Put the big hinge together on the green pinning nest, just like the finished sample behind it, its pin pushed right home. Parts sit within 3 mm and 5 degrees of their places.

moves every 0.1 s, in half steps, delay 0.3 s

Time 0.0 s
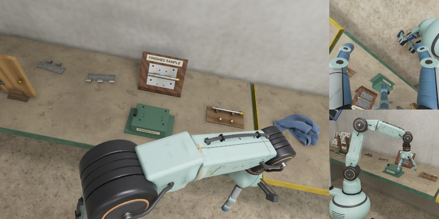C555 R571671303501600499401501490142t500418647i571541647m429541647e491589275

hold
B502501500
B508505500
B516511500
B524516500
B531521500
B537525500
B542529499
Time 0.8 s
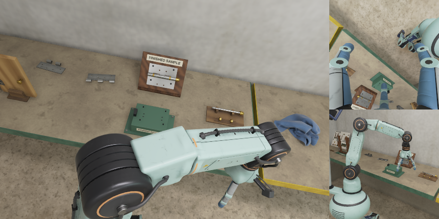C555 R569671305500600499401500490142t500418647i571541647m429541647e488589278

B546531499
B549533500
B552535500
B553536500
B552535499
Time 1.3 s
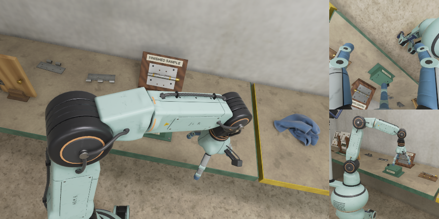C555 R550671328501600499401501490142t500418647i571541647m429541647e472589298

B550534499
B548532500
B544530500
B540527500
B533523500
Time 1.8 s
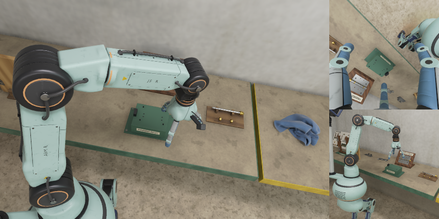C555 R528671354501600499401501490142t500418647i571541647m429541647e449589325

B527518500
B520513500
B513508500
hold
hold
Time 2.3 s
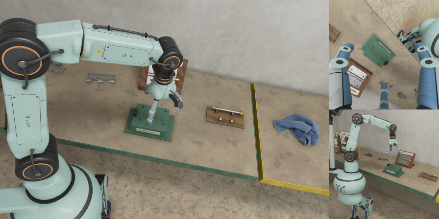C555 R513671372501600499401501490142t500418647i571541647m429541647e433589344

hold
R494506510500516500500t500505500i496498500m504498500
R482512527500536500500
R474518536500552500500t500504500i496498500m504498500
R471522542499564502500t500503500i497498500m503498500
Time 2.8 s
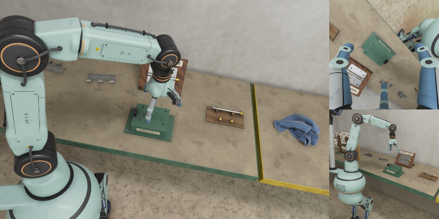C555 R512671374501600499400501492142t500418647i571541647m429541647e431589346

R469526547499570502500t500501501i497498501m503498501
R468526549500572500500t500509502i487492503m513492503
R466524548500572500500t500502501i496498501m504498501
R466524548502572501500t500510502i486492502m514492502
R468526546502572501500t500499499i501500499m499500499
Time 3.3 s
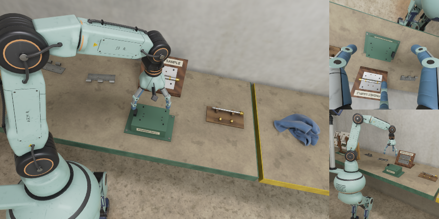C555 R504677385500600498411501546133t500425647i564537647m436537647e430590348

R469526547500572500500t500496498i507504498m493504498
R468526549500574500500
R466526548502574501500i507504498m493504498
R466526548502572501500
R469524547502572501500
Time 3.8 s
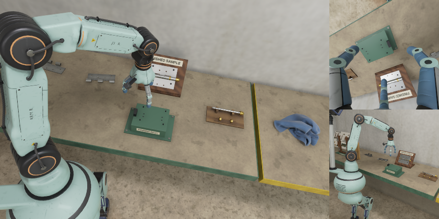C555 R495684399500600498461501592124t500428647i560534648m440534648e429591352

R469524547500572500500
R466526548499572502500
R468526546502572501500
R469526547502574501500
R466524548500572500500
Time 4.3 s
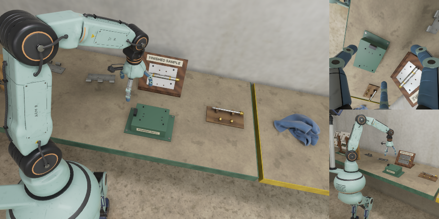C555 R487691411500600499524501597132t500426647i564537647m436537647e430593357

R466524548500570500500
R466526548502572501500
R469526547502574501500
R469526547500572500500
R468524546500572500500
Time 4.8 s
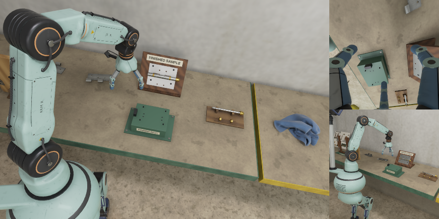C555 R477699426499600500584501554132t500426647i564537647m436537647e431596364

R468524546500572500500
R469524547500572500500
R468526549500572500500
R466526548502572501500
R466526548502572501500
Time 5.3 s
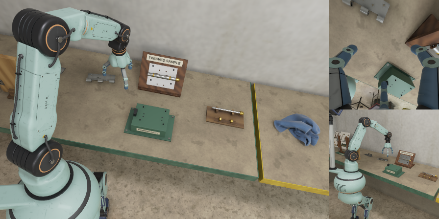C555 R468706439500600500599500487132t500426647i564537647m436537647e431600372

R468526546500572500500
R469526547500572500500
R468526549500572500500
R466526548500572500500
R468526546500572500500
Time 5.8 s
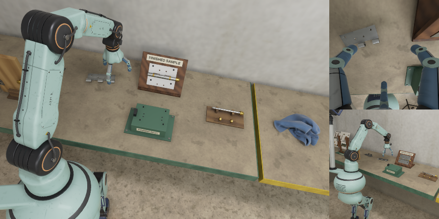C555 R460713452500600500568500427132t500426647i564537647m436537647e431607382

R471528542501564498500
R477532533501550498500
R487532518500530500500
R496530507
R500520500
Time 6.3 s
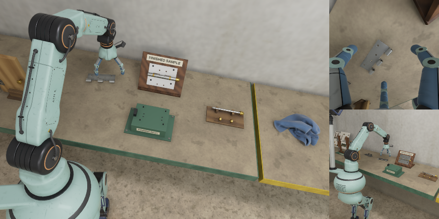C555 R451720465501600500511500401132t500426647i564537647m436537647e429615391

R500508500
R500502500
hold
hold
hold
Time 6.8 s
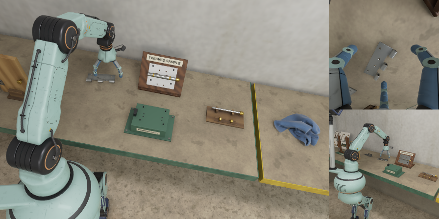C555 R450726467501600500502500400132t500426647i564537647m436537647e429619395

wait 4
R499500502
hold
hold
hold
R489516504507502501500
R479532506514502502500
R481538507514502502500
R485536505510500501500
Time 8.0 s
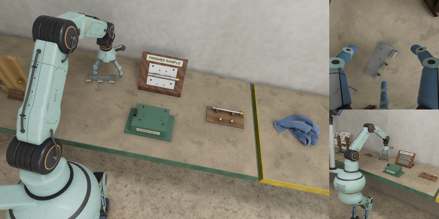C555 R450726467501600501502501400132t500426647i564537647m436537647e429619395

R492528503506500500500
R497520500
R500510500
R500504500
hold
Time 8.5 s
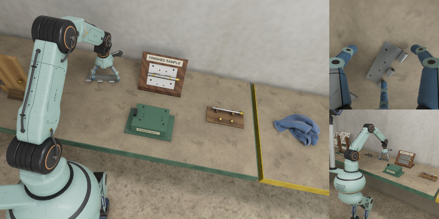C555 R446735469500599510501510401132t500426647i564537647m436537647e428620396

hold
hold
R500504500t500514500i490494500m510494500
R501508498
R500508497i490495500m510495500
Rt500504500i490495500m510495500
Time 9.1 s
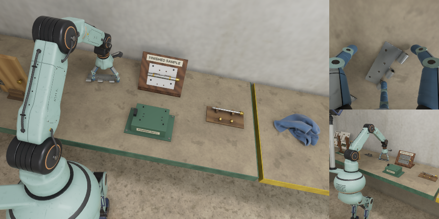C555 R446737469500599510501510401132t500426647i564537647m436537647e428620396

R500502500t500503500i490494500m510494500
Rt500504500i490494500m510494500
Rt500506500i501501500m499501500
Rt500508500
Rt500508500
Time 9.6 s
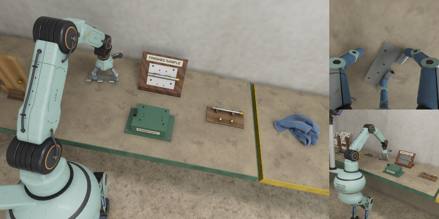C555 R446738468500599510501510401100t500441647i551528647m450528647e428621397

Rt500507500
Rt500506500
Rt500510500
Rt500511500
Rt500511500
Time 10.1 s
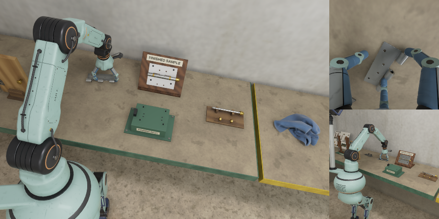C555 R446738468500599510501510401095t500452647i552530647m449529647e428621397

Rt500512500
Rt500513500
Rt500513500
Rt500504499i498499500m502499500
Rt500503497i489494500m511494500
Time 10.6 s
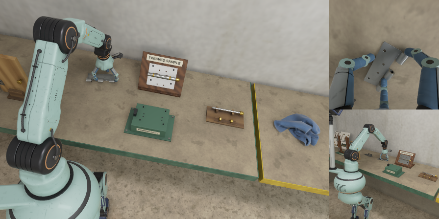C555 R446738468500599510501510401084t500469647i552530647m449529647e428621397

Rt500511494i476486498m524486498
Rt500520489i464480492m536480492
Rt500518490i462481491m537481491
Rt500517493i461483488m535486488
Rt500511498i480490492m518491492
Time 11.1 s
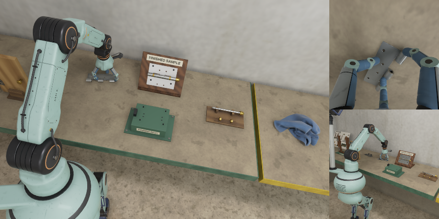C555 R446738468500599510501510401068t500484643i550523647m451524647e428621397

Rt500506500m511494496
Rt500480511i505503509m495502509
Rt500483509i508504507m492504507
Rt500483508i504503506m496503506
Rt500494503i501501503m499501503
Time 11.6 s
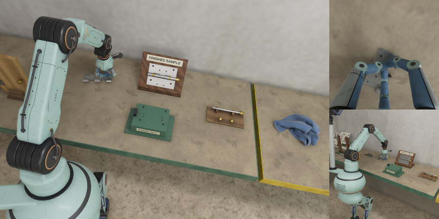C555 R446738468500599510501510401002t500501637i511507639m489507639e428621397

hold
hold
hold
hold
hold
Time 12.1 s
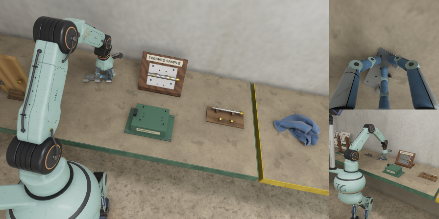C555 R446738468500599510501510401021t500482647i516509647m484509647e428621397

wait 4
R497486497500498500500t500492500i507504500m493504500
R493474496500496500500t500480500i517510500m483510500
R481478491500492500500t500471500i526515500m474515500
R474488490500488500500t500466500i531518500m468518500
R481494494500490500500t500462499i533519499m466519499
Rt500474499i524514499m475514499
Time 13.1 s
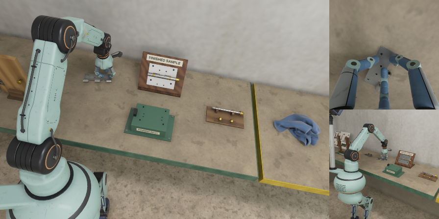C555 R445735468500599511503511401035t500474647i522513647m479513647e427619395

hold
Rt500496499
Rt500498500
Rt500499500
hold
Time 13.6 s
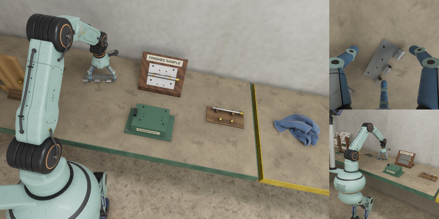C555 R441733467499599510509511401128t500428647i562536647m437536647e426617394

R500502500
R500514500
R500524500
R500520500
R500512500
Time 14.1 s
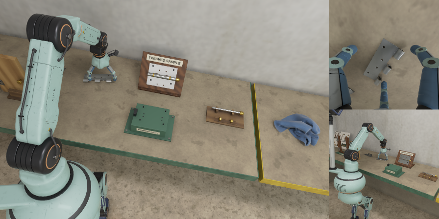C555 R441734467499599510509510401132t500426646i563537647m436537647e426617394

R500508500
hold
hold
hold
hold
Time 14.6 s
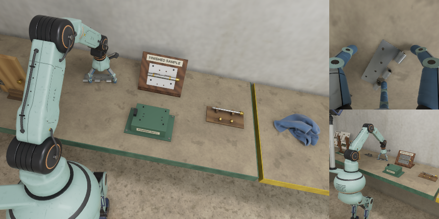C555 R441738467499599510509510401132t500426646i563537647m436537647e426620396

R500504500t500508500i494497500m506497500
R500506500t500513500i490494500m510494500
R499506502i490494500m510494500
R499506502t500507500i490494500m510494500
Rt500504500i490494500m510494500
Rt500504500i490494500m510494500
Rt500506500i502501500m510494500
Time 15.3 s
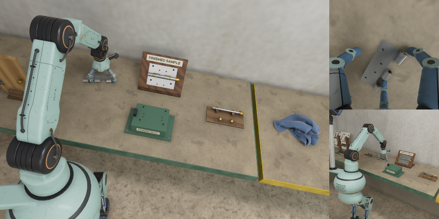C555 R441739467499599510509510401111t500437646i555532647m444532647e426620396

Rt500508500m499501500
Rt500509500i502503500
Rt500508500
Rt500507500
Rt500511500m500501500
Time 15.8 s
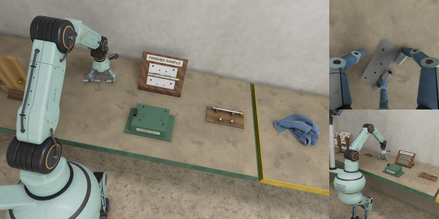C555 R441740467499599510509510401096t500445646i552528647m453526647e426620397

Rt500511500
Rt500511500
Rt500512500
Rt500512500
Rt500512500
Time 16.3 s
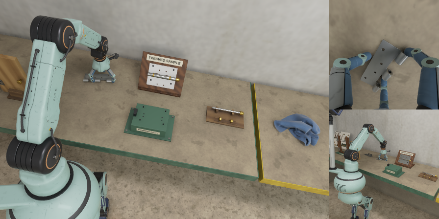C555 R441740467499599510509510401088t500460646i552529647m451528647e426620397

Rt500506500i499500500m501500500
Rt500503498i489495500m510494500
Rt500510494i476487498m523487497
Rt500518489i464480493m535480491
Rt500517490i463481491m536482490
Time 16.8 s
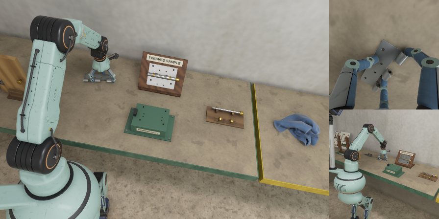C555 R441740467499599510509510401078t500477647i552529647m451528647e426620397

Rt500509495
Rt500501500i464490492
hold
R500496500502500501500
R500482497513500503500
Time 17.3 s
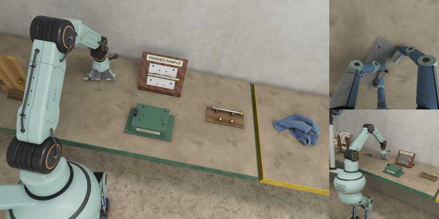C555 R441740467500599510509510401052t500496635i548515646m455514646e426621397

R500466494523500504500
R501458493529500504500
R502460494529502504500
R504476495517502502500
hold
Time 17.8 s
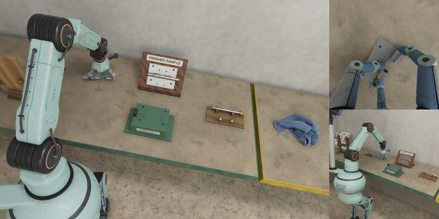C555 R441737467498598519509519402053t500495637i548515646m454513646e426616393

R500498500
hold
hold
hold
hold
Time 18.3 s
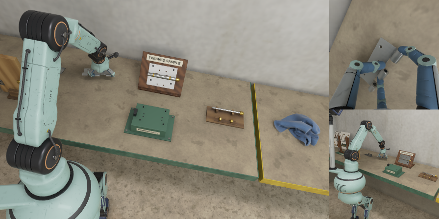C555 R441731466498595532508532406053t500495637i548515646m454513646e426610387

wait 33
R509474489
R525454477502502501500
R554454454503504500500
R575466433503506500500
R584468425503508500500
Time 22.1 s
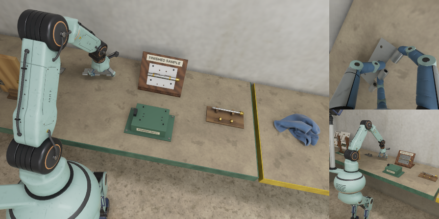C555 R443728465498595532508532406053t500495637i548515646m454513646e426609386

R587470425502508501500
R587470425502508501500
R587470425503508500500
R586472424503508500500
R587472422503506500500
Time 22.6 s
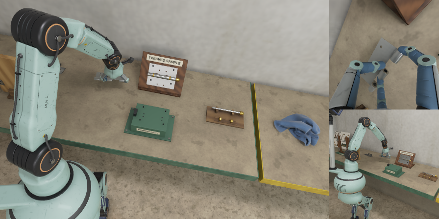C555 R464719446499594535502535406053t500495637i548515646m454513646e430600373

R587474425503506500500
R587478425503508500500
R589484423503508500500
R589490423503508500500
R589496423501508498500
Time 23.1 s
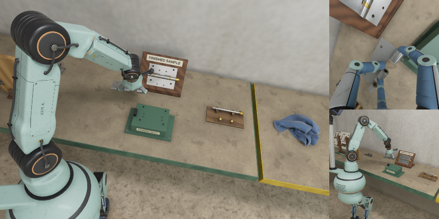C555 R488711425502592539496539408053t500495637i548515646m454513646e435596362

R590500422501508498500
R583506427503508500500
R571512437502508501500
R543520463
R513526488
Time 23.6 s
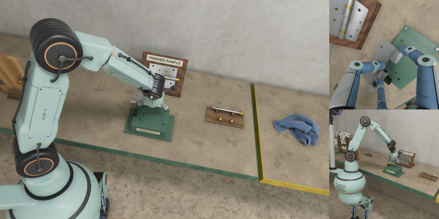C555 R512710403505591541489541410053t500495637i548515646m454513646e445596356

R500518500
R497508500
hold
hold
hold
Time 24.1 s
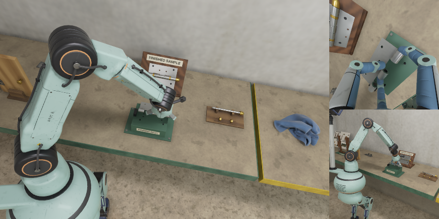C555 R520715397506591541487541410053t500495637i548515646m454513646e454599355

hold
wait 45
R498500499503500500500
R494512498513500498500
R493524496520498496500
R495526496
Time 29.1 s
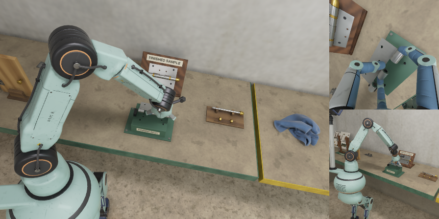C555 R520716397506591541487541410053t500495637i548515646m454513646e454599355

R497522497
R498512499
hold
hold
hold
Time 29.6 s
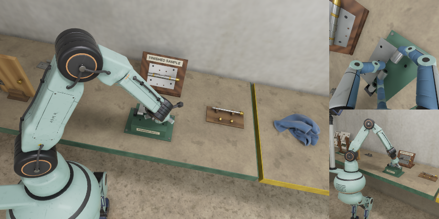C555 R518721396508587549489550414053t500495637i548514646m454513646e457601355

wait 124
R499500502496502502500
R499500504492502501500
R499500504489500501500
R500498503487500502500
R500500503490500502500
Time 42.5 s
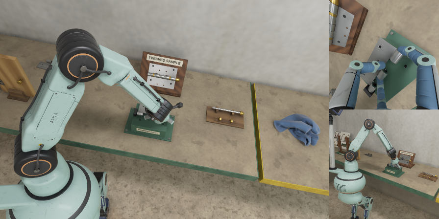C555 R518722396508587548488549413052t500495637i547514646m454513646e457601356

R502498501494500500500
R500498500
hold
hold
hold
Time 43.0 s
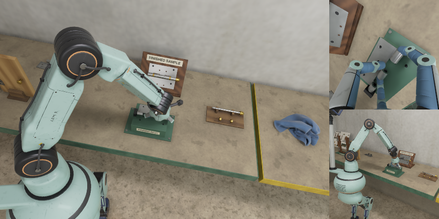C555 R518722397507591540487541409052t500495637i547514646m454513646e456601357

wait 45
R500500503i467492493m533492492
Rt500487506i475496496m525496496
R500498506t500462511i493506501m507507501
R501498508t500451508i507514501m492515501
R501500508t500459504i509515501m489516501
R500504506499500502500t500475500i510514500m488516500
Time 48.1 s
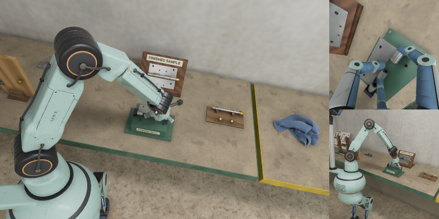C555 R518722397507591540487540409054t500492638i548514646m454513646e456602357

R500506506i505510499m488517499
Ri500504499m488518498
R496508505i498500499m488516498
R498508506i498498500m489517498
Rm490517498
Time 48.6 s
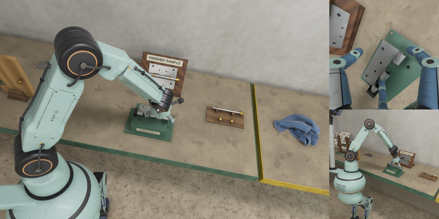C555 R519721399506592539487540409107t500437647i558532647m449523647e456602358

R497510503m490517498
hold
R496508502500500497500m491516498
R497494503491500498500
R496480505479500500500m493514498
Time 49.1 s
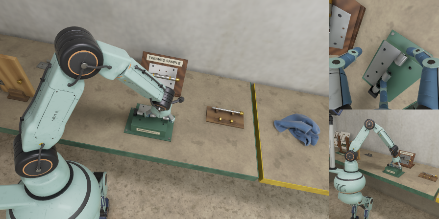C555 R519721400505592539486540409111t500436647i555532647m445530646e456602358

R498470509462498504500m501500500
R499468507451498507500m506490502
R503478503456500504500m507488502
R504486501472500502500m506491501
R500494500486500501500
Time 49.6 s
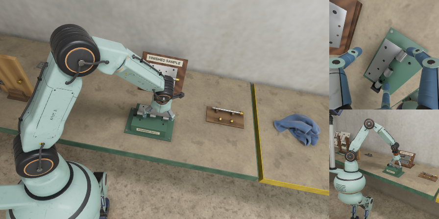C555 R518717400503597524486524404121t500436647i555532647m437545645e454602360

R500498500493500502500
hold
R500500500
hold
hold
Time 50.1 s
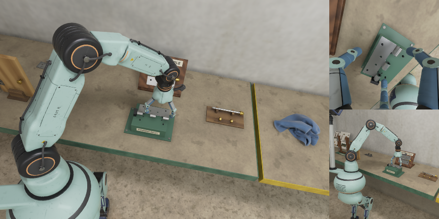C555 R519713400500600500485500401112t500436647i555532647m444532646e454604365

hold
R475500513500486500500t500494499i505503500m495503500
R445500529500470500500
R416498544502454501500t500495500
R397498553502442504500
R389498557500436506500
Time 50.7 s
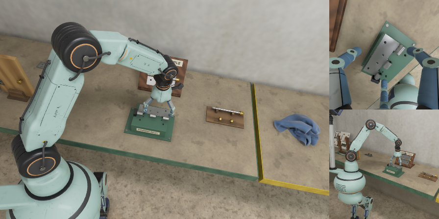C555 R515713402499600500493500400117t500433647i558533647m442533647e453604365

R383500560502434504500
R385502558502434504500
R385506558500434506500
R386508560500436506500
R386508560502436504500
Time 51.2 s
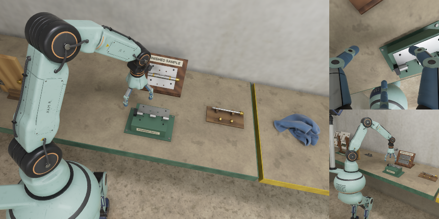C555 R486713418497600500548501412123t500430647i560534647m440535647e440600368

R386508560503434505500
R386508560502434507500
R386510560500436506500
R386510560502436504500
R385508561503434505500
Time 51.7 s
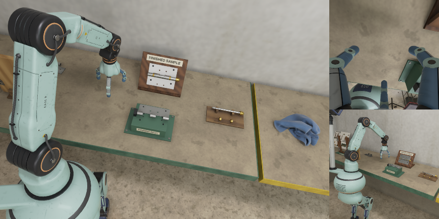C555 R454715434495600497591503458123t500430647i560534647m440535647e429600373

R385508561502436507500
R385510561500436506500
R385510561502434504500
R386510560503436505500
R385508558502436507500
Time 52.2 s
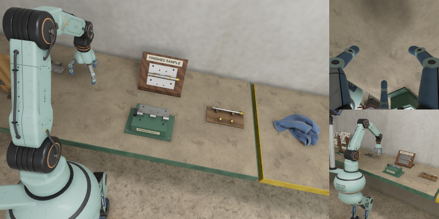C555 R426717449494600494599506512123t500430647i560535647m440535647e419606382

R383508560500434506500
R386510560502436504500
R385510561503436505500
R389512557502438507500
R409524546502448504500
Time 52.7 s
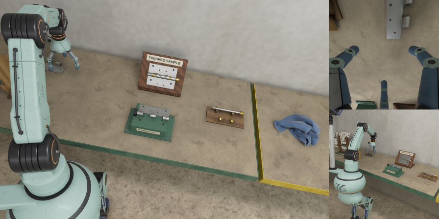C555 R391720468496599491568510573123t500430647i560535647m440535647e406618395

R434536535503462503500
R467536519502480501500
R490528505
R500516500
R502508501
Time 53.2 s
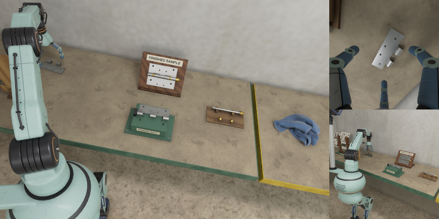C555 R367726481498599490526510596123t500430647i560535647m440535647e393640406

R502504501
hold
hold
hold
hold
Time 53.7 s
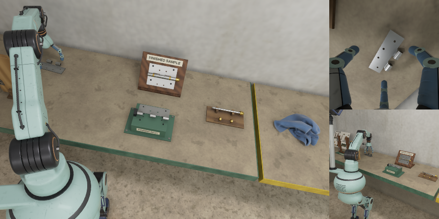C555 R367729481498599490526510596123t500430647i560535647m440535647e392643408

R506520502
R510540504
R507540504
R503530500
R500516500502500501500
R500508500
hold
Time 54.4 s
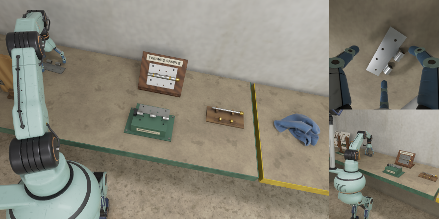C555 R368736482498599490526511596123t500430647i560535647m440535647e392646409

hold
hold
R500504500t500514500i490494500m510494500
R500508500m511494500
R499508502i490494500m510494500
R499508502i490494500m510494500
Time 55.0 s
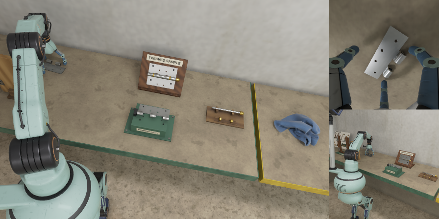C555 R368738482498599490526510596123t500430647i560535647m440535647e392647409

Rt500502500i490494500m511494500
Rt500504500i490494500m510494500
Rt500507500i501501500m502499500
Rt500509500m499501500
Rt500508500
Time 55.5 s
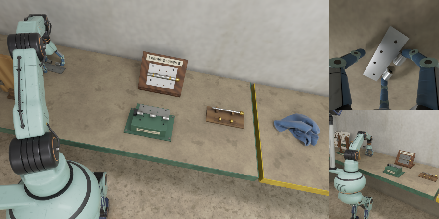C555 R368740482498599490526510596091t500444647i546526647m455526647e392648410

Rt500511500m500501500
Rt500512500
Rt500512500
Rt500513500
Rt500513500i500501500
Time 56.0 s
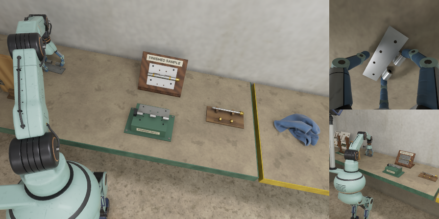C555 R368740482498599490526510596084t500456647i547526647m455525647e392648410

Rt500513500
Rt500508500i499500500m501500500
Rt500504497i489495499m511495499
Rt500510493i477487496m523487495
Rt500518488i465481490m534481489
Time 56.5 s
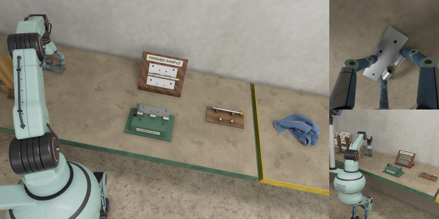C555 R368740482497599490526510596070t500476647i547527647m455525647e392648410

Rt500517490i464482489m536482488
Rt500509495m535487489
Rt500501500m534492490
Rt500498502
hold
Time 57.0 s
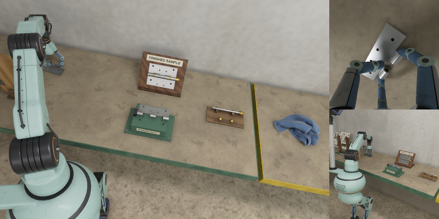C555 R368740482498599490526510596046t500496636i543515645m458513645e392648410

hold
R501478498
R501460498
R500452500t500500499
R500456500
R500472500
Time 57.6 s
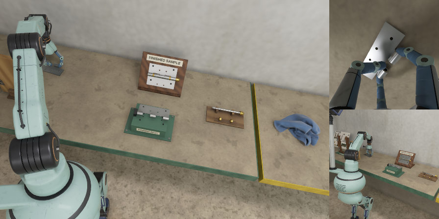C555 R368738482497599490526510596045t500496637i543513645m459510645e392647409

hold
Rt500500501
hold
hold
hold
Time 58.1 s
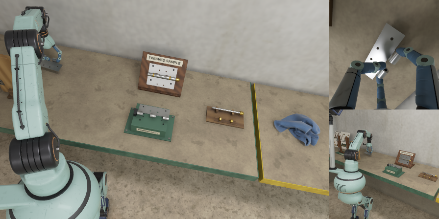C555 R368730482498600490526510596045t500496636i543513645m459510645e393643408

Rt500500499
hold
hold
hold
Rt500500501
hold
hold
hold
Rt500500499
hold
hold
hold
Rt500500501
hold
hold
hold
Rt500500499
hold
hold
hold
Rt500500501
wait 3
Rt500500499
hold
hold
R512476492
R529456483t500500501
R560460462500498500500
R587476446
R599480438500498500500
R599480438500496500500t500500499
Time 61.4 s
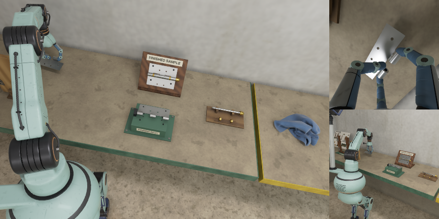C555 R373725479497600491525510596045t500496636i543513645m459510645e394638406

R598482440
R598482440498498499500
R599482438498498499500
R599480438t500500501
R598482440498496499500
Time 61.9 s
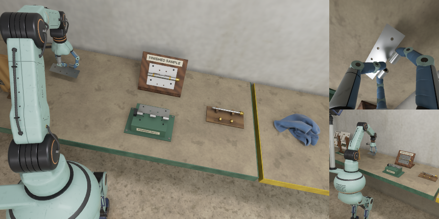C555 R399720462497600491523509597045t500496636i543513645m459510645e407617394

R595482440
R598482440500498500500
R599482438501498498500t500500499
R599482438500496497500
R598482440
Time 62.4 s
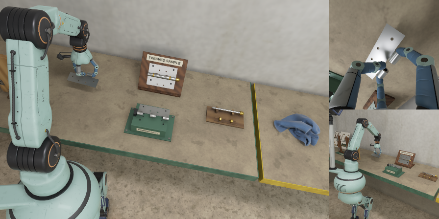C555 R426716445497600491520509598045t500496637i543513645m459510645e418604381

R598482440498498499500
R598482440498498499500t500500501
R601482440498496499500
R601484440
R601488440501498498500
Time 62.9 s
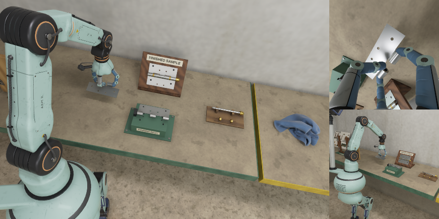C555 R454711427498600492518508598045t500496636i543513645m459510645e425598369

R600492441501498498500t500500499
R598494440498496499500
R601496440
R601498440498498499500
R600502441500498497500t500500501
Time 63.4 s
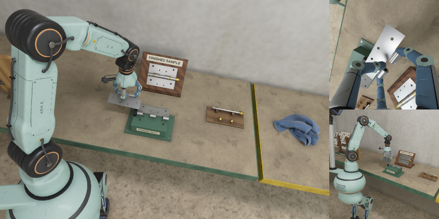C555 R481708410498600493515507599045t500496636i543513645m459510645e432595363

R589514448500496497500
R572524457
R542530476
R514530493t500500499
R502518501
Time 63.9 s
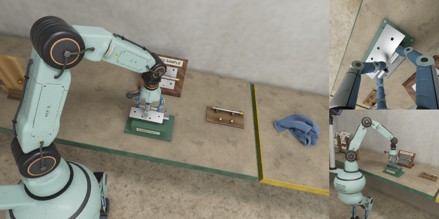C555 R506710393498600493512507599045t500496637i543513645m459510645e444598361

R499508502
hold
Rt500500501
hold
hold
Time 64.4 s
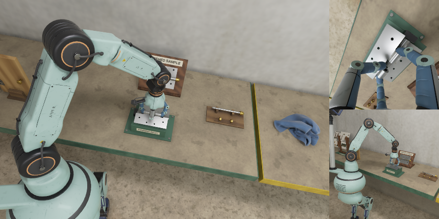C555 R510716391499600493512507599045t500496636i543512645m459510645e449601363

hold
Rt500500499
hold
hold
hold
Rt500500501
hold
hold
hold
Rt500500499
hold
hold
hold
Rt500500501
hold
hold
hold
Rt500500499
hold
hold
hold
Rt500500501
hold
hold
hold
Rt500500499
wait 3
Rt500500501
hold
hold
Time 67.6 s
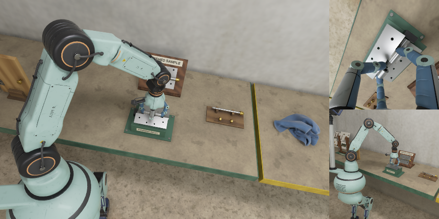C555 R510716391499600493512507599045t500496636i543512645m459510645e449601363

hold
Rt500500499
hold
hold
hold
Rt500500501
hold
hold
hold
Rt500500499
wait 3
R503504503492500501500t500500501
R506510505486500501500
R505508507489500501500
R502504504493500502500
R498500499t500500499
hold
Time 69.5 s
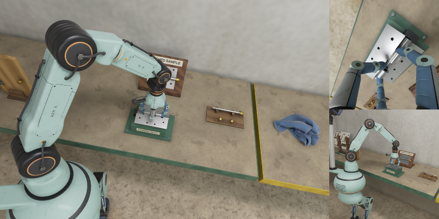C555 R510717392498599487512513598045t500496637i543512645m459510645e451603365

hold
hold
hold
Rt500500501
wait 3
Rt500500499
hold
hold
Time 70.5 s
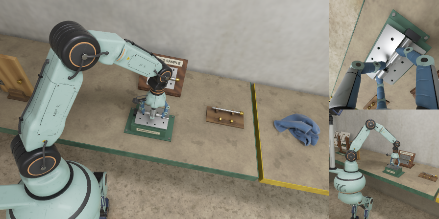C555 R510718392498599485512516598045t500496636i543513645m459510645e452604366

hold
Rt500500501
hold
hold
hold
Rt500500499
hold
hold
hold
Rt500500501
hold
hold
hold
Rt500500499
hold
hold
hold
Rt500500501
hold
hold
hold
Rt500500499
hold
hold
hold
Rt500500501
hold
hold
hold
Rt500500499
hold
hold
hold
Rt500500501
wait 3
Rt500500499
hold
R500500500
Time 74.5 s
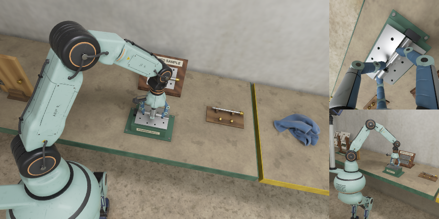C555 R510718392498599485512516598045t500496637i543513645m459510645e452604366

R500504500
R500508500t500500501
R500508500
R500504500
hold
Rt500500499
hold
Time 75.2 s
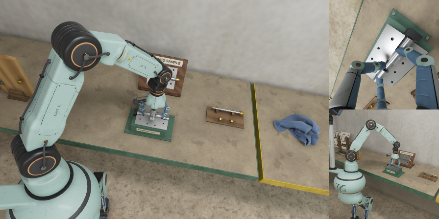C555 R511720392498599485512516598045t500496637i543513645m459510645e453604367

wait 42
R500500497t500497502i469492491m531494491
R500500494t500479509i481499498m518501498
R500498494498502499500t500459511i499509501m500511502
R500498494t500455508i508514501m490517502
R500500494500502500500t500466502i509515501m488517501
R500502497i510515500m487517500
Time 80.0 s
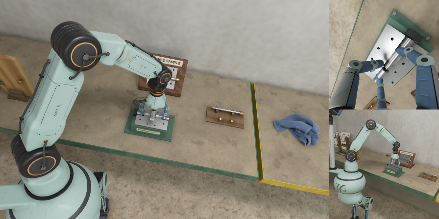C555 R510720391498599485512516598054t500484642i544513646m459511645e453604367

R500502500500502500500i511514500m487518499
R502504501i512515499m485517499
R502504501i513516499m484518499
R500504503500502500500i513516498m483518498
R502504504i515515498m481518497
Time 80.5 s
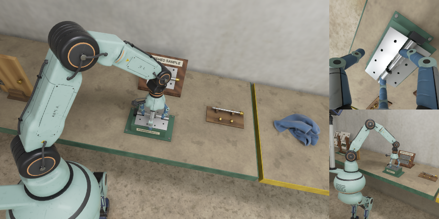C555 R510719389498599484514516598088t500442647i545523647m457522646e452603366

Ri516515498m480517497
R502506507i516515498m479517497
R502504507i517514497m479516496
R503484508m478516496
R503464508i518512497m478515496
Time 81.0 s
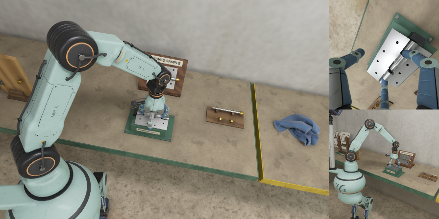C555 R510718388498599484515516598094t500442647i546528647m455528646e451603365

R500462503i503500500m496500500
R500466500i492491502m511489503
R500480500i489489502m514487503
R500492500
Rm505496500
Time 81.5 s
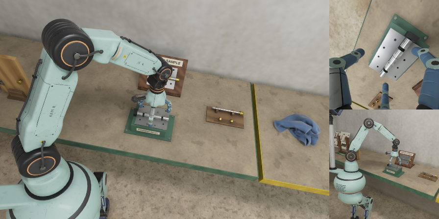C555 R510711389498599484515516598120t500442647i560539645m437540644e449601363

hold
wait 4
B499497500
B498493501
B496488501
B493484501
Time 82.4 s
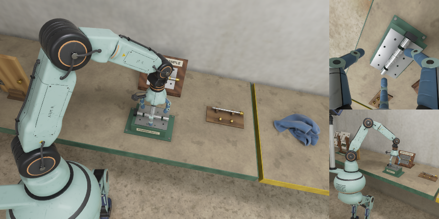C555 R510709389498599484515516598101t500442647i551529646m449529646e448600363

B491481501
B491478502
B490475502
B488472502
B487469502
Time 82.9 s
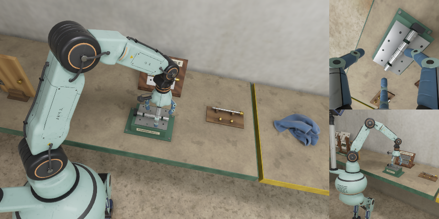C555 R517709387498599484515516598101t500442647i551529646m449529646e455600361

B486467503
B486466503
B485465503
B485463502
B484462503
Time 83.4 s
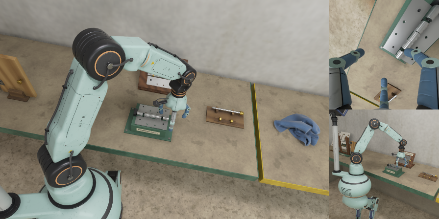C555 R533709383498599484514516598101t500442647i551529646m449529646e471600356

B484462503
B485463503
B485463503
B485464503
B485466502
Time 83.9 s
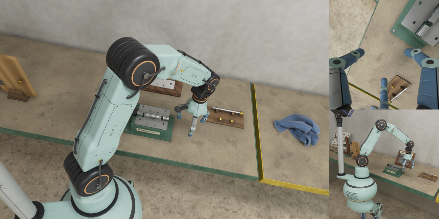C555 R554709378498599484513516598101t500442647i551529646m449529646e492600350

B486468502
B487469502
B489472502
B490475502
B491478502
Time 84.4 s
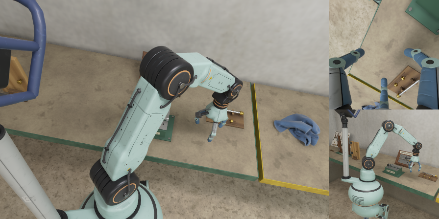C555 R574709373498599484512516598101t500442647i551529646m449529646e513600345

B492481502
B493485501
B495488501
B497492500
B499496500
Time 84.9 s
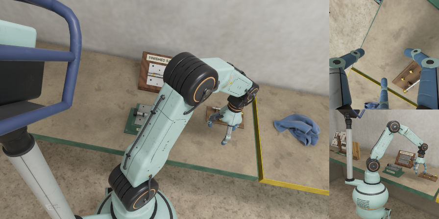C555 R587709370498599484511516598101t500442647i551529646m449529646e526600342

hold
hold
hold
hold
R505508518508494509500t500504500i493496500m507496500
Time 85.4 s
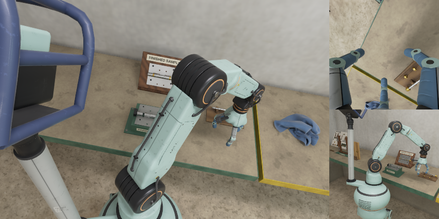C555 R591709370498599484511516598101t500442647i551529646m449529646e530600341

R508516536516486522500t500508500i489494500m511494500
R511522545519482527500t500509500i489494500m511494500
R512524550520482528500t500508500i489494500m511494500
R512524553522482530500t500506500i490494500m510494500
R513524552523482531500t500511500i490494500m510494500
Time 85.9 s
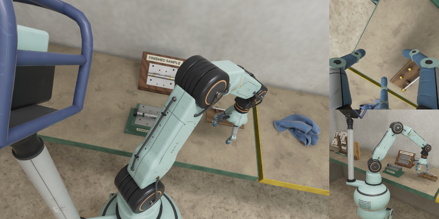C555 R592711374491599489505511599090t500446647i545526646m455526646e534603342

R512524550523482531500t500512500i490494500m510494500
R510526552523480531500t500512500i490494500m510494500
R512526553522480530500t500512500i491494500m509495500
R513526552520482531500t500512500i496497500m504498500
R512530547520484528500t500505500i496498500m503498500
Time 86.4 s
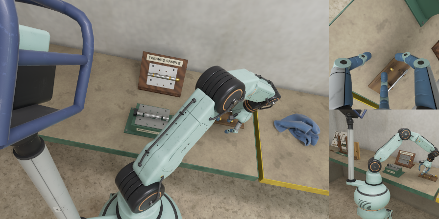C555 R594717387467594503489493599060t500459647i532518647m469518646e551616348

R508534542520486526500i498499500
R504532525512492516500t500505498i491495497m509495497
R502528507t500501500i499500500m501500500
R500518500t500507498i493496497m506496497
R500508500t500499501i503502502m497502502
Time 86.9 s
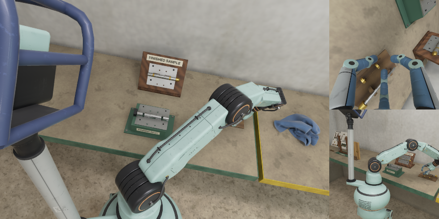C555 R597725402439578512476467591035t500474647i522512647m478513646e566641355

Ri503502501
hold
Rt500499500
Rm499500500
hold
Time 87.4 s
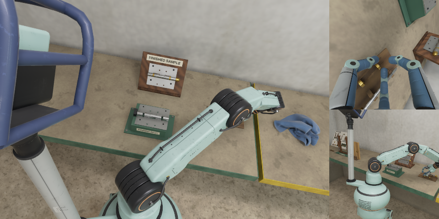C555 R597729403437576513476465590029t500477646i519511646m481511646e568645355

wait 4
R501500498
hold
hold
hold
R504518517500498500500
R505536531
R504540525
R502530510
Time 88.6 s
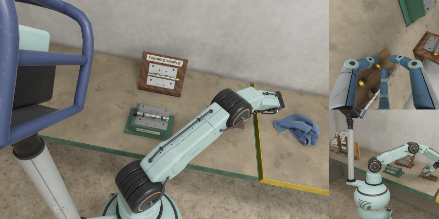C555 R597729403437576513476465590032t500476646i521512646m479512647e568645355

R500518500
R500508500
hold
R500502500
hold
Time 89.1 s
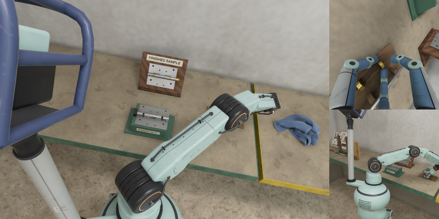C555 R598737407437576512475465590032t500476646i521512646m479512647e570654358

hold
Rt500499501
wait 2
Rt500504500i496498500m505497499
Rm505497500
Rt500505500i496498500
Rt500501500i499499500m501499500
Rt500504498i495497497m505497497
hold
Rt500505498i495497498m505497497
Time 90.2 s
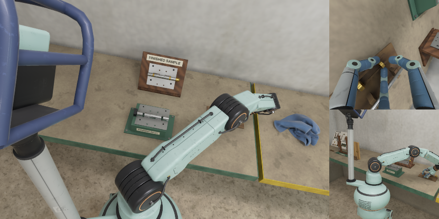C555 R598737407437576513475465590024t500480646i518511646m483510647e570654358

Rt500504499
Ri499499500m503496499
Rm502495499
hold
R500492500
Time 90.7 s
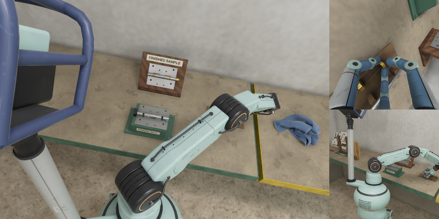C555 R598737407437576513475465590017t500482646i512507644m485510645e570654358

R500476500
R490454499
R476432497
R444432494498500499500
R406454489500500497500
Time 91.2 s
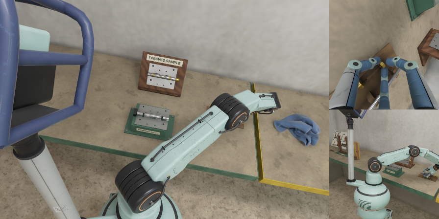C555 R598735407437576513475465590017t500482646i512507644m485510646e570653357

R382470486500500497500
R373474484497500497500
R373474484497500497500
R373474484
R373474484498500499500
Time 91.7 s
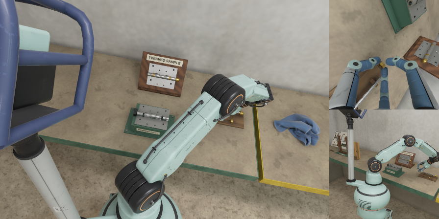C555 R579721405438578513475465590017t500482646i512507644m485510646e555628356

R373474484498502496500
R374476485
R373480484498500499500
R372484486498500499500
R373488484498500499500
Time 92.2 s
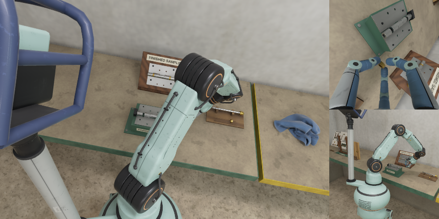C555 R543714401441580513475467591017t500482646i512507644m485510646e531606351

R382494486498502499500
R397502487498502499500
R427510492
R467520498
R494520500
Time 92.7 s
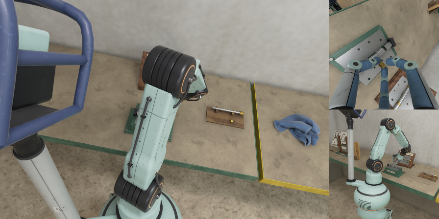C555 R509711397443581513476468592017t500482646i512507644m485510646e511595341

R502512501
hold
hold
hold
hold
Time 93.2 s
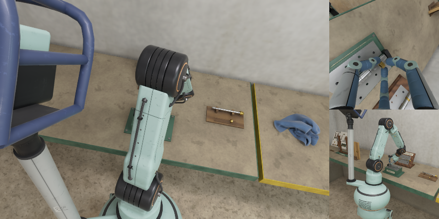C555 R499715396443581513476469592017t500482646i512507644m485510646e508595342

Rt500504498m502494498
hold
hold
hold
R499506504500498500500
R499512507500496500500
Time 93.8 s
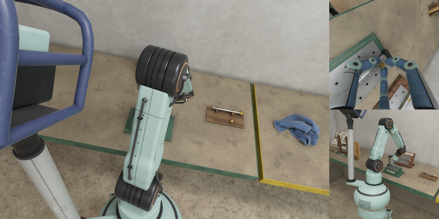C555 R499715396443581513476468592017t500482646i512507644m484509646e508595342

R500512506500496500500
R500510503m504496498
R499506502
R499504502
R499502502
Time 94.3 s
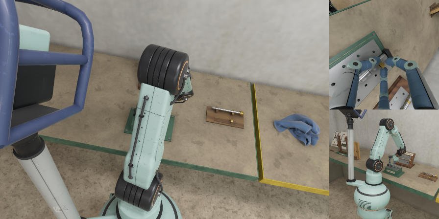C555 R499717398443581512474468591018t500482646i512507644m483509646e509596344

R497500500
hold
hold
hold
hold
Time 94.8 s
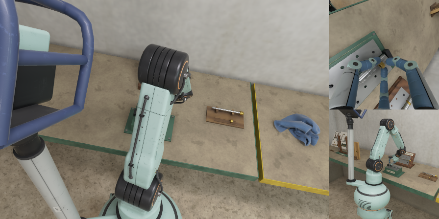C555 R499718398443581512474468591017t500482646i512507644m484509646e509597345

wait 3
R500502500
R500504500
hold
R500502500
R501504498
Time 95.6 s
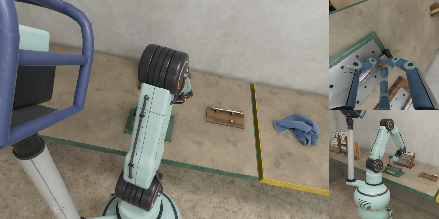C555 R498718398443581512474468591017t500482646i512507644m484509646e509597345

R503504500
hold
hold
hold
hold
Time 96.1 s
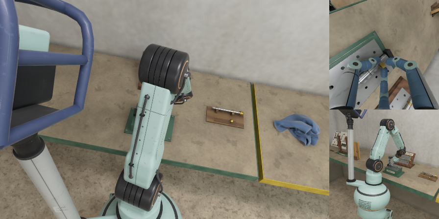C555 R499719398443581512474468591017t500482646i512507644m484509646e510597346

hold
R501506498504498501500
R503510497510498504500
R503512497513498503500
R500512497511498502500
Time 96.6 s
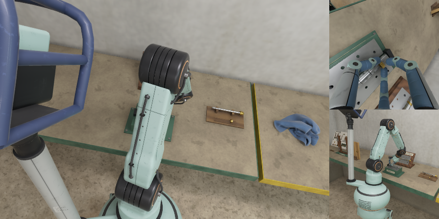C555 R499719398443581512473468591017t500482646i512507644m484509646e510597346

R500508497
R501502498503500500500
hold
hold
Rt500502499m503497498
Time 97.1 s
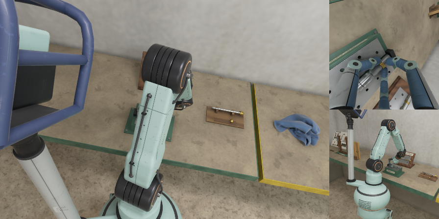C555 R499721397441579518473460587017t500483645i512507644m484510646e511598347

Rt500501500m501499500
Rt500499500i501501500m499500500
Rt500497500i503502500m497501500
Rt500496500i504502500m497501500
hold
hold
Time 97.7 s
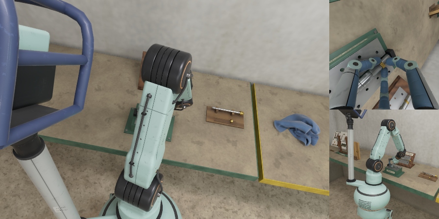C555 R499721397441579518473459587018t500482646i512507644m483511647e511598347

R500502500t500497501
R500498500t500496501
R498482496
R497466492
R498466487i502502502
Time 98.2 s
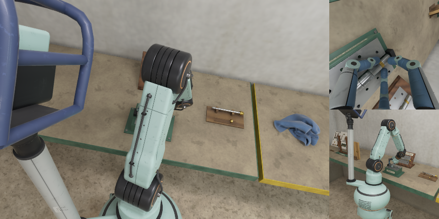C555 R499721397441579518473459587024t500481645i516509644m480512647e511598347

R498474485i504502502m499500500
R498484490i504502502
Rt500499501i503502501
R500498500
hold
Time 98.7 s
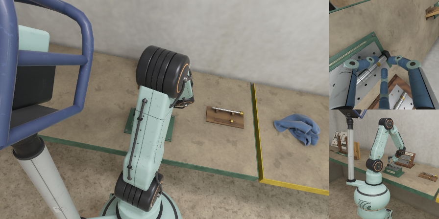C555 R499714395441579518473459587028t500477646i517510645m480512647e508594340

hold
hold
R520492502498494493500i501500500
R547486504496486486500
R583492506494478473500
R611500510492472464500
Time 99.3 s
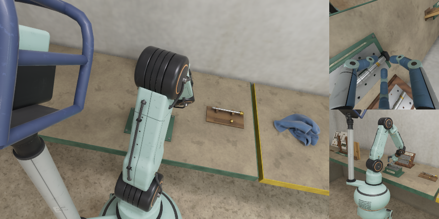C555 R499713394441579518473459587031t500476647i520512646m479512647e508594339

R623504512490468460500
R625508512492466458500
R627512510493466457500
R625516509491466455500
R622518509491468455500
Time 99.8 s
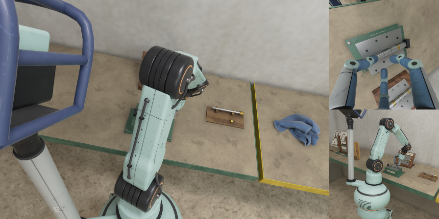C555 R520712395458591504449472582032t500476647i521512646m479512647e511595341

R624518510491468455500
R625518509491466455500
R624520508493466457500
R625520509491466455500
R625518509491466455500
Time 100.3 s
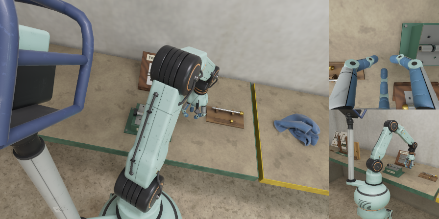C555 R559716397501599488420508559032t500476647i521512646m479512647e518601349

R625520506493466457500
R622520506493468457500
R607524506493470462500
R585528506495474469500
R549528505497486479500
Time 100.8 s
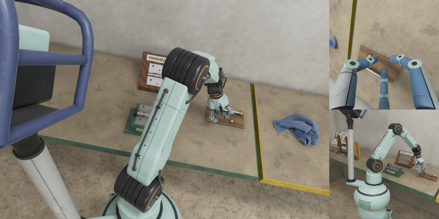C555 R595721399543589487416545530032t500476647i521512646m479512647e526608356

R516526500
R500518500
R500508500
hold
hold
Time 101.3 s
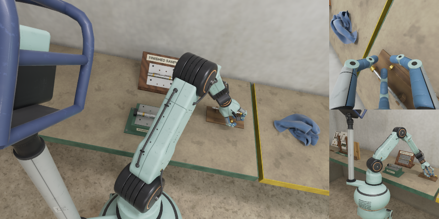C555 R614727400564577492424564514032t500476647i521512646m479512647e533616361

hold
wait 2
R500514516
R499528531500498500500
R500532530
R500528518
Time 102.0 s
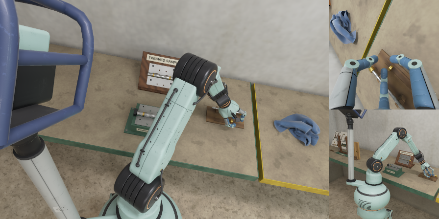C555 R614728400564576493425564514032t500476647i521512646m479512647e534617362

R498522509
R500516503
R500508500
R500504500
hold
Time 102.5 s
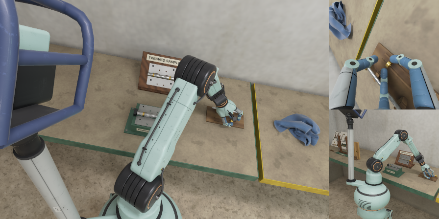C555 R614736406564577493425564513032t500476647i521512646m479512647e535623367

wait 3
Rm499501500
Ri500501501
hold
hold
Rt500505500i495498500m504498500
hold
Rt500505500i495498500m504497500
Rt500502499i497499499m502499499
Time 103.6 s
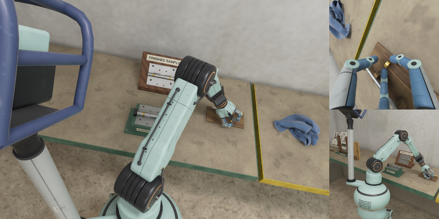C555 R614737406564577493425564513032t500476647i521511647m479512647e536624367

Rt500503498i494497497m504497498
hold
hold
hold
hold
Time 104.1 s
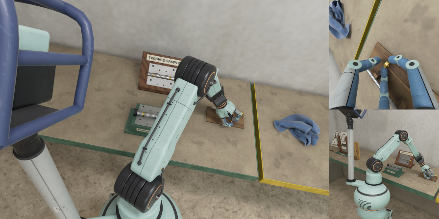C555 R614737406564577493425564513021t500483645i518509647m484509646e536624367

R502482501
R497462500m502500499
R479440497
R453430493
R414444489500500503500
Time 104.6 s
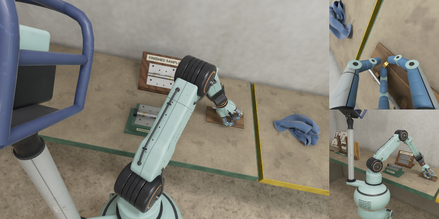C555 R614734406564576493425564513019t500483645i517508646m484507645e535623367

R381468484
R367478482500502503500
R366480480499504504500
R366480480
R366480480
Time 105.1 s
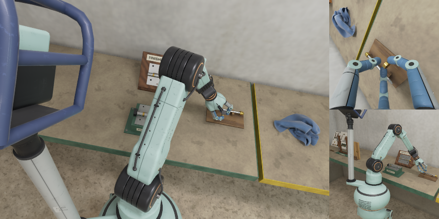C555 R593721403563577494424564514019t500484645i516508646m484508646e523609359

R366480480499502504500
R366480480
R366480480499502504500
R367482482499502504500
R378486484499502504500
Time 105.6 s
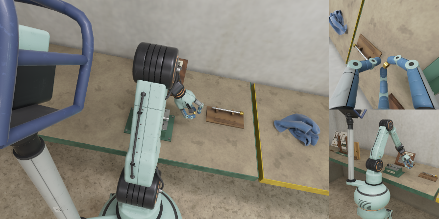C555 R556715399562578494423562515019t500484645i516508646m483508646e505599350

R396494485
R438510491
R479524497
R497522500
R500510500
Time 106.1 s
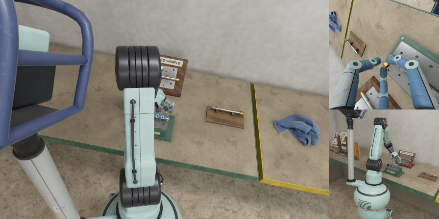C555 R526711395560579494422561516019t500484645i516508646m483508646e494595343

R500502500
hold
hold
hold
hold
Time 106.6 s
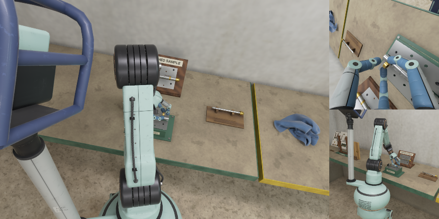C555 R523715394560580493422560516019t500484645i516508646m483508646e493597345

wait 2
R497508500500500503500
R494516500500498503500
R497514500500498503500
R500506500
R504502498
hold
R503500500
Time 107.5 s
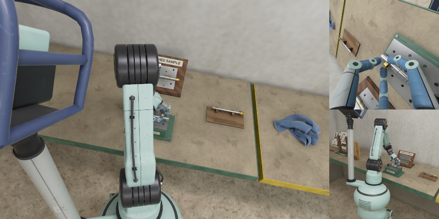C555 R522717395558581494420558515019t500484645i516508646m483508646e493597346

hold
hold
hold
hold
hold
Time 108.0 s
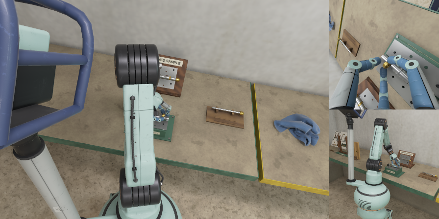C555 R523717394558581494420558515019t500484645i516508646m483508646e493597346

hold
R500502500
hold
R500504500
R499504502
hold
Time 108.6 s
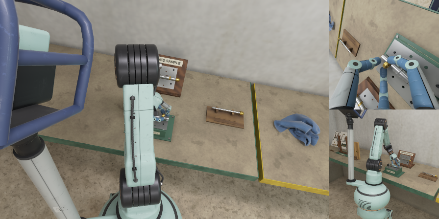C555 R523718394558581494420558515019t500484645i516508646m483508646e493597346

R497502500
hold
hold
hold
hold
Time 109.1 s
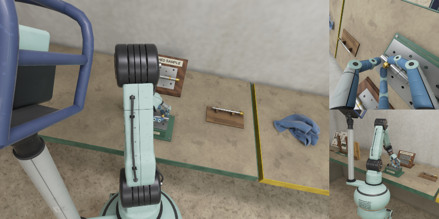C555 R522718395558581494420558515019t500484645i516508646m483508646e493598347

hold
R500506500504500495500
R498512499508500494500
R497514497508500494500
R498512499508500494500
R498508499
hold
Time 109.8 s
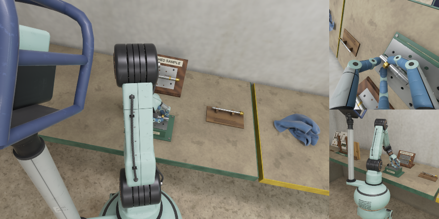C555 R522720395560580496422560517019t500484645i516508646m483508646e492598348

R500500500
hold
hold
hold
hold
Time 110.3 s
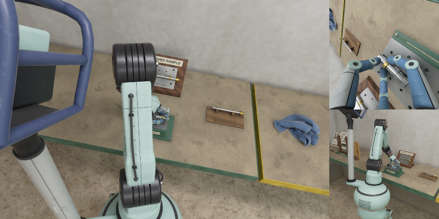C555 R522721394562578499423561519019t500484645i516508646m483508646e491599349

Rt500498500i498501499m502501499
Rt500495501i502503500m498503500
Rt500493502i505504501m496504501
Ri505504501
Ri505504502
R500498500i505505502
R500482494501500498500i505505502
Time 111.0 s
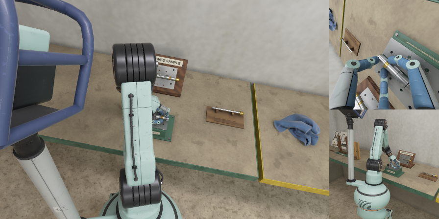C555 R522721395562578499423561519026t500478646i517509645m481511646e491599349

R498466490i505505502
R498466487i501501500
R498474487i499499500
R499484492
hold
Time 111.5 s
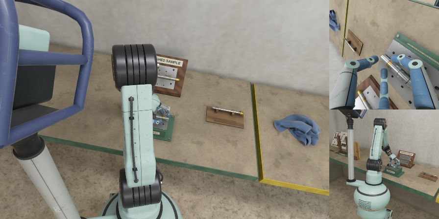C555 R522716393563578499424562519033t500476647i523514647m479512646e492597345

Ri499499500
R500500500
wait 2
R523492507498496506500t500501500i498499500m501500500
R551488518495490512500t500506498i493496497m506496498
R587494531494484519500t500501500i499499500m501500500
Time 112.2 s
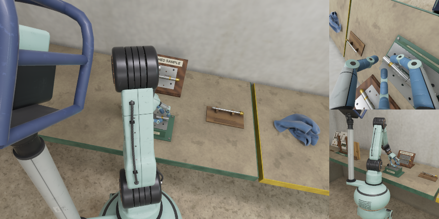C555 R522713392563578499424562519032t500476647i521512647m479512646e492595341

R613502541494480524500t500506498i492495497m507496497
R628508546495478527500t500499501i502501501m499501501
R629512547495476527500i502501501
R631514548495476527500
R629512547494476524500
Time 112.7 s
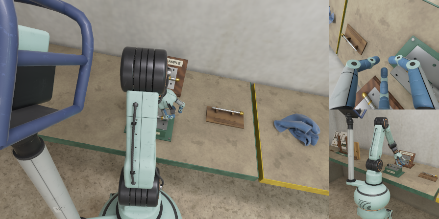C555 R536712396554584501416553510025t500479646i517510646m482510646e499594340

R632512547493476526500
R632514547495476527500
R631516548495476527500
R626516547493476526500
R616520544494478524500
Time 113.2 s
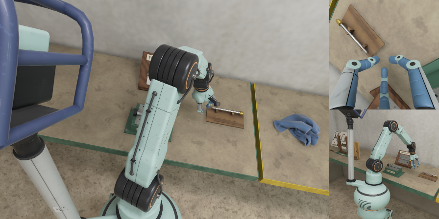C555 R574716409526596503405526485026t500479647i518510647m482511647e519602351

R599524536497480521500
R557526520499488510500
R517528507
R499518502501500498500
R497508500
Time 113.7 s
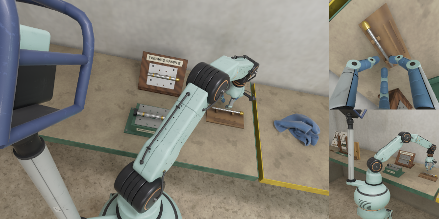C555 R607721421501600500407501464026t500479647i518510647m482511647e547629364

hold
hold
R500500500
hold
hold
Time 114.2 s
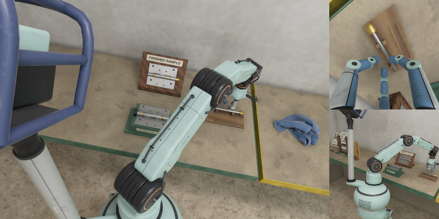C555 R609725422500600500407500463026t500479647i518510647m482511647e550633365

R500526497500502500500
R501548496
R500546497
R500532500
R500520500
R500508500
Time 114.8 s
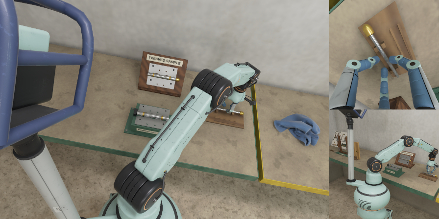C555 R609732421500600500407500464026t500479647i518510647m482511647e551635366

R500502500
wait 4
Rt500505500i495498500m504497500
hold
Rt500505500i495497500m504497500
Rt500501499i498499499m501499499
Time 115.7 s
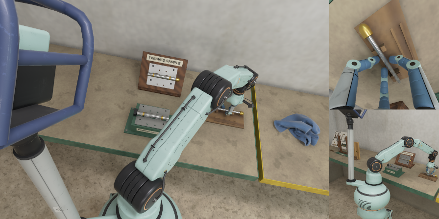C555 R609736421500600500407500463026t500479647i518510647m482511647e552637367

R500500500t500503498i494496497m505498497
Rt500506496i490494494m508496495
Rt500507497i489494494m509495496
Ri490494494
Ri489493494
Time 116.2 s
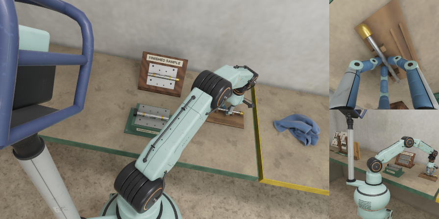C555 R609736421500600500407500463014t500486645i515509647m488507645e552637367

Rm503500499
Rm503501499
Rm503502499
R493500502
R483500504
R475498504i489493494
R472498505t500501500i490493495m502503500
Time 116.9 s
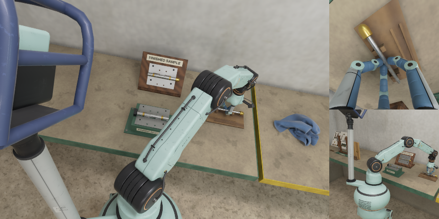C555 R609736421500600500407500463008t500489644i514508646m492503643e552637367

R479500503t500502499i489492494m504503499
Rt501500500i492494496m501505501
hold
R500500500i492494495
hold
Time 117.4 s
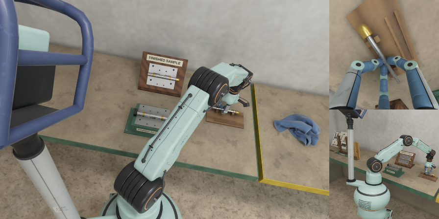C555 R603736422500600500407500463008t500489644i514508646m492504643e548634367

Ri496497498m501502500
Ri500500501m501500500
Rt500498500i502501500m498501500
Rt500497500i502501500
hold
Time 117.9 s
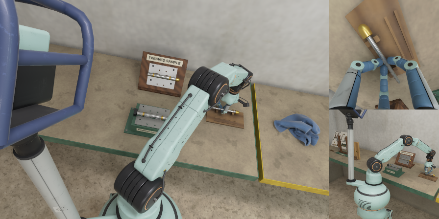C555 R603736422500600500407500463010t500489644i515508646m491505644e548634367

hold
R508500499
R521500497
R528500495t500498501m498502501
R524500497t500496502m496503502
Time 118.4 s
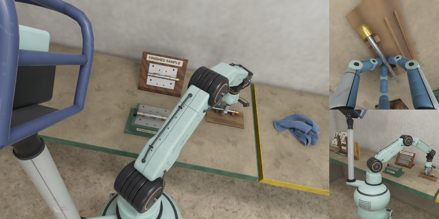C555 R603736422500600500407500463015t500486644i517510647m489505644e548634367

R515502498t500496502m495503502
hold
R503500500t500498501m498502501
hold
Rm499501501
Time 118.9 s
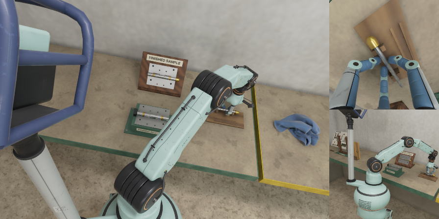C555 R609736421500600500407500463020t500482646i517510647m485508646e551637367

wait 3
Rt500505500i495497500m505497500
hold
Rt500506500i495497500m505497500
Rt500506500i500500499m505497500
Rt500505500m505497500
Rt500506500m505497500
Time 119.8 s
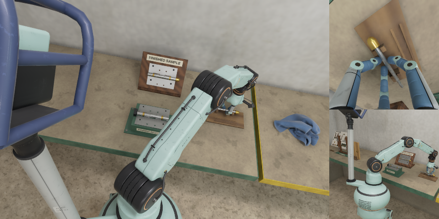C555 R609736421500600500407500463015t500485647i515508648m487508647e552637367

Rt500506499m506497499
Rt500502499i497498499m503499499
Rt500504497i492496497m506497496
Rt500507495i488493494m509494493
Rt500508495i487493493m511494492
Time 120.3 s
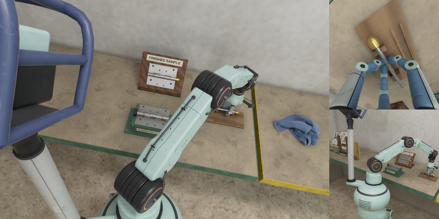C555 R609736421500600500407500463008t500492647i517509647m492504648e552637367

Rm510494493
Ri488493494
hold
hold
R500484500
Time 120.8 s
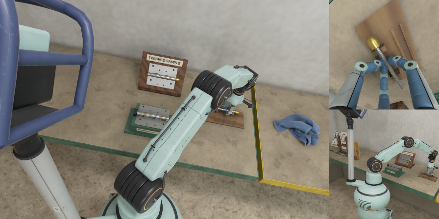C555 R609736421500600500407500463005t500493646i515508647m494503646e552637367

R497466497
R481452486
R460448470m510495494
R435462453
R417482437
R411492432
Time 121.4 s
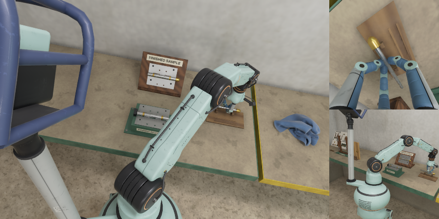C555 R607730420500600500407500463005t500493646i515508647m494503646e549632365

R408494432
R406494431
R408492432498502499500
R407494442
R412496457
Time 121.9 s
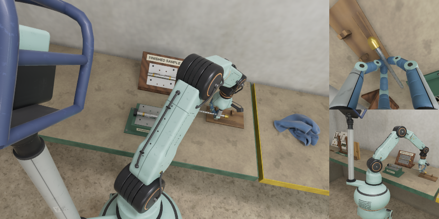C555 R585724404501600501407501463005t500493646i515508647m494503646e534611355

R433498479
R460500497
R480500504
R492500503
hold
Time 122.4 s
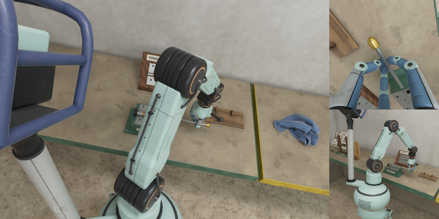C555 R562723391502600501407502464005t500493646i515508647m494503646e519599345

hold
hold
hold
hold
hold
hold
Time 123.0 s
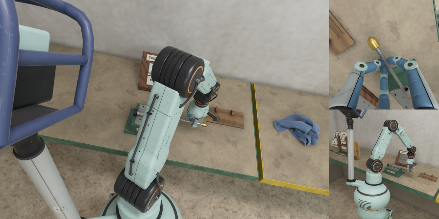C555 R559723391501600500407501464005t500493646i515508647m494503646e518599345

R493500496
R487502494
R487502494
R490500496
R494500498
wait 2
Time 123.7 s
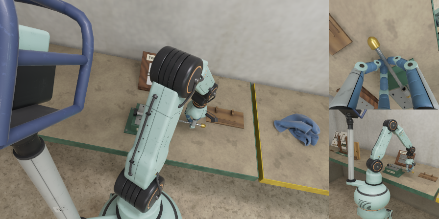C555 R557724390501600500407501464005t500493646i515508647m494503646e517598345

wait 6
R492498501
R483498504
R478500504
R473500503
R465500504499498502500
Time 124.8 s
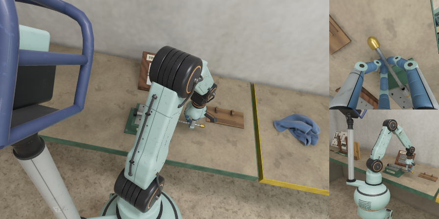C555 R556724390501600500407501464005t500493646i515508647m494503646e516598345

R457500507
R452500509500498503500
R454500507
R455502506
R459500507502498501500
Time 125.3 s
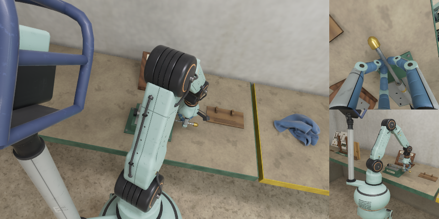C555 R547724392501600500407501463005t500493646i515508647m494503646e513597344

R475500504
hold
hold
hold
Rt500504498i494497497m505497497
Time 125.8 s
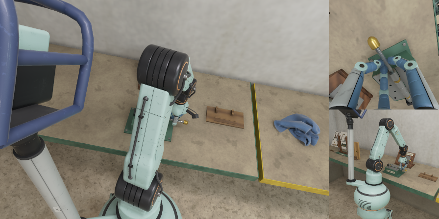C555 R536724394500600501408500462004t500493646i515508647m494503646e509596343

Rt500499500i500499500m501500500
Rt500498500i502501500m498501500
Rt500496500i503502500m497502500
Rt500493500i505503500m492505500
Rt500492500m491506500
Rt500494501i501500500m494504501
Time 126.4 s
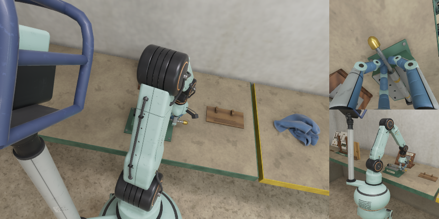C555 R536724394500600501407500462007t500491646i516509647m493503646e509596343

Ri496498500
R500488500
R500468500
R500466500
R500484500
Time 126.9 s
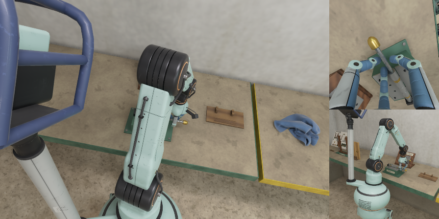C555 R536724394500600501408500462022t500482647i519511647m484509647e509596343

hold
R500500500
hold
R514498496498512499500t500505500i495497500m505498500
R541498493498532499500
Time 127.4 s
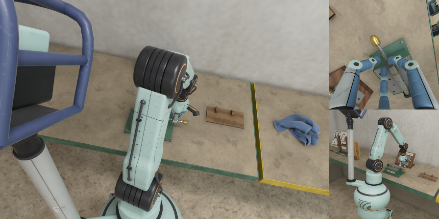C555 R536719394500600501407500462020t500482647i516509647m484509647e507594340

R566496489500548500500t500505500i495497500m505497500
R580494485500558500500t500505500i495497500m505497500
R575504484498554499500t500505500i495497500m505497500
R559522488498540499500t500505500i495497500m505497500
R532530494498524499500t500506499i495497499m505497499
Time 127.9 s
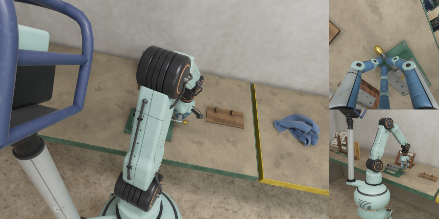C555 R544718392500600500401500483011t500487647i511507647m488507647e510595340

R500524500t500504498i495497497m505497497
R476512503t500505497i493496496m507496496
R462504504t500504498m506496497
R454502504
R449500506i494497497
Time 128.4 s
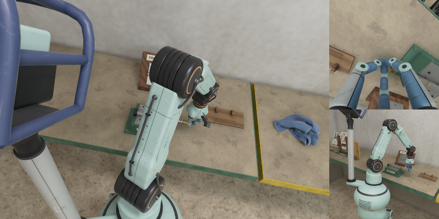C555 R556723389500600499401500515000t500493647i507504648m493504647e517598344

R451500507t500505498m505497497
R455500506i495497497m504497497
R466500505i496497497
R476500503t500504498m503497497
R482500503i497496497
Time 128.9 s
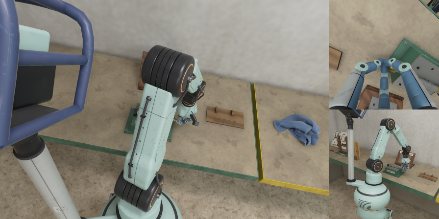C555 R544724391501600500401501514000t500492647i506503647m494504647e511596343

R485500502m502497498
R490500502
R496500502i497497498
hold
R497500500
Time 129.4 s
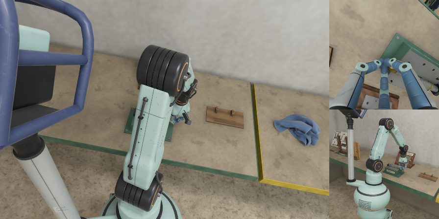C555 R537724392501600500401501514000t500492647i506503646m494503646e509596342

Rt500504498
R508498499t500497501i503502501m497501501
R528494495t500470507i528517508m472516508
R536476489t500443505i555531505m445531505
R527446481t500438499i557533499m442534498
R511428475t500456493i541524492m459524492
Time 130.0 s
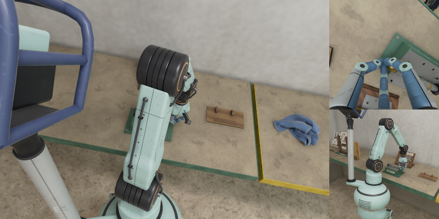C555 R538723392500600500401500514004t500490648i509504647m491504647e509596342

R498424466t500476493
R491438468m493505496
R493458478i502502498
R496476489
R498490496t500501500
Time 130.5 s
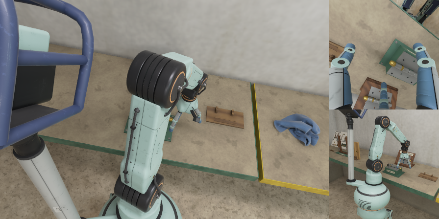C555 R542707385501600500401501515142t500418647i571540648m429540647e505590331

R498496499
Rm501500500
Rt500501500
hold
Ri499500500
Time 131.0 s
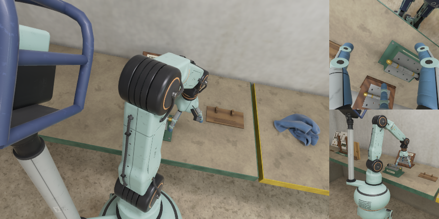C555 R541702383501600500401501515142t500417647i572541646m428541646e502589325

hold
hold
hold
hold
hold
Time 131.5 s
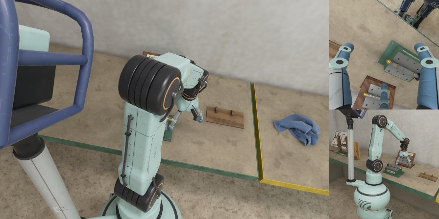C555 R541702383501600500401501515142t500418647i571541647m429541646e502589325

hold
hold
hold
hold
hold
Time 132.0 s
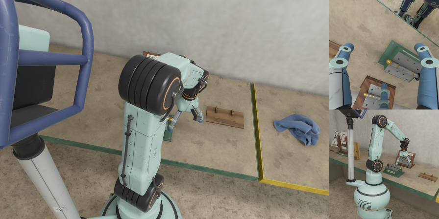C555 R541702383501600500401501515142t500418647i571541647m429541646e502589325

done
